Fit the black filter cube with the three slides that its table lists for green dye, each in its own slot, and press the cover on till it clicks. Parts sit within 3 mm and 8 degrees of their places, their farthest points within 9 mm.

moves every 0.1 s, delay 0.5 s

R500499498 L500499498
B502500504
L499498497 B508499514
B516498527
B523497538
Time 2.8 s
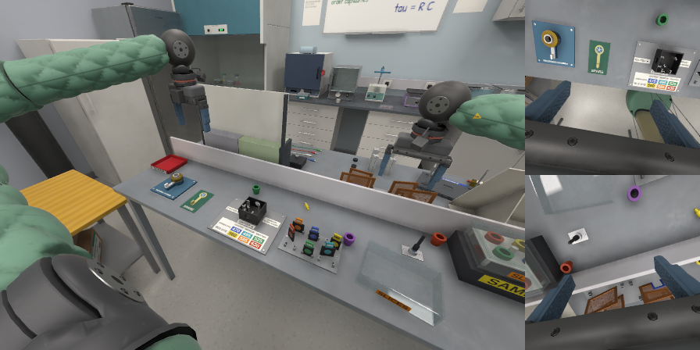C535 R602583363500600500416500555110e671542257 L443559405499600501584501445110e339529337

B528497546
R501499500 B531497551
B531496552
B530496550
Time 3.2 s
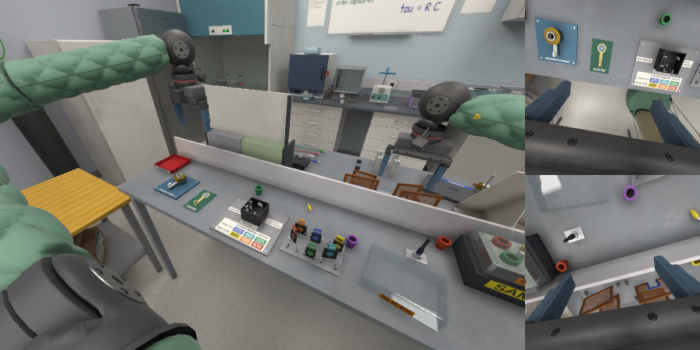C534 R602583363500600500416500555110e671543256 L443558406499600501584501445110e340529339

B525497543
B519498532
B511499519
hold
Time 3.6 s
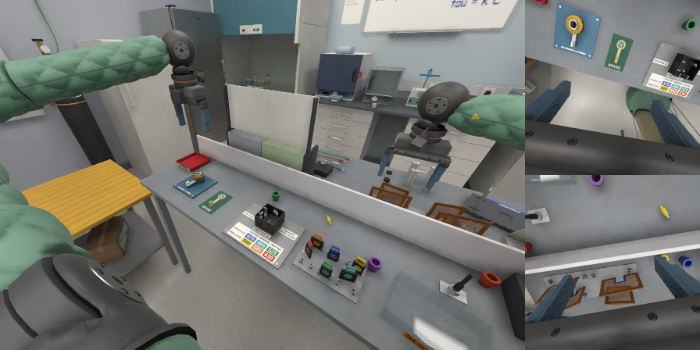C535 R602584363500600500416500555110e670543252 L443559406499600500584501445110e340528338

hold
hold
hold
hold
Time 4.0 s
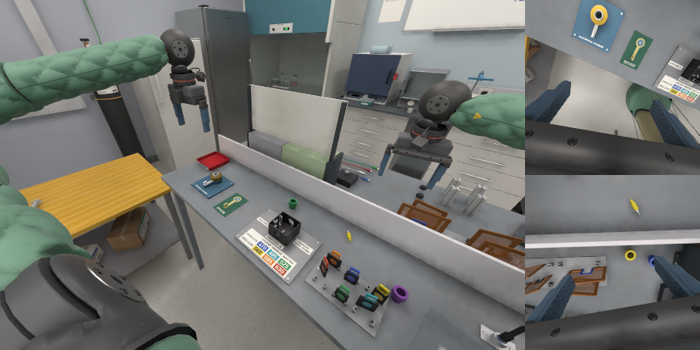C535 R601583362500600500416500555110e670542255 L442559405499600500584501445110e339529336

hold
hold
hold
R495501492500506500494 L499498497
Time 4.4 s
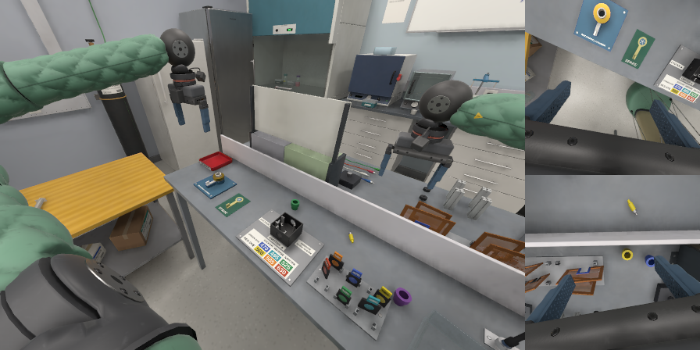C535 R602583362500600500416500555110e671542257 L443558405499600501584501445110e339529337

R489505485500514500482
R482510478500521500500
R477512473500527500471
R476513471500530500500
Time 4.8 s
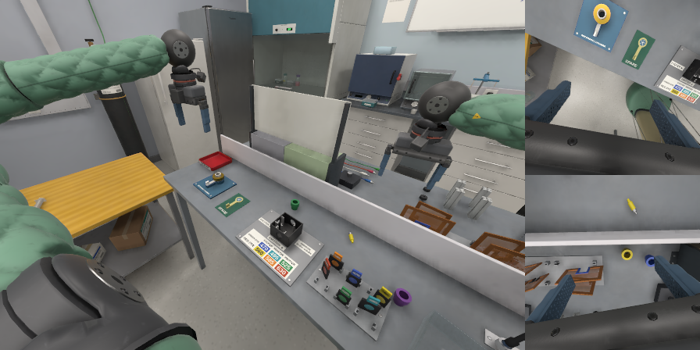C535 R602584362500600500416500555110e671542257 L443559405499600500584501445110e339529336

R475514469500531500487
R475514470500530500500e501501499
R474514470500531500488
R475512470500531500500
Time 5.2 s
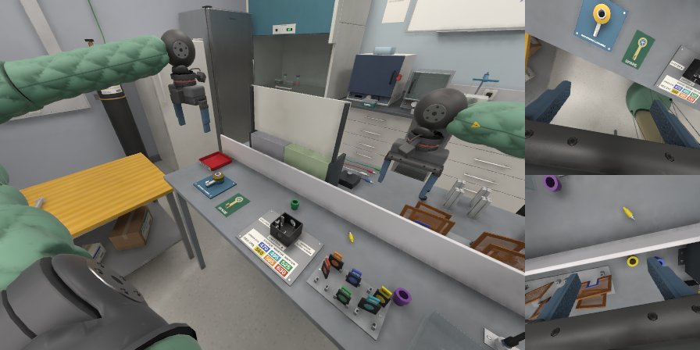C535 R596587356500600500431500573082e671543256 L443559405499600500584501445110e339529337

R474514469500532501488
R475514470500531501500
R475514470500531500487
R475516470500530500500e496502508
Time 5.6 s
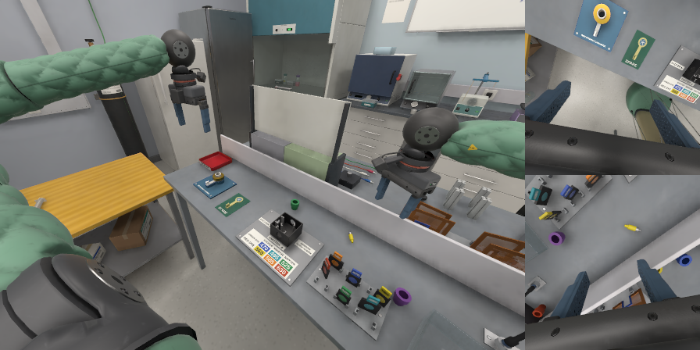C535 R585593344500600500471500596057e673544254 L443559405499600500584501445110e339529337

R475520470500530500493e495506510
R479526475500526500500e495514511
R483532479500521501500e497521509
R491528487500512501500e498517506
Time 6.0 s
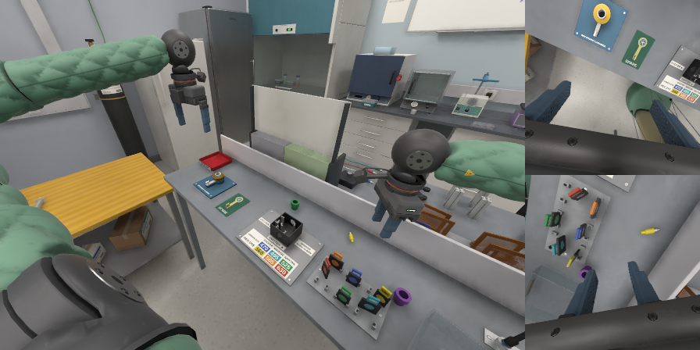C535 R573600331500600500518500598033e673545254 L443559406499600500584501445110e339529337

R496520494500505500500e499513505
R499510497
hold
hold
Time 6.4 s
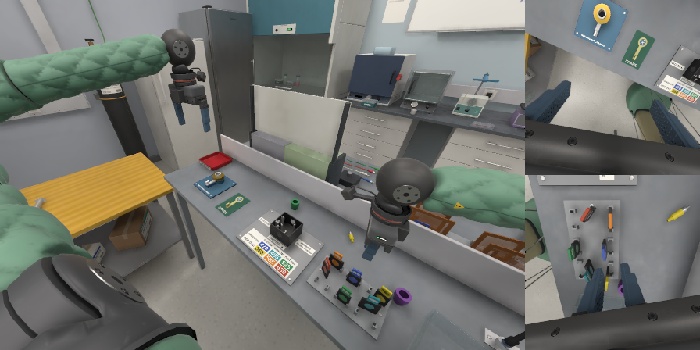C535 R563610320500600500556500583023e672547257 L443558406499600500584501445110e340528337

hold
hold
hold
hold
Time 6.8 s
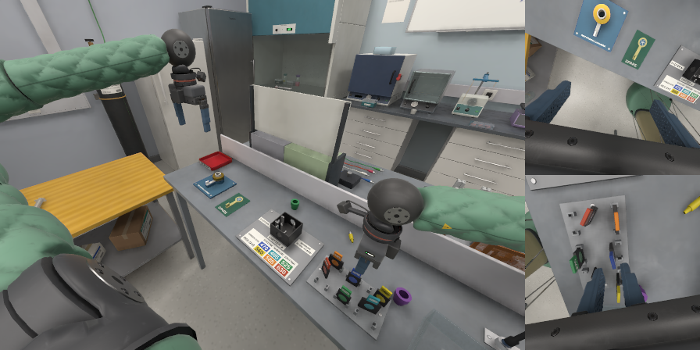C535 R561618318500600500562500578023e671553258 L443559406499600500584501445110e339528337

R500498498
hold
R501498498
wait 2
R500504499
R499510499
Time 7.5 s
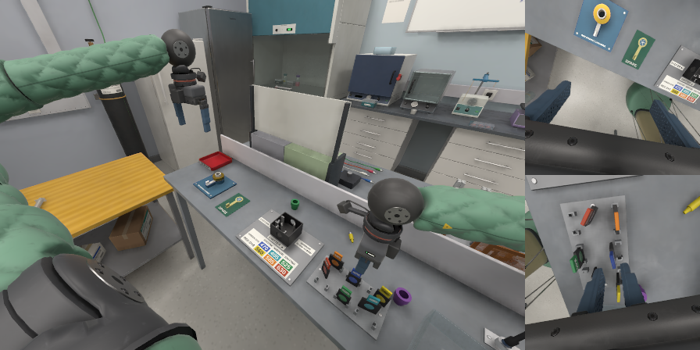C535 R561618318500600500562500578023e671553258 L443559406499600500584501445110e339528337

R499516499
R500517499
R500515499
R500510499
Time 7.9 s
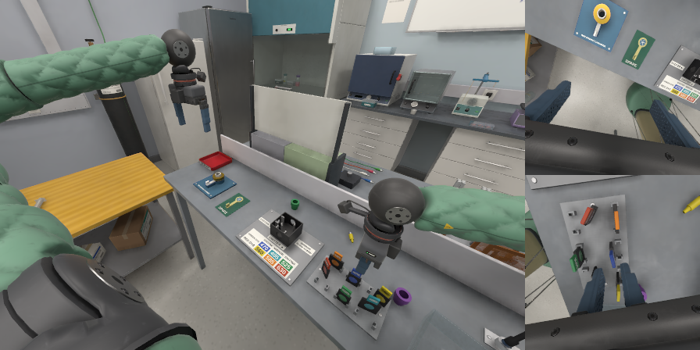C535 R561618318500600500562500578023e671553258 L443559406499600500584501445110e339528337

R500505499
hold
hold
R501499498501500500477
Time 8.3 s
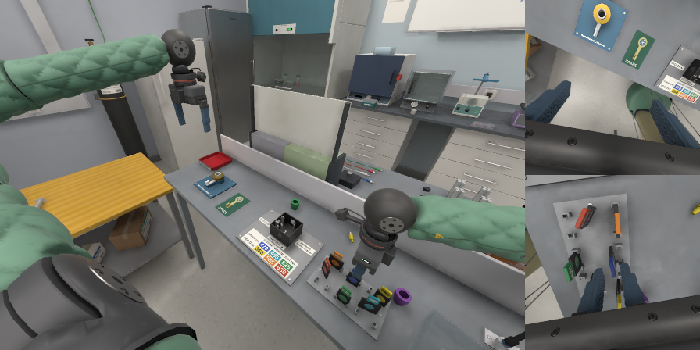C535 R561625318500600500562500578023e671557259 L443559406499600500584501445110e339528337

hold
hold
hold
hold
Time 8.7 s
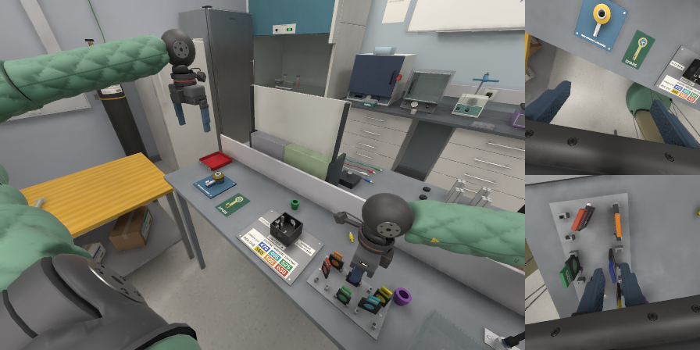C535 R561627318500600500562500578023e671559259 L443559406499600500584501445110e339528337

hold
R500491499
R500481499
R500469499e498482502
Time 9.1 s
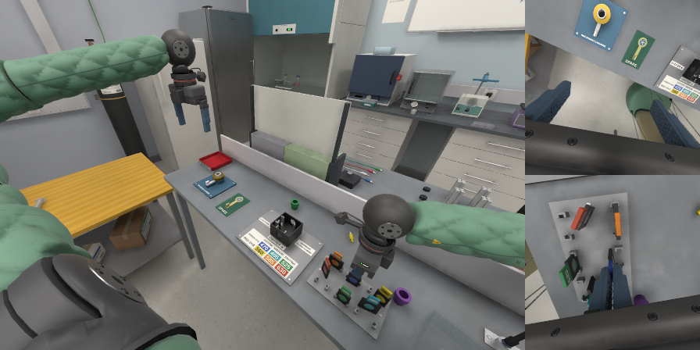C535 R561627318500600500562499578004e671559258 L443559406499600500584501445110e339528337

R498460500500499500500e498476503
R491459508499493500500e493478513
R483466517499485500500e485482525
R475480526500477500500
R470493531500472500500
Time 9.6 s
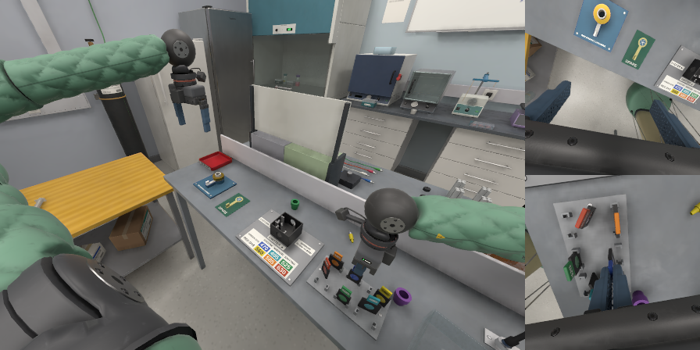C535 R561622318500600500562499578004e671557258 L443559406499600500584501445110e339528337

R468499533500471500500
R468500532501471501500
R467499532501470501500e468504539
R468499532501471500500e467501537
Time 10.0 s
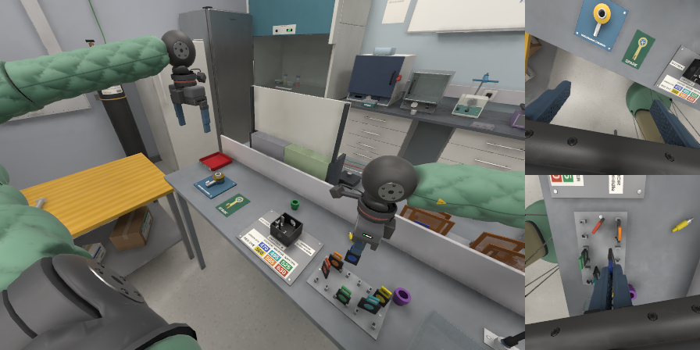C535 R556607324500600500549500587004e668547264 L443559406499600500584501445110e339528337

R467499533501470500500 L500498497
R467499533500470501500
R468499533500471501500
R468500533501471500500
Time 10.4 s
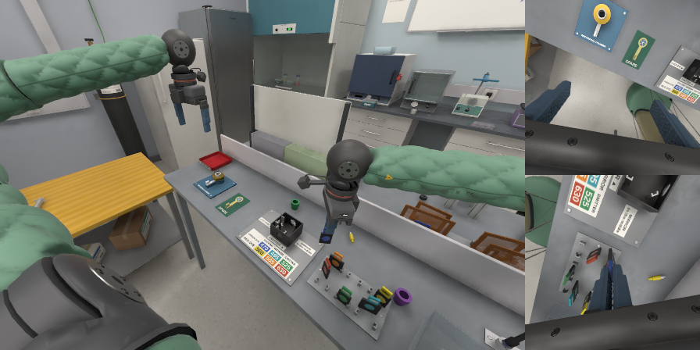C535 R542606338500600499507501600004e656547280 L443559405499600500584501445110e340528336

R470503530501473500500
R475506525501476500500
R485511514501485500500
R495512504
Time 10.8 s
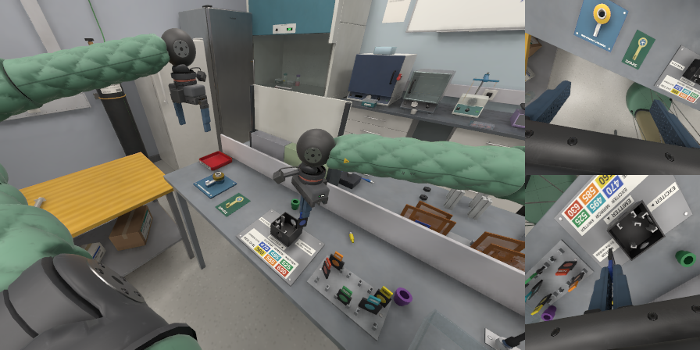C535 R528606353500600499463501593004e643548295 L443559405499600500584501445110e340528336

R500507499500499501500
hold
R500499499
hold
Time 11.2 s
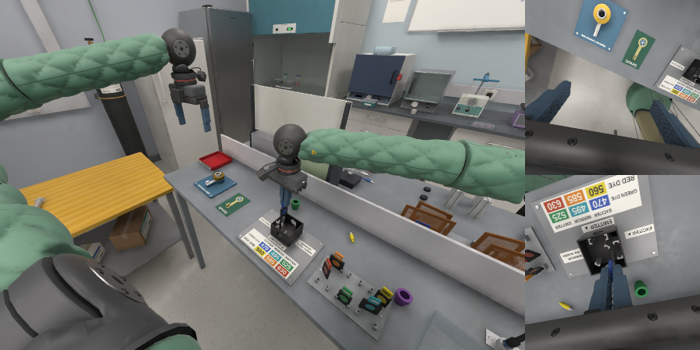C535 R516609366500600500431501572004e629550307 L443559405499600500584501445110e340527336

hold
hold
R501499498501500500500
R500502499
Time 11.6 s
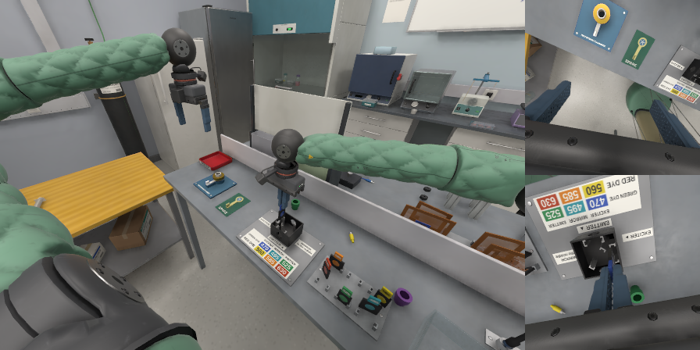C535 R516612367500600500429500571004e628553308 L443558405499600500584501445110e340527336

R499504499
R499504499
R500504499
R500504499
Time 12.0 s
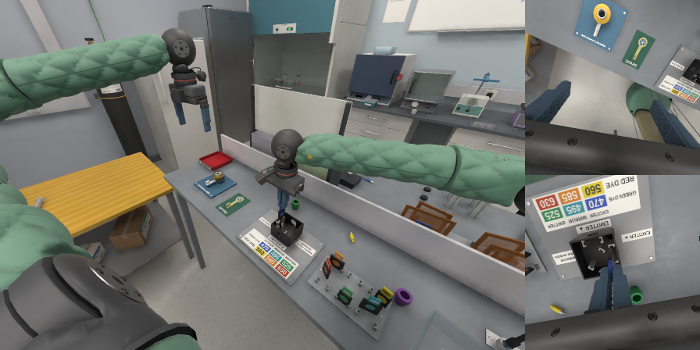C535 R516612367500600500429500571004e628553308 L443559405499600500584501445110e340527336

R500504499
R500504499
R501504498
R501504498
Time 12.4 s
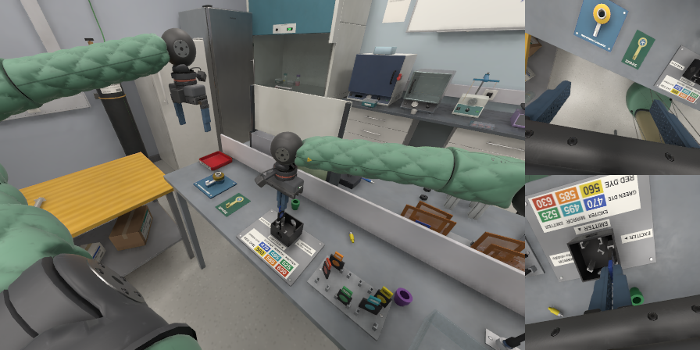C535 R515614367500600500429500571004e627554308 L443559405499600500584501445110e340527336

R500504499
R500504499
R500504498
R500504498
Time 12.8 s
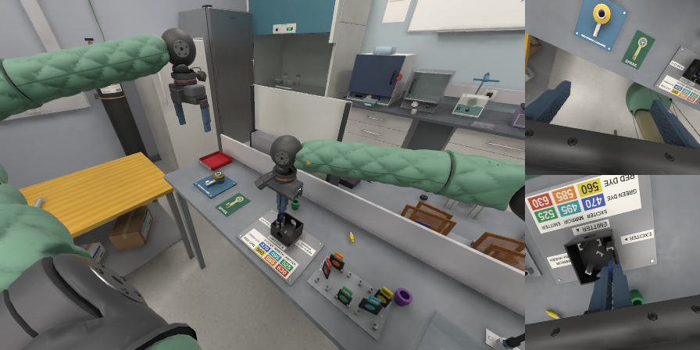C535 R515617367500600500429500571004e627555308 L443559405499600500584501445110e340527336

R500504499
R501504499
R501504499
R500504498
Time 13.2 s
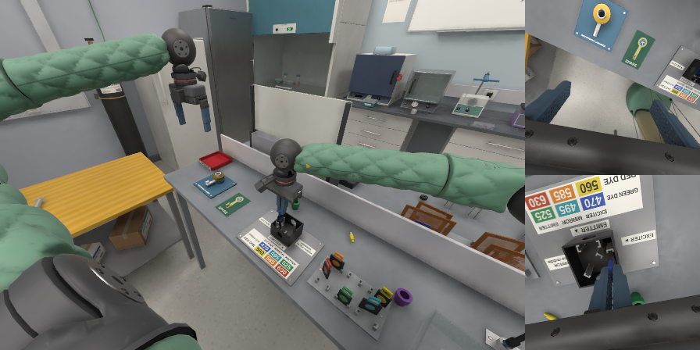C535 R515619367500600500429500571004e627556308 L443559405499600500584501445110e340527336

R500505498
R500505499
R501504499
R501503498
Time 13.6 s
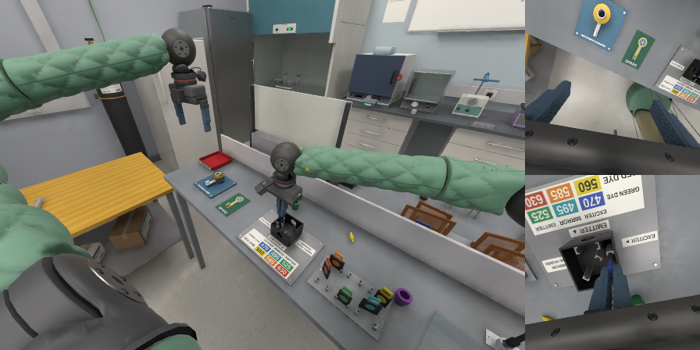C535 R515622367500600500429500571004e627558308 L443559405499600500584501445110e340527336

R500501498
hold
hold
R501500499500500500510
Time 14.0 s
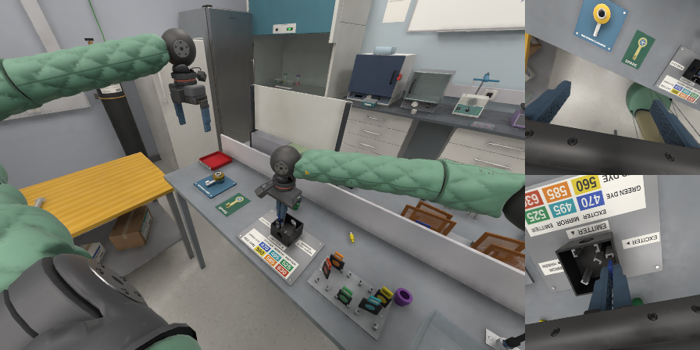C535 R515624367500600500429500571004e627559308 L443559405499600500584501445110e340527336

hold
hold
hold
hold
R500492498
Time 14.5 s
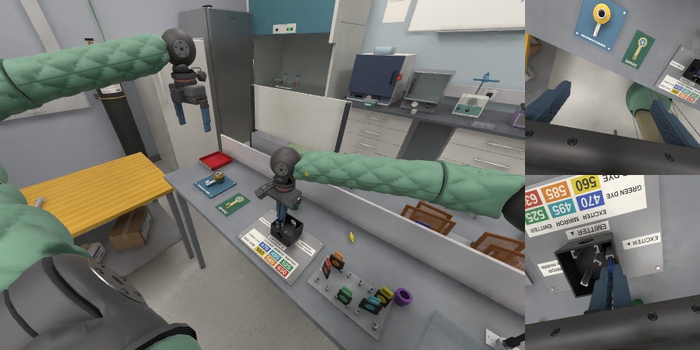C535 R515625367500600500429500571004e627560308 L443559405499600500584501445110e340527336

R500484498
R506479491500504500500
R515479479500511500503
R525484467500518500500
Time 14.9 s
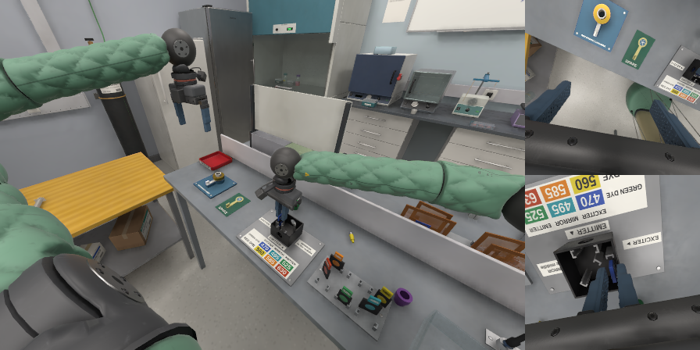C535 R515625367500600500429500571014e627560308 L443559405499600500584501445110e340527336

R531493460500522500500e531494476
R534498456500524500500e534499472
R534500455500525500500e535502469
R533500455499525500500e535502467
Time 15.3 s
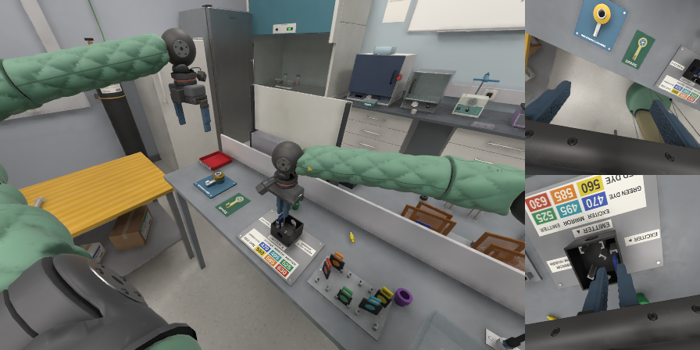C535 R517619365500600500433500574014e629557307 L443559405499600500584501445110e340527336

R532501456499524500500
R533500456500524500503
R534500455500524500500
R534500455499524500500
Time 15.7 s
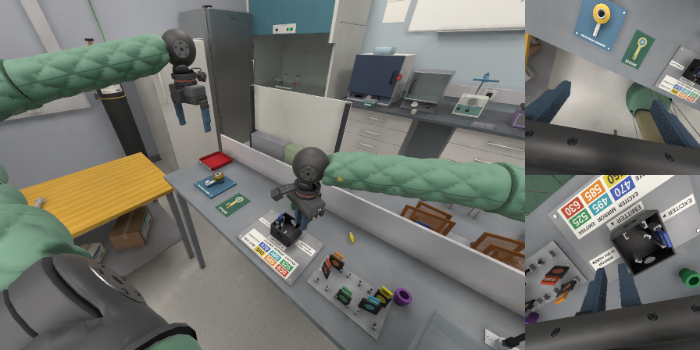C535 R530617348500600501461499592017e642555296 L443559405499600500584501445110e340528336

R533500456499524500500e527501458
R532500458499524500500e526500456
R531500460500522500500e524502454
R526501466500518499500e518503462
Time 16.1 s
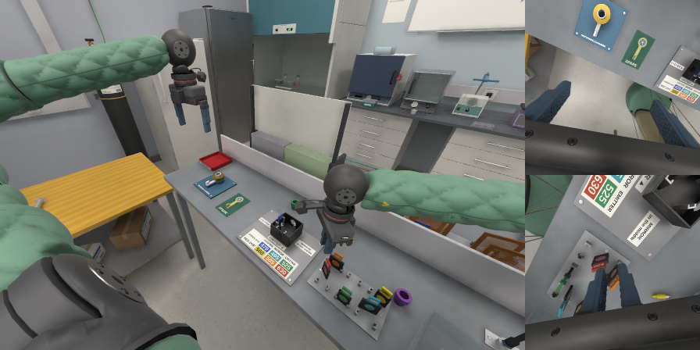C535 R544618329500600501497499600019e658555280 L443559405499600500584501445110e340528336

R518499477500513499500e512500474
R509498488499507500500e506499487
R503499494e503503495
hold
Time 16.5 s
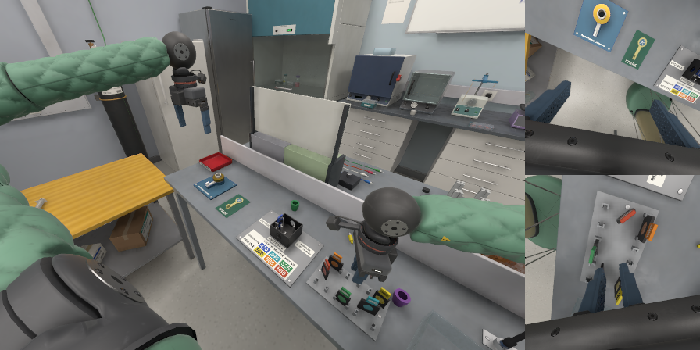C535 R558619311499600500532500595020e670556260 L443560405499600500584501445110e339529337

hold
R500500499
R500504499
R501510499
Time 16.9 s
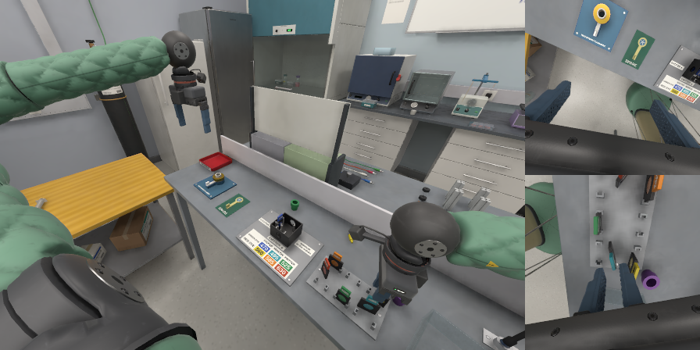C535 R564619303500600500547500588020e676556247 L443560406499600500584501445110e339529337

R501515499
R500517499
R500515499
R500511498
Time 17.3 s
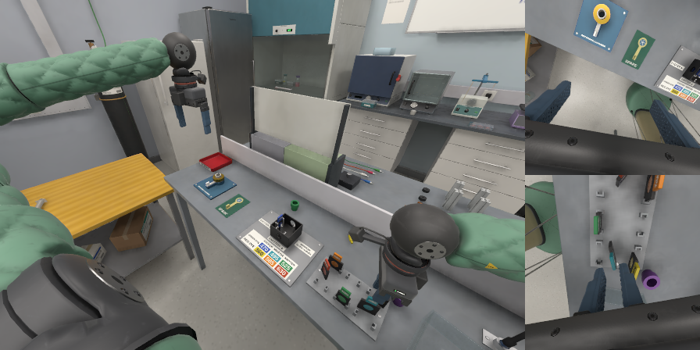C535 R564620302500600500547500588020e677557247 L443560406499600500584501445110e339529337

R500506498
hold
hold
R501498499501500500480
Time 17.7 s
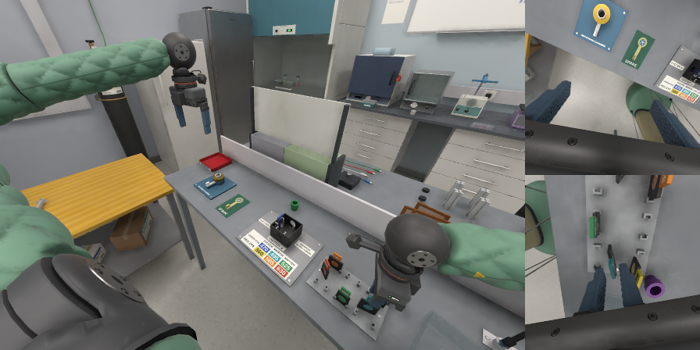C535 R564627303500600500547500588020e676561247 L443560406499600500584501445110e339529337

hold
R500499499
hold
hold
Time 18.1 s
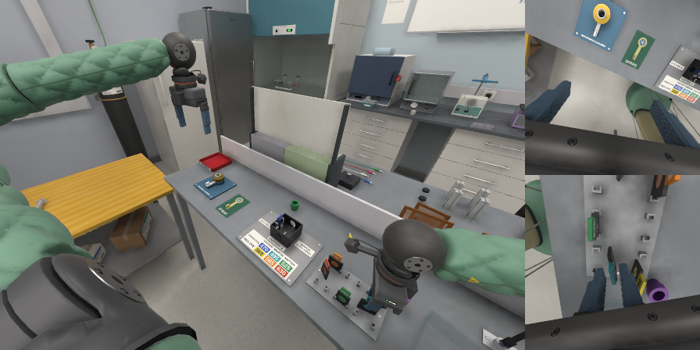C535 R564629302500600500547500588020e676564247 L443560406499600500584501445110e339530337

hold
hold
hold
R500491498
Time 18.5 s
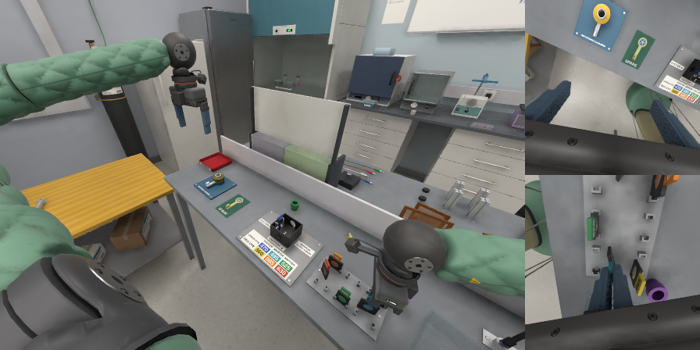C535 R564629303500600500547500588005e677563247 L443560406499600500584501445110e339529337

R500480498
R500466499e500478502
R499456501e499471503
R491456511500497500500e493473516
R481465524499494500500e484480534
R471479538499491500500e475489550
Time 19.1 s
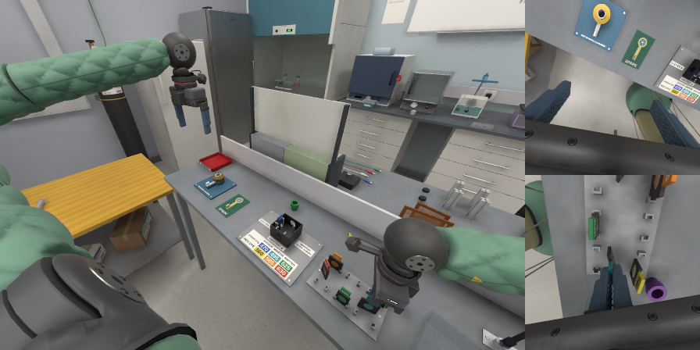C535 R564627302500600501547500588004e676563247 L443560406499600500584501445110e339529337

R465493548500489500500e469498557
R463500550501488500500e466503556
R462500550501488500500e463503554
R461499550501487500500e459503553
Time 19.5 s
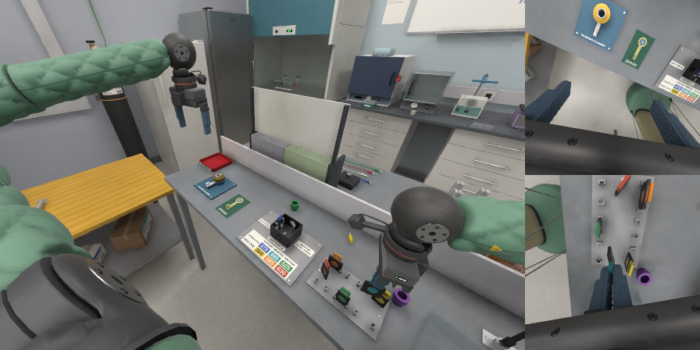C535 R562610306500600501544500590004e675552249 L443560406499600500584501445110e339530338

R461500550501487500500e458503549
R462500550501488501500
R463501549501488501500
R468505543501489500500
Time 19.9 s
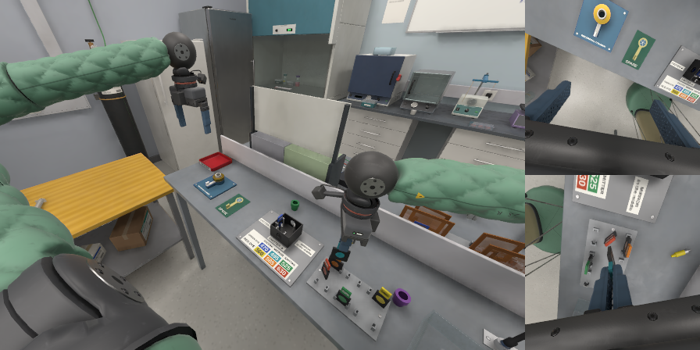C535 R547607327500600499529501596004e663548271 L443560406499600500584501445110e340529337

R475512533501492500500
R486515518501496500500
R497515505
R502510499501499501500
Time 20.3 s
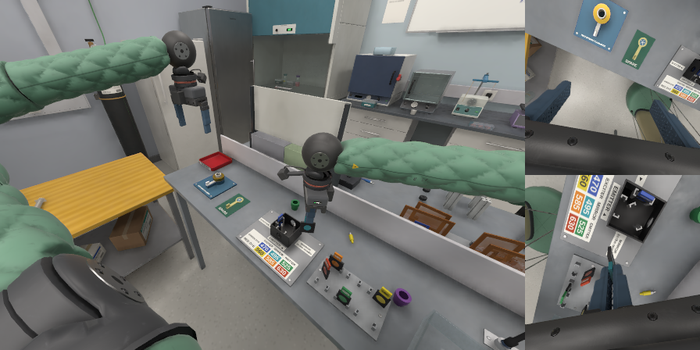C535 R530606349500600499510501599004e646548292 L443559405499600500584501445110e340529337

hold
hold
R499499499
hold
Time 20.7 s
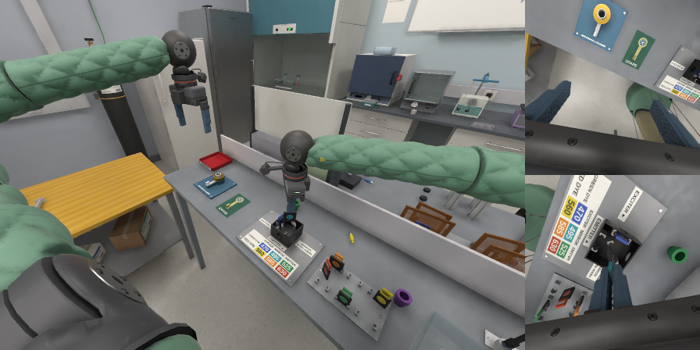C535 R521612361501600499500501600004e634551303 L443560405499600500584501445110e340528336

hold
R501499498
R500502498
R500504499
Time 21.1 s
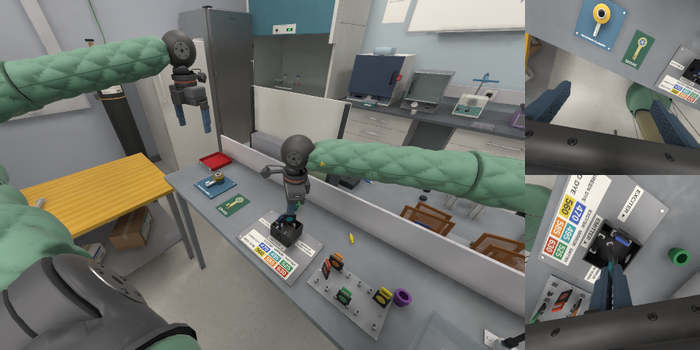C535 R522614361500600500500500600004e634553303 L443559405499600500584501445110e340528336

R500504499
R500504499
R500504499
R500504499
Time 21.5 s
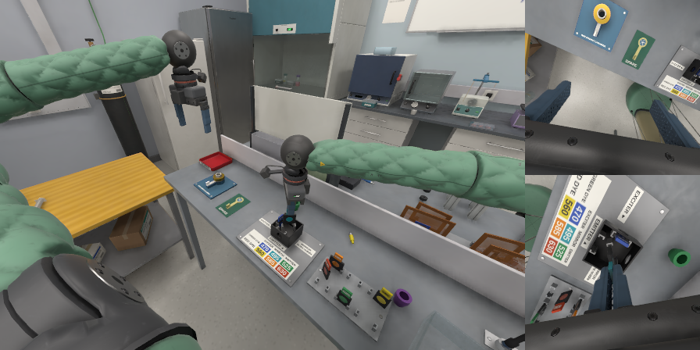C535 R522614361500600500500500600004e634553303 L443559405499600500584501445110e340528336

R500504498
R500504498
R501504499
R501504499
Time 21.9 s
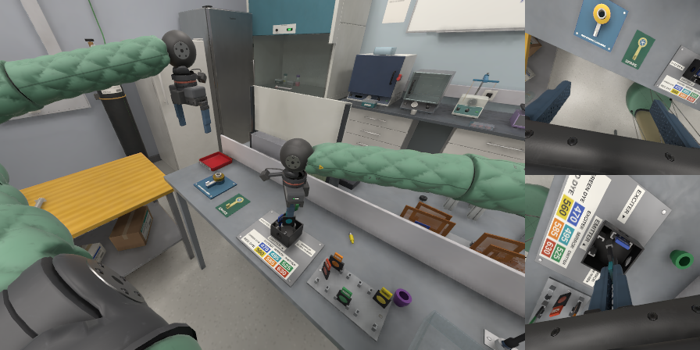C535 R521617362500600500500500600004e634555304 L443560405499600500584501445110e340528336

R500504499
R500504498
R500504498
R500504499
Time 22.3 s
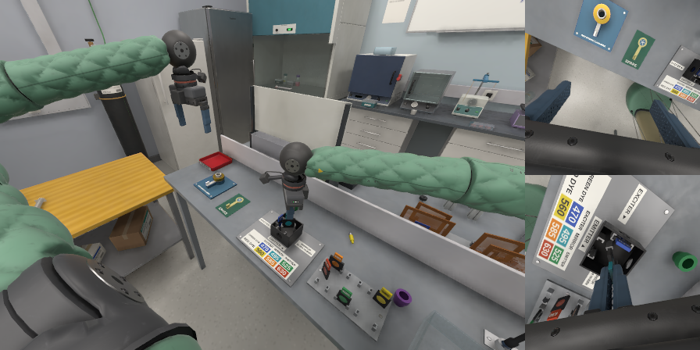C535 R521619361500600500500500600004e633556304 L443559405499600500584501445110e340528336

R500504499
R500505498
R501505498
R501504499
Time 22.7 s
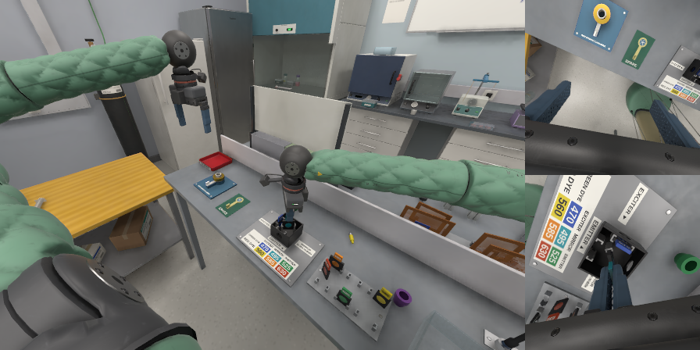C535 R521622361500600500500500600004e634557304 L443560405499600500584501445110e340528336

R500504499
R500504498
R500502499
hold
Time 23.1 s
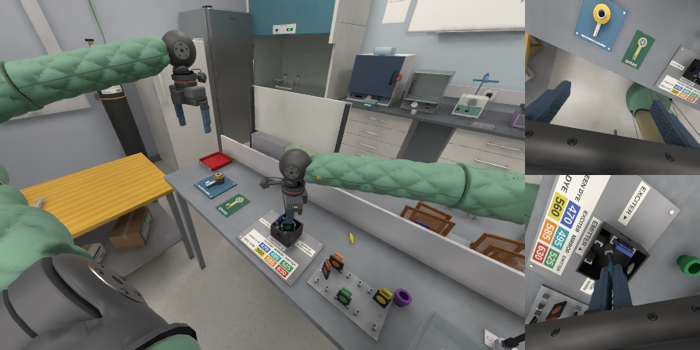C535 R521624361500600500500500600004e633559304 L443559405499600500584501445110e340528336

hold
R500499499500501500510
hold
R500499499501500500500
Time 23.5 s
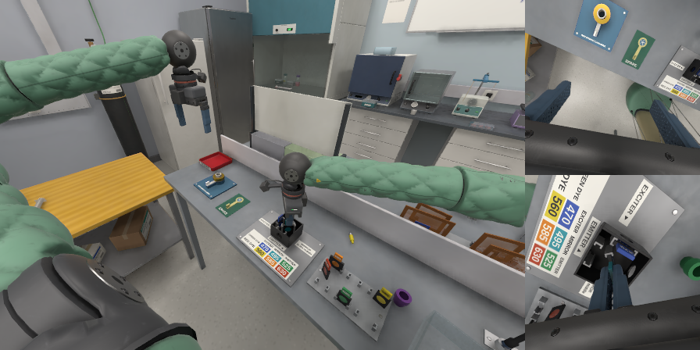C535 R521626361500600500500500600004e633560304 L443560405499600500584501445110e340528336

hold
hold
R501493498
R501486498
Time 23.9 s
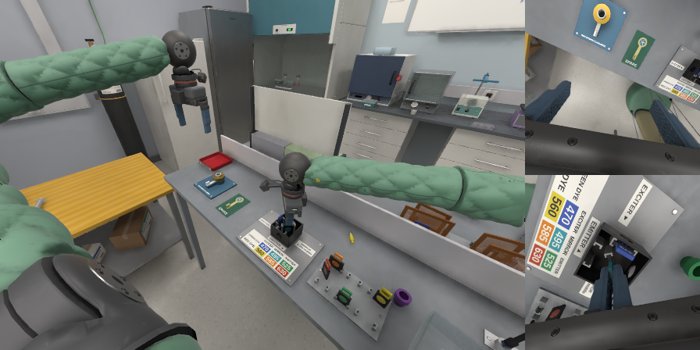C535 R521626362500600500501500600004e633560304 L443560405499600500584501445110e340528336

R504480492500503500500
R509477481500507500503
R516483469500512500500
R521493461500516500500
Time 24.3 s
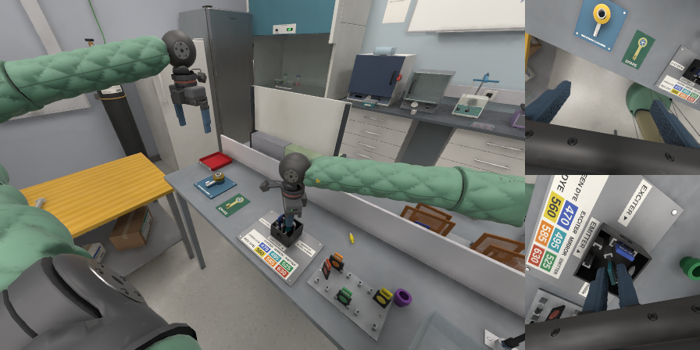C535 R521626362500600500500500600014e633560304 L443559405499600500584501445110e340528336

R524499456500517500500e526500477
R525500454500518500500e527499474
R524500455499518500500
R523501455499518500503
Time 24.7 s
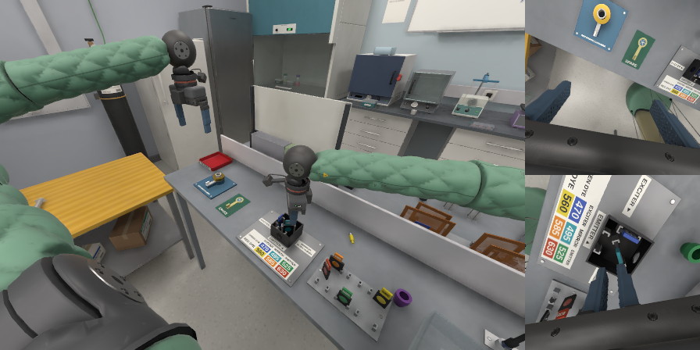C535 R524618356500600500508500600017e636556301 L443560405499600500584501445110e340528336

R523499455500519500500
R523500455500518500500
R523500457499517500500
R521500462499515500500e519500472
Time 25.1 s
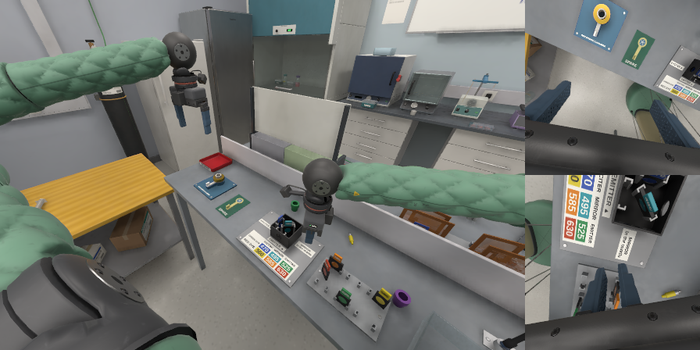C535 R534618338500600501533499594017e648555291 L443560405499600500584501445110e340528337

R517500469499513500500
R511500479500509500500
R505500488
R502498495
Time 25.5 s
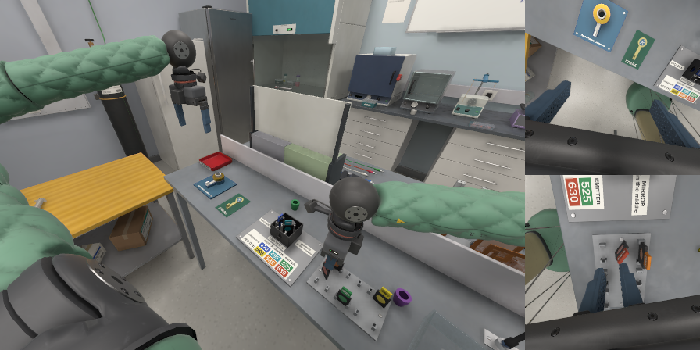C535 R544618319500600501558499582020e660556276 L443559405499600500584501445110e340529337

hold
hold
R500505499
R500511498
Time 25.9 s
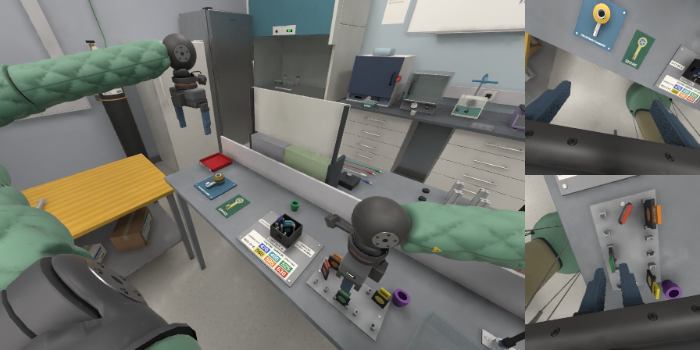C535 R550620308500600501571500571020e667557266 L443561406499600500584501445110e339530337

R500515498
R501517499
R501515499
R500511499
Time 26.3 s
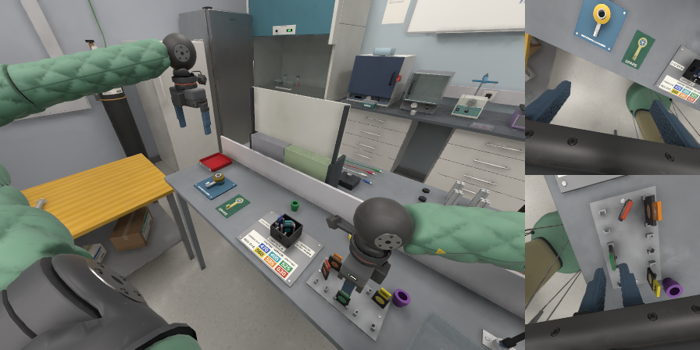C535 R550620307500600500571500571020e668557265 L443561406499600500584501445110e339530337

R500505498
R500501498
hold
R500499499500501500480
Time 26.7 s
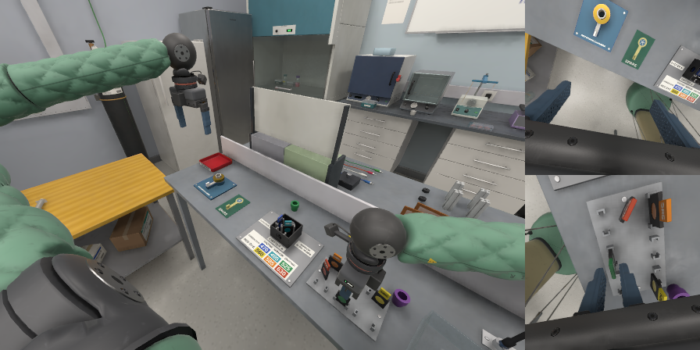C535 R550628307500600500571500571020e668561265 L443561406499600500584501445110e339530337

hold
hold
hold
hold
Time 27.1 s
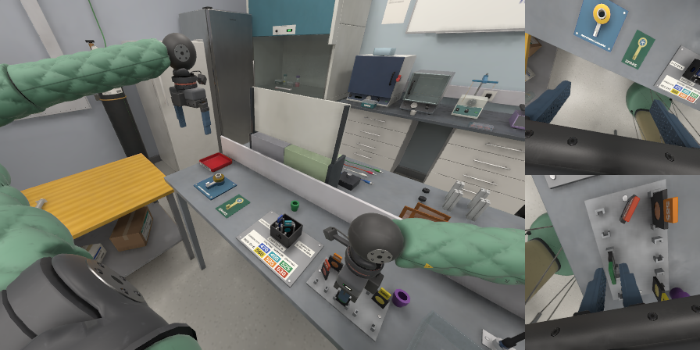C535 R550630307500600500571500571020e668564265 L443561405499600500584501445110e339530337

hold
R500490499
R500479499
R500465498
R499456500
R490456512e490471515
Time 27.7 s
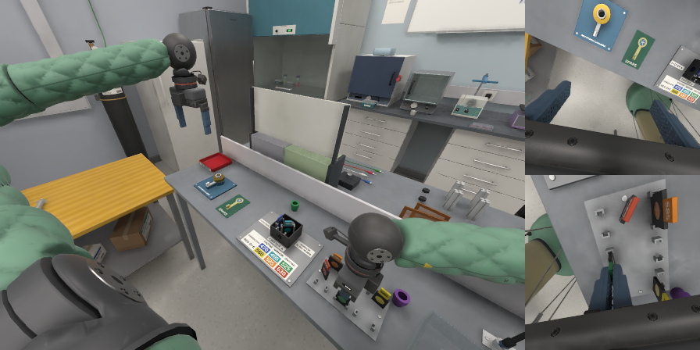C535 R550630307500600500571500570004e668564265 L443561406499600500584501445110e339530337

R480466526
R470480540
R464494548
R462500551
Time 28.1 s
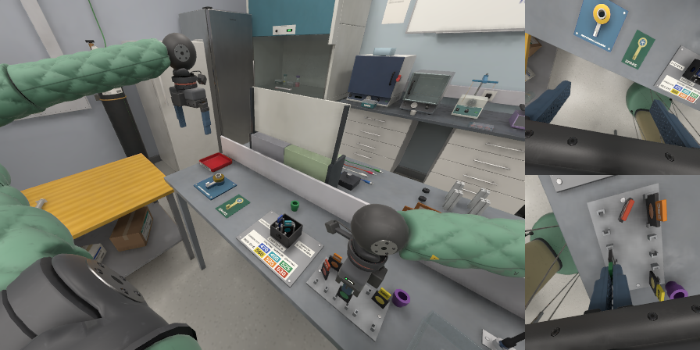C535 R550622307500600500571500570004e668559265 L443561405499600500584501445110e339530337

R463500550501499500500
R462500550e456500543
R463501548
R468506543
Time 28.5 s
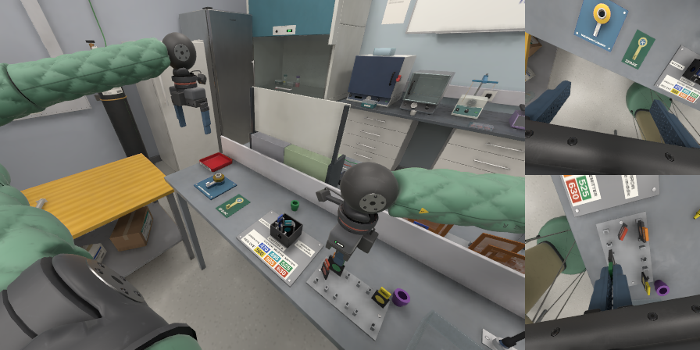C535 R542607318500600500571500570004e660549276 L443560406499600500584501445110e339530337

R474512535
R487515519
R496516506
R501509498
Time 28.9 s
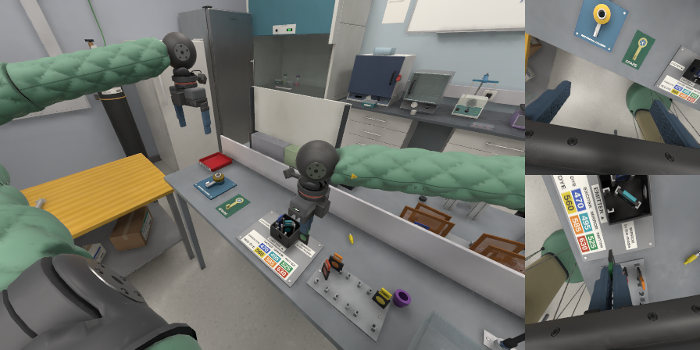C535 R526607341500600499571500571004e643549295 L443560405499600500584501445110e340529336

hold
hold
hold
hold
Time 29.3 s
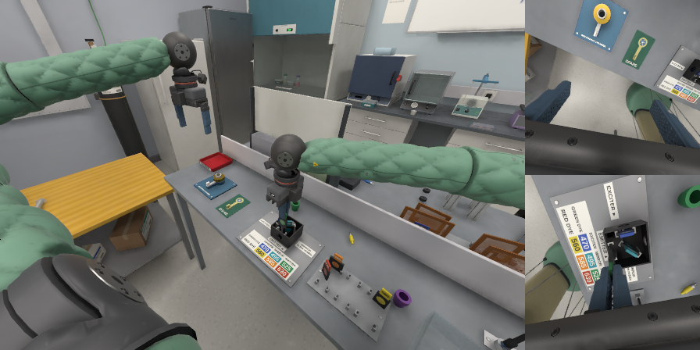C535 R515612356500600499570500571004e631552306 L443560405499600500584501445110e340529336

hold
R501500499
R500502499
R500504499
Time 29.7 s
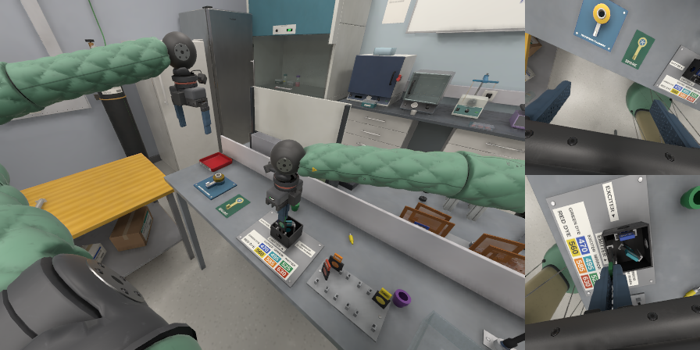C535 R515615356500600500571500571004e630553306 L443560405499600500584501445110e340529337

R500505499
R500504499
R500504498
R500504498
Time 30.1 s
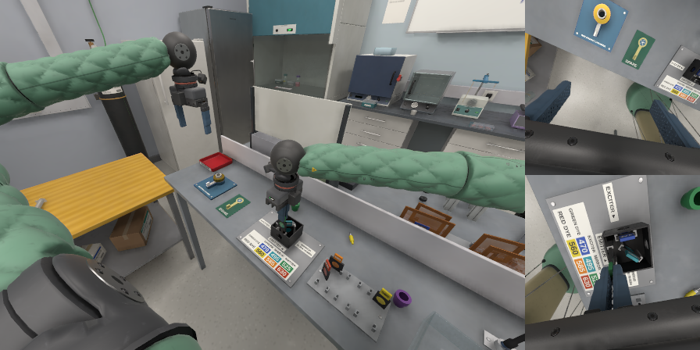C535 R515615356500600500571500571004e631553306 L443560405499600500584501445110e340529336

R501504499
R500504499
R500504499
R500504499
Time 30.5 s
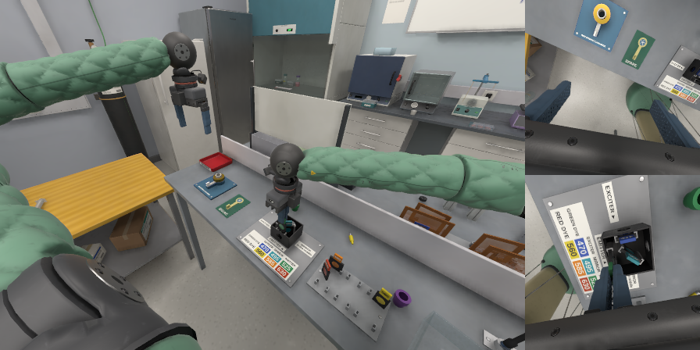C535 R515617356500600500571500571004e630555306 L443560405499600500584501445110e340529336

R501504499
R501504498
R501505498
R500505499
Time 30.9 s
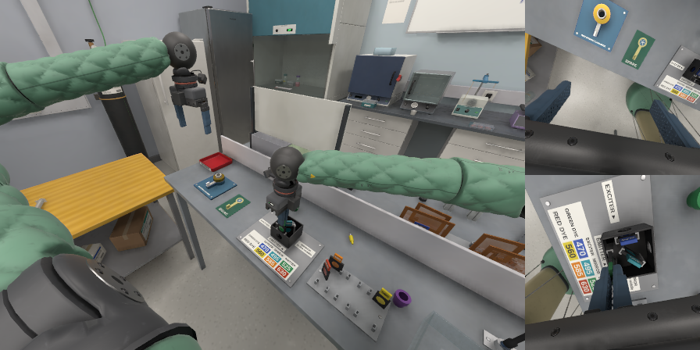C535 R515620356500600500571500571004e630556306 L443560405499600500584501445110e340529336

R500504499
R500504499
R500504498
R500504498
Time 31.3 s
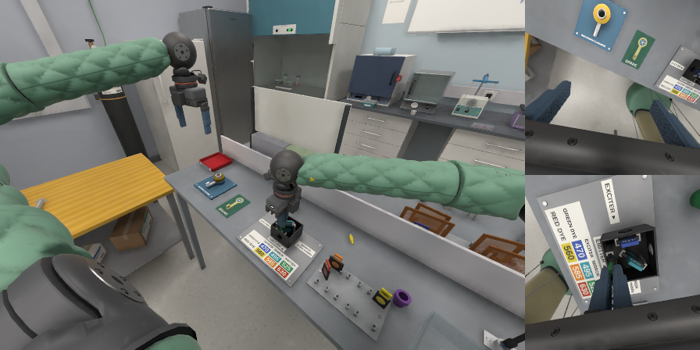C535 R515622356500600500571500571004e630558306 L443560405499600500584501445110e340529336

R501504499
R501504499
R500502499
hold
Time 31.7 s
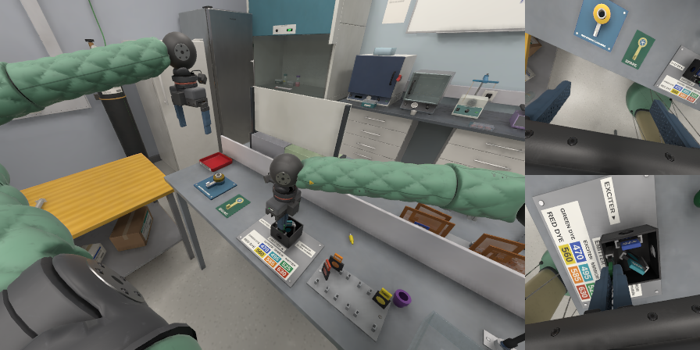C535 R515625356500600500571500571004e630559306 L443560405499600500584501445110e340529336

hold
R500500499500500500510
hold
hold
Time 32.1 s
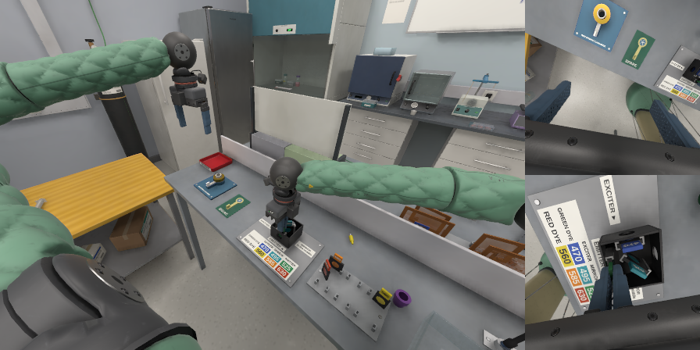C535 R515627356500600500571500571004e630561306 L443560405499600500584501445110e340529336

hold
hold
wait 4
R501492498
R501484498
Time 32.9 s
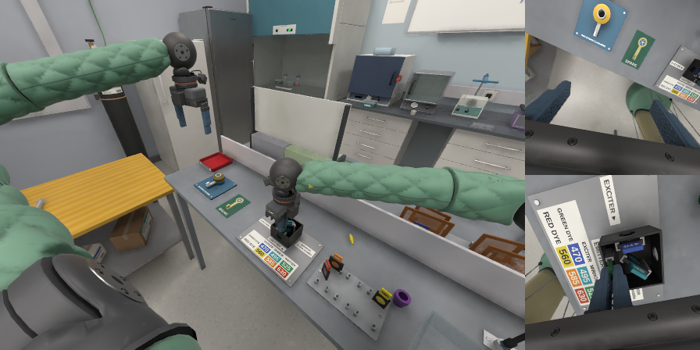C535 R515628356500600500571500571012e630561306 L443560405499600500584501445110e340529337

R500471499
R500458499500501500504
R510453500500505500500
R525454503500511500508
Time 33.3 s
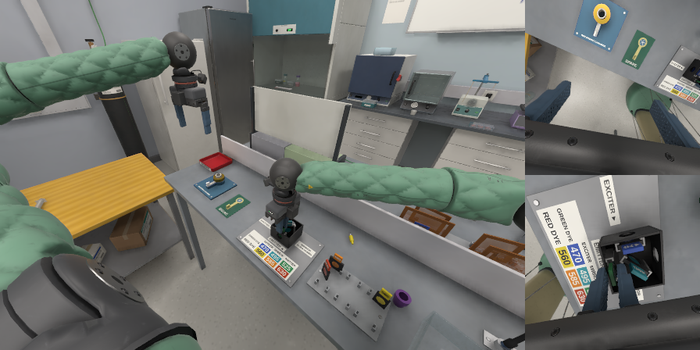C535 R515628356500600500571500571014e630561306 L443560405499600500584501445110e340529336

R542468505500518500500
R555485508500524500506
R560496509500527500500
R563498510500528500507e530498471
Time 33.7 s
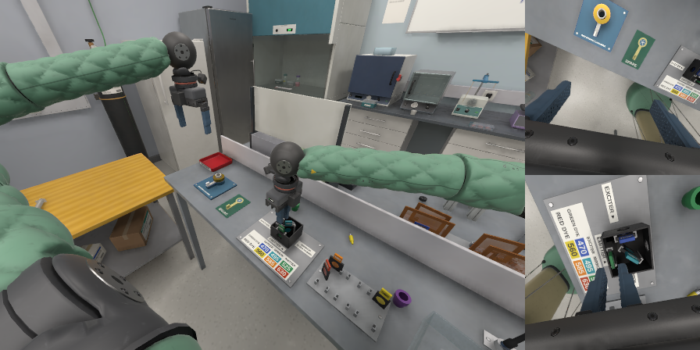C535 R515614356500600500572500570018e630554306 L443560405499600500584501445110e340529336

R561498510500528500500
R561498510500528499506
R561499512500527499500
R560498515500526500504
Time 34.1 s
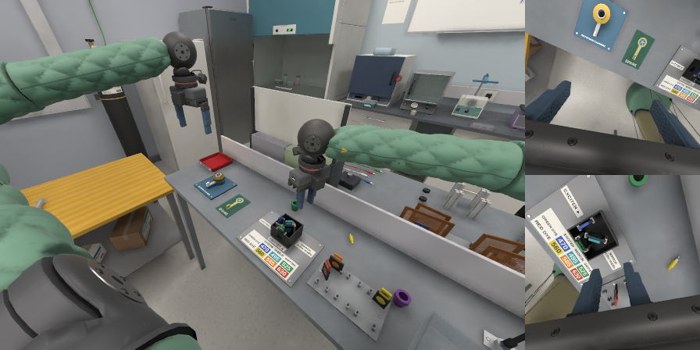C535 R535603360500600500589500545031e642547297 L443560405499600500584501445110e340529337

R559499519500525500500
R558499523501524499500
R555499528501523499500
R552499531500521500500
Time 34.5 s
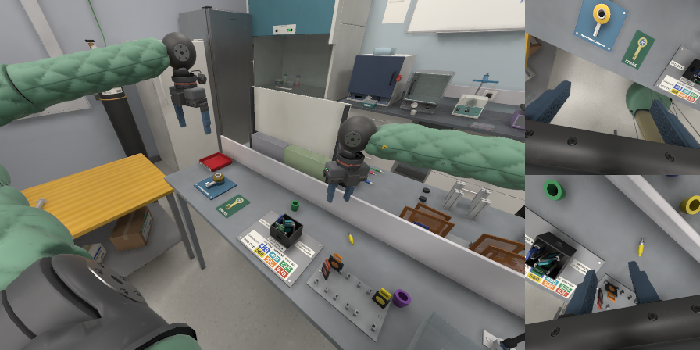C535 R561603364500600500600500505044e655546282 L443560405499600500584501445110e339530337

R550499536500519500500e494502509
R546499539501517499500e489501516
R543499544501516499500e484503522
R540501548501515499500e478504529
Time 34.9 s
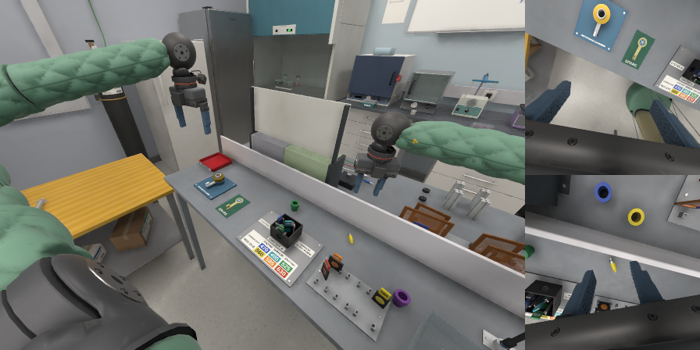C535 R587603374500600500595500468048e662547272 L443560405499600500584501445110e339530337

R529502552501513499500
R518503557501512500500
R499506556501508500500
R482508556501505499500
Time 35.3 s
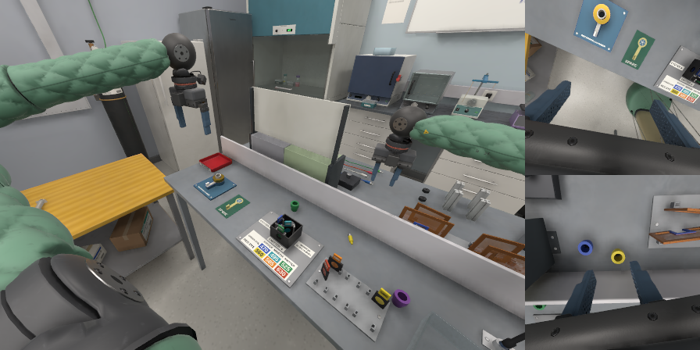C535 R608603390500600499582500442048e662548273 L443561405499600500584501445110e339530337

R470513551
R465519547
R471527535
R479535523
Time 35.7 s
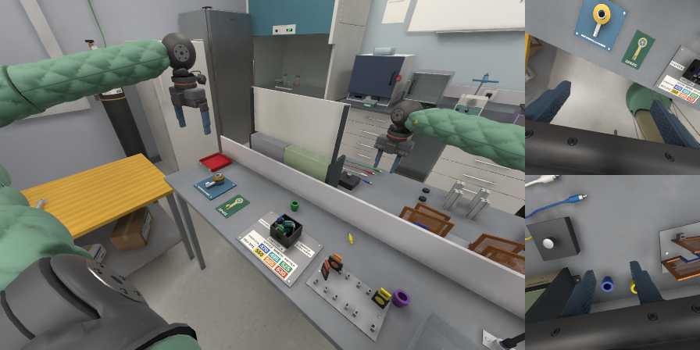C535 R620605413499600499569500427048e651549287 L443561405499600500584501445110e339530337

R490533511
R495523503
R498511499
hold
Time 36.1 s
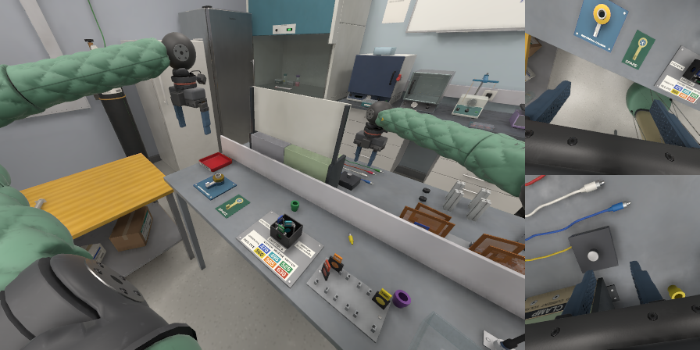C535 R609612434500600499566500425048e629553306 L443561405499600500584501445110e339530336

hold
hold
R499504499
R500510499
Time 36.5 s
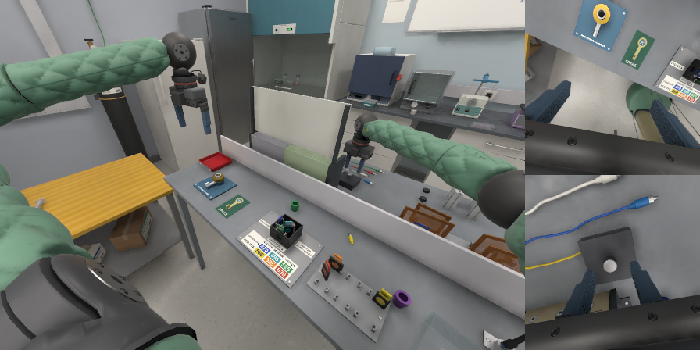C535 R606625439500600500567500425048e620560312 L443561404499600500584501445110e339530336

R500515499
R500516498
R500514498
R501510498
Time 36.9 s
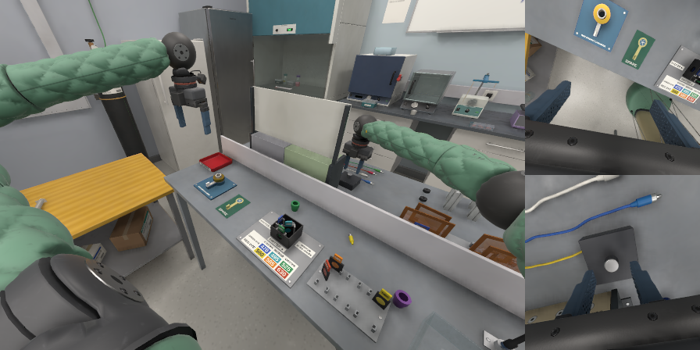C535 R605625440500600500567500426048e620561313 L443561405499600500584501445110e339530336

hold
R500500498
R500498498500500500460
R500499498500500500460
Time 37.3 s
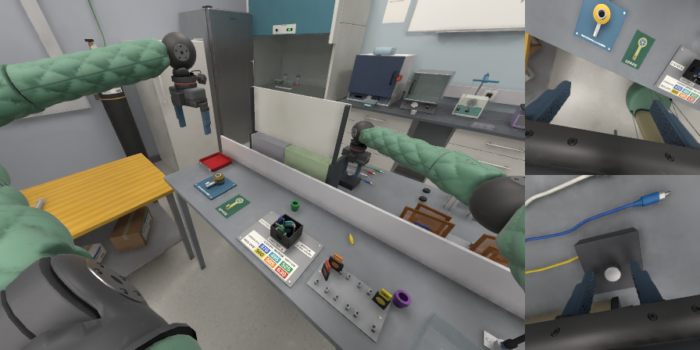C535 R605633440500600500567500426048e618564313 L443561405499600500584501445110e339530336

R500498498500500500460
R500498498500500500464
hold
hold
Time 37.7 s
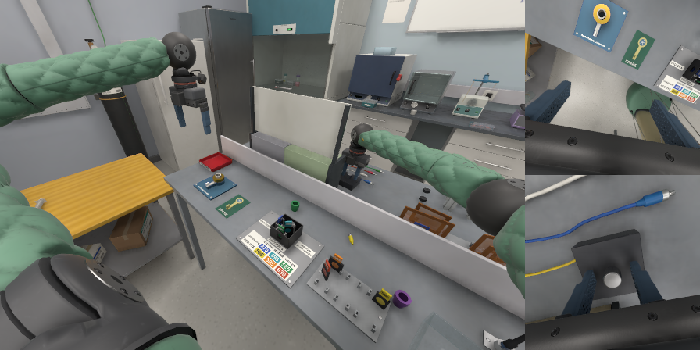C535 R605635440500600500567500426048e618566313 L443561405499600500584501445110e339530336

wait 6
R500497497
hold
hold
hold
R500489498
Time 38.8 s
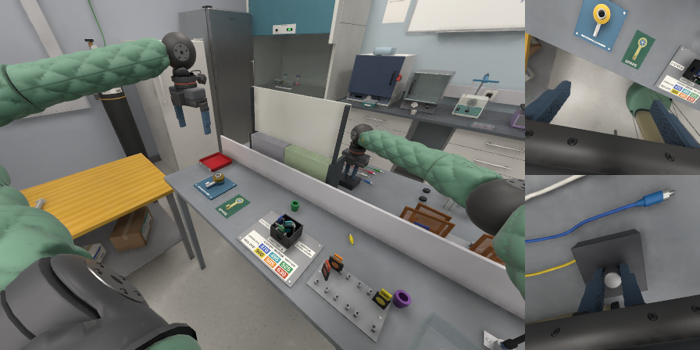C535 R605635440500600500567500426022e618566313 L443561405499600500584501445110e339530336

R500479498
R500465498
R501453497
R505446491
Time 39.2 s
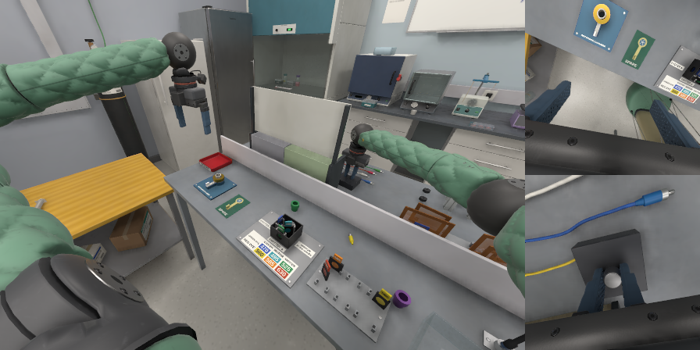C535 R605635440500600500567500426022e618566313 L443561405499600500584501445110e339530336

R511443483
R521451471
R529463460
R531473451500499501500
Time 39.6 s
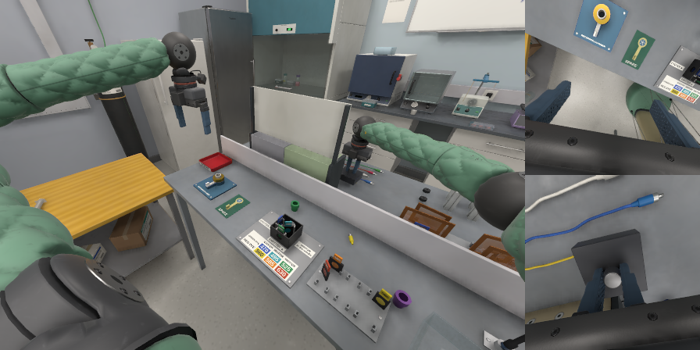C535 R605624439500600500567500426022e619561312 L443561404499600500584501445110e339530336

R526479445500497501500
R513483442500494501500
R497485440499492500500
R480490442499489500500
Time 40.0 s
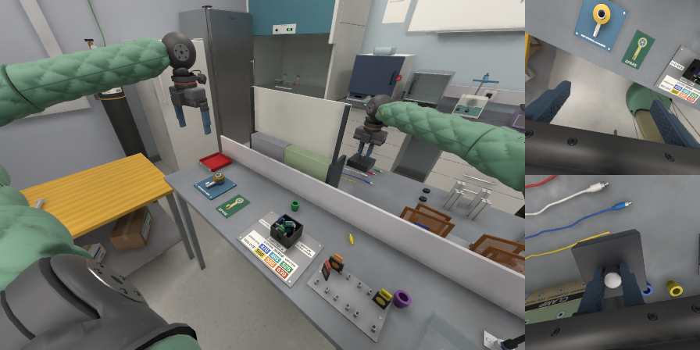C535 R611603431501600500567500426022e629550306 L443561404499600500584501445110e340530336

R466493448499487500500
R458497453499486500500
R454498455499485501500
R452499457499484501500e503501496
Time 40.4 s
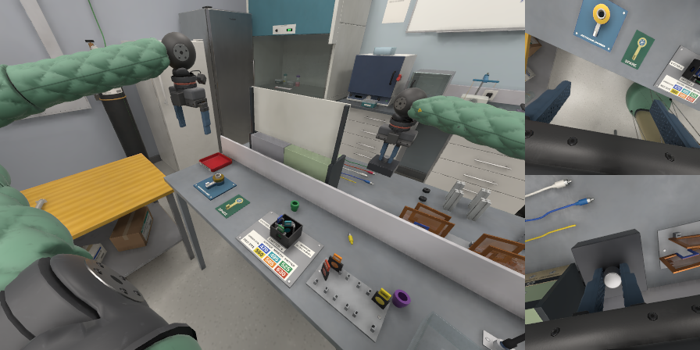C535 R619595408500600501571501430022e650545287 L443560405499600500584501445110e339530336

R451500460499483501500e500500500
R447501464500481501500
R443502468500478500500
R441504474499475500500
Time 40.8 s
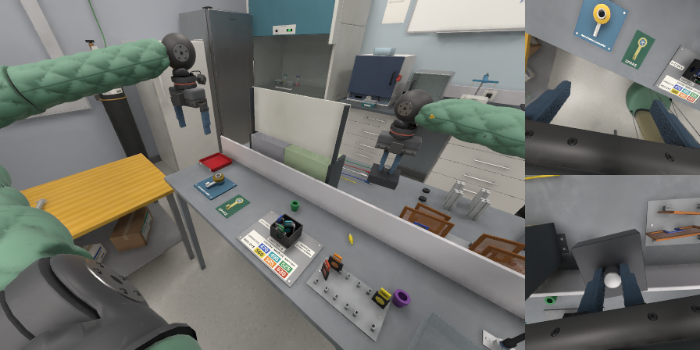C535 R604593387501600501583500445022e661543274 L443561405499600500584501445110e339531337

R441506479499473500500
R439507485499471501500
R441507490500470501500
R441509492500469500500
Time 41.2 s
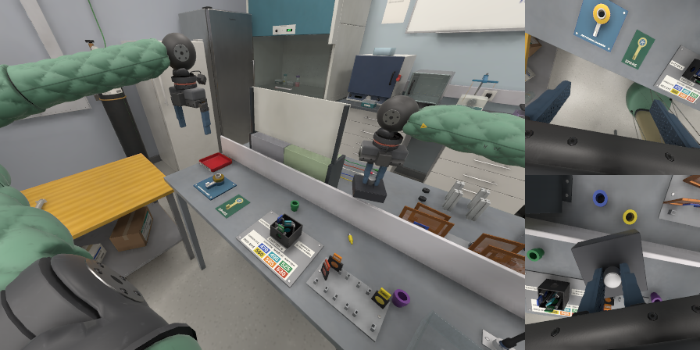C535 R582593371500600501595500469022e662543272 L443561405499600500584501445110e339530337

R443509494500470500500
R443508495500470500500e464507535
R447510496500471500500e463507533
R455519496500476500500e467512528
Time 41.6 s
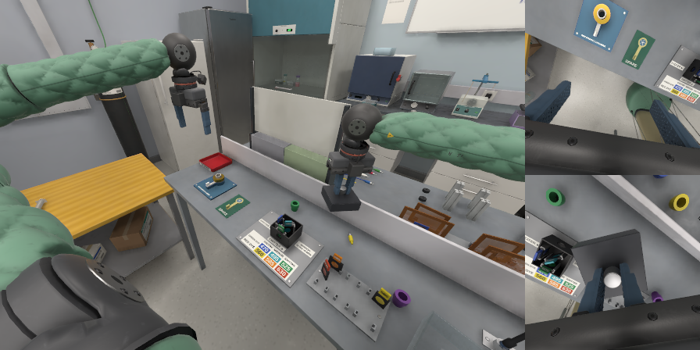C535 R556596364500600500599500510022e655544282 L443561405499600500584501445110e339530337

R468526496500483500500
R485523497500491501500
R496518498
R501509499
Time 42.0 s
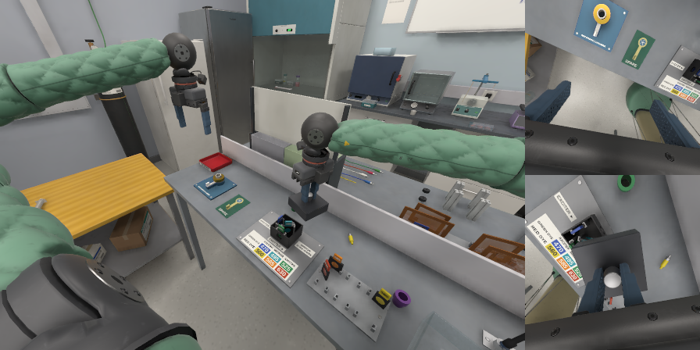C535 R531601362501600500585499553022e642547296 L443561405499600500584501445110e340530337

hold
hold
hold
hold
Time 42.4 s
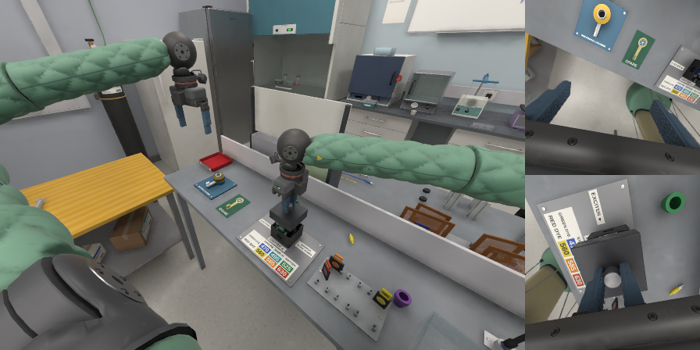C535 R520611361501600500571499571022e632551304 L443560405499600500584501445110e340529336

hold
hold
hold
R500499499
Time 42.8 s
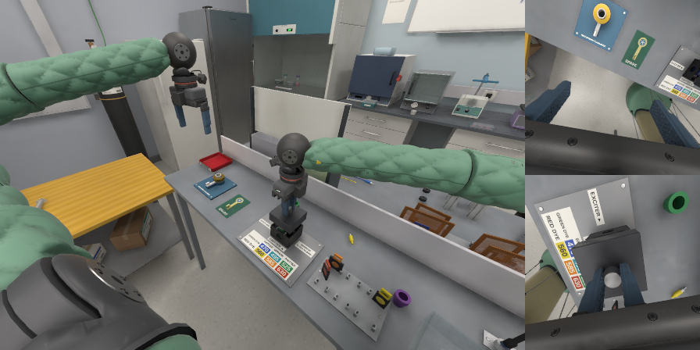C535 R520613361501600500571500570022e632553305 L443560405499600500584501445110e340529336

hold
hold
R500504498
R500510498
R500514498
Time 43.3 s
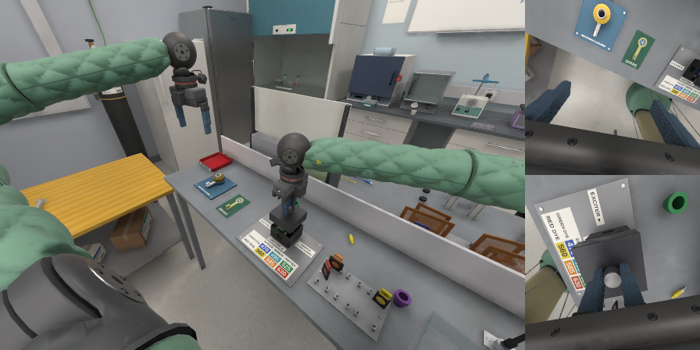C535 R520613361501600500571500570022e632553305 L443560405499600500584501445110e340529336

R501513499
R501511499
R500508498
R500506498
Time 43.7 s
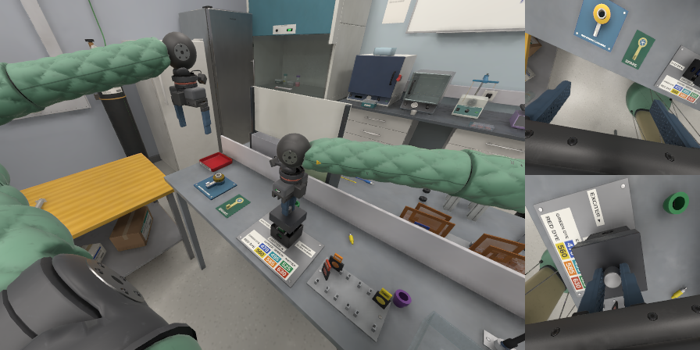C535 R520614362501600500571500570022e632554305 L443560405499600500584501445110e340529336

R500505498
R500507499
R500510499
hold
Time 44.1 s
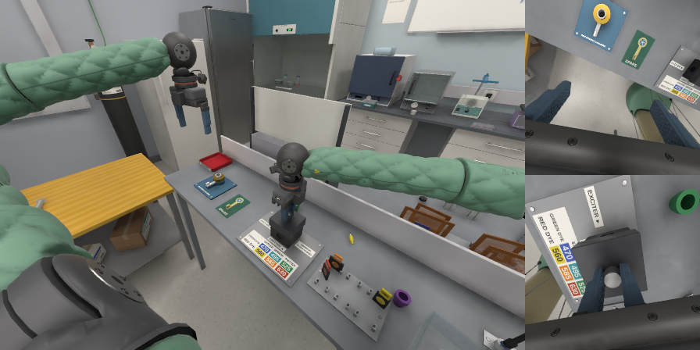C535 R520620362501600500571500570022e632557305 L443560405499600500584501445110e340529336

hold
R500508498
hold
hold
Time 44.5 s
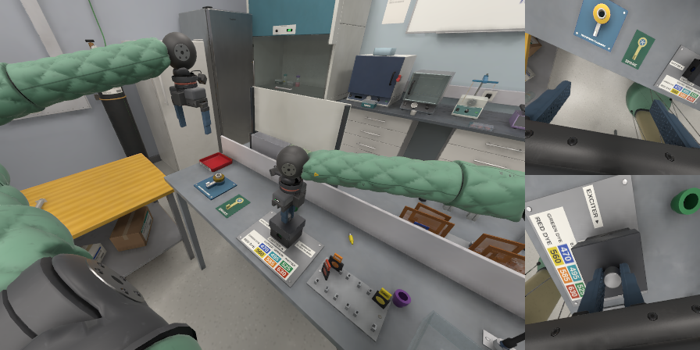C535 R520622362501600500571499570022e632559305 L443560405499600500584501445110e340529337

R500511498
R500514498
R500516498
R500518498
hold
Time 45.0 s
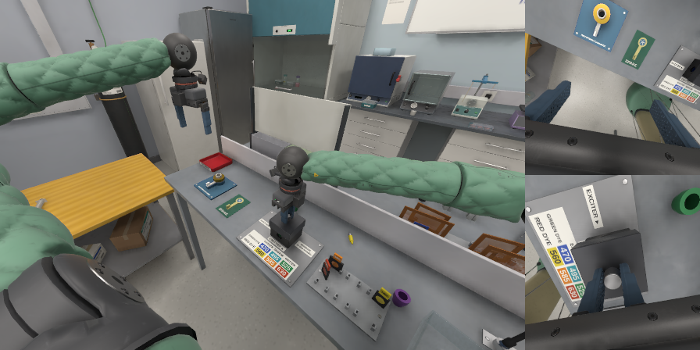C535 R520622362501600500571500570022e632559306 L443561405499600500584501445110e340529337

hold
R499512498
R499506498
R499501498
R499496498
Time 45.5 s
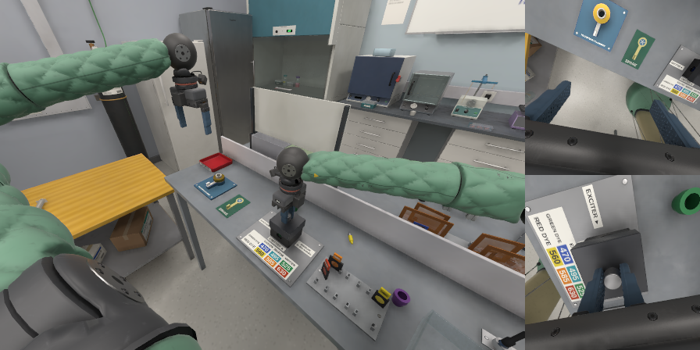C535 R520623363500600500571500570022e632560306 L443561406499600500584501445110e340529338

R499495498
hold
hold
hold
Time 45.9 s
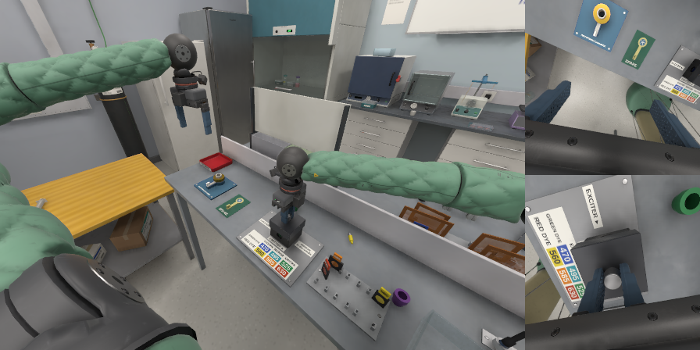C535 R520622362501600500571500570022e632559306 L443561406499600500584501445110e340529338

R500498498
hold
hold
hold
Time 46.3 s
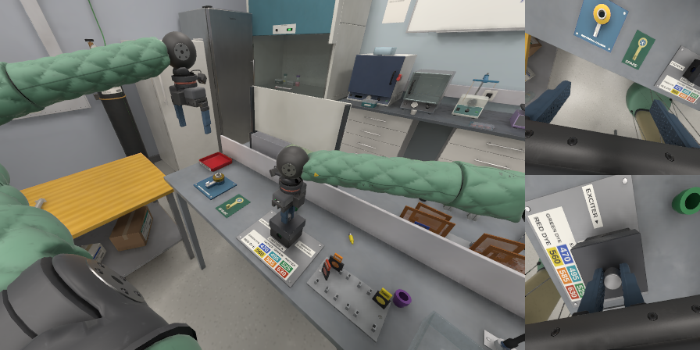C535 R520622361501600500571500570022e632559305 L443560405499600500584501445110e340529336

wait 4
R501498499500500500528
hold
hold
R500499498
hold
R500495499
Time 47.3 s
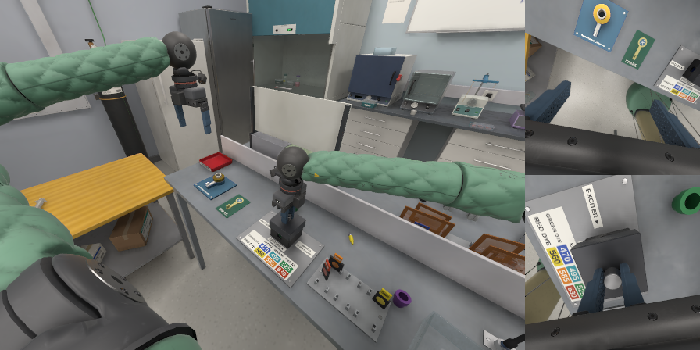C535 R520622361501600500571500570022e632559305 L443560405499600500584501445110e340529336

R499487499
R499478499
R500471498
R501468498
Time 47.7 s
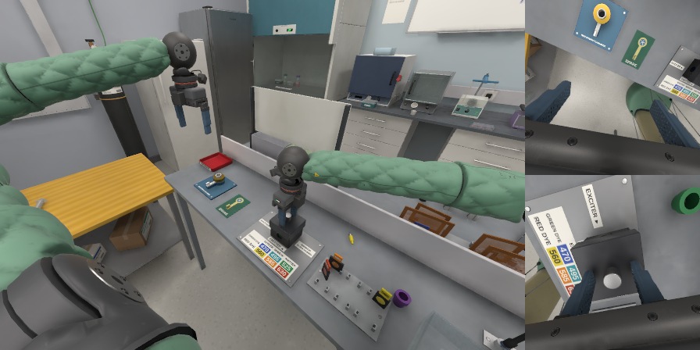C535 R520622362501600500571500570050e632559305 L443560405499600500584501445110e340529337

R500469499
R500474499
R500482499
R500489499
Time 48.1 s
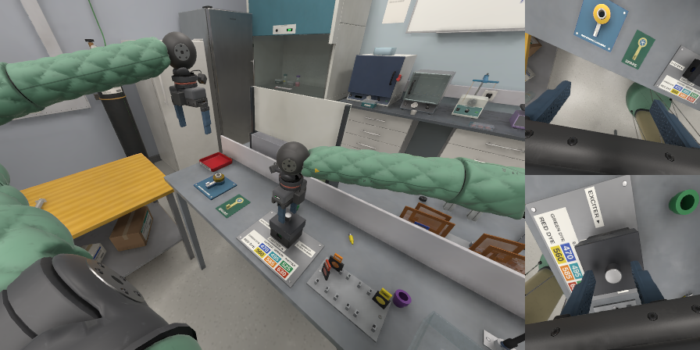C535 R520617362501600500571500570050e632556305 L443560405499600500584501445110e340529336

hold
hold
hold
R501499498
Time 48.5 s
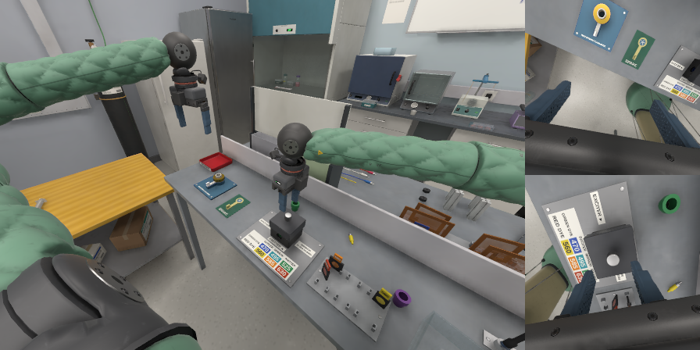C535 R520605362501600500571500570050e632550305 L443560405499600500584501445110e340529337

hold
R501499497
hold
hold
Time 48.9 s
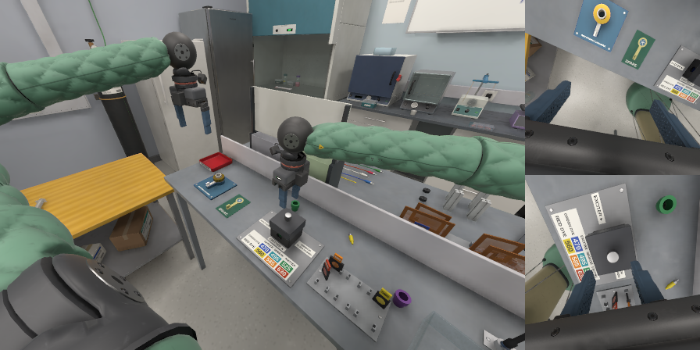C535 R520603362501600500571500570050e632548305 L443560405499600500584501445110e340529336

hold
hold
hold
hold
hold
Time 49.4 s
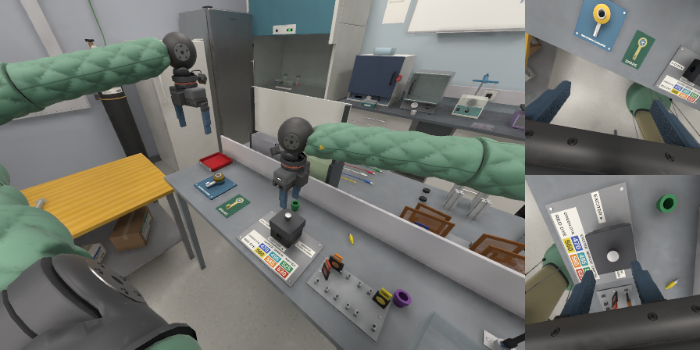C535 R520603361501600500571500570050e632548304 L443560405499600500584501445110e340529336

hold
hold
hold
hold
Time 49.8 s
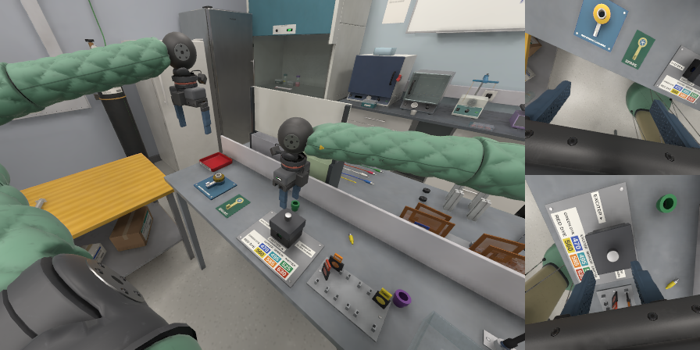C535 R520603361501600500571500570050e632548304 L443560405499600500584501445110e340529336

hold
hold
hold
hold
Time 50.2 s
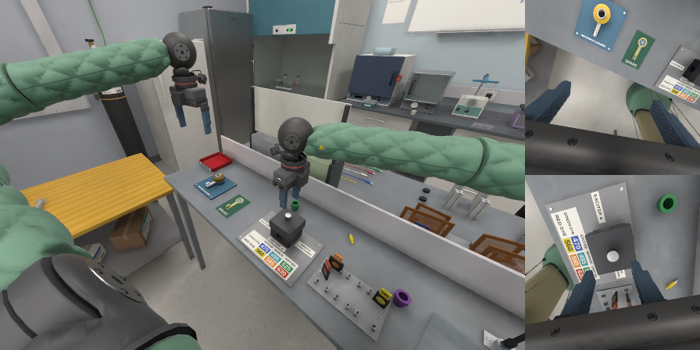C535 R520603361501600500571500570050e632548304 L443560405499600500584501445110e340529336

done
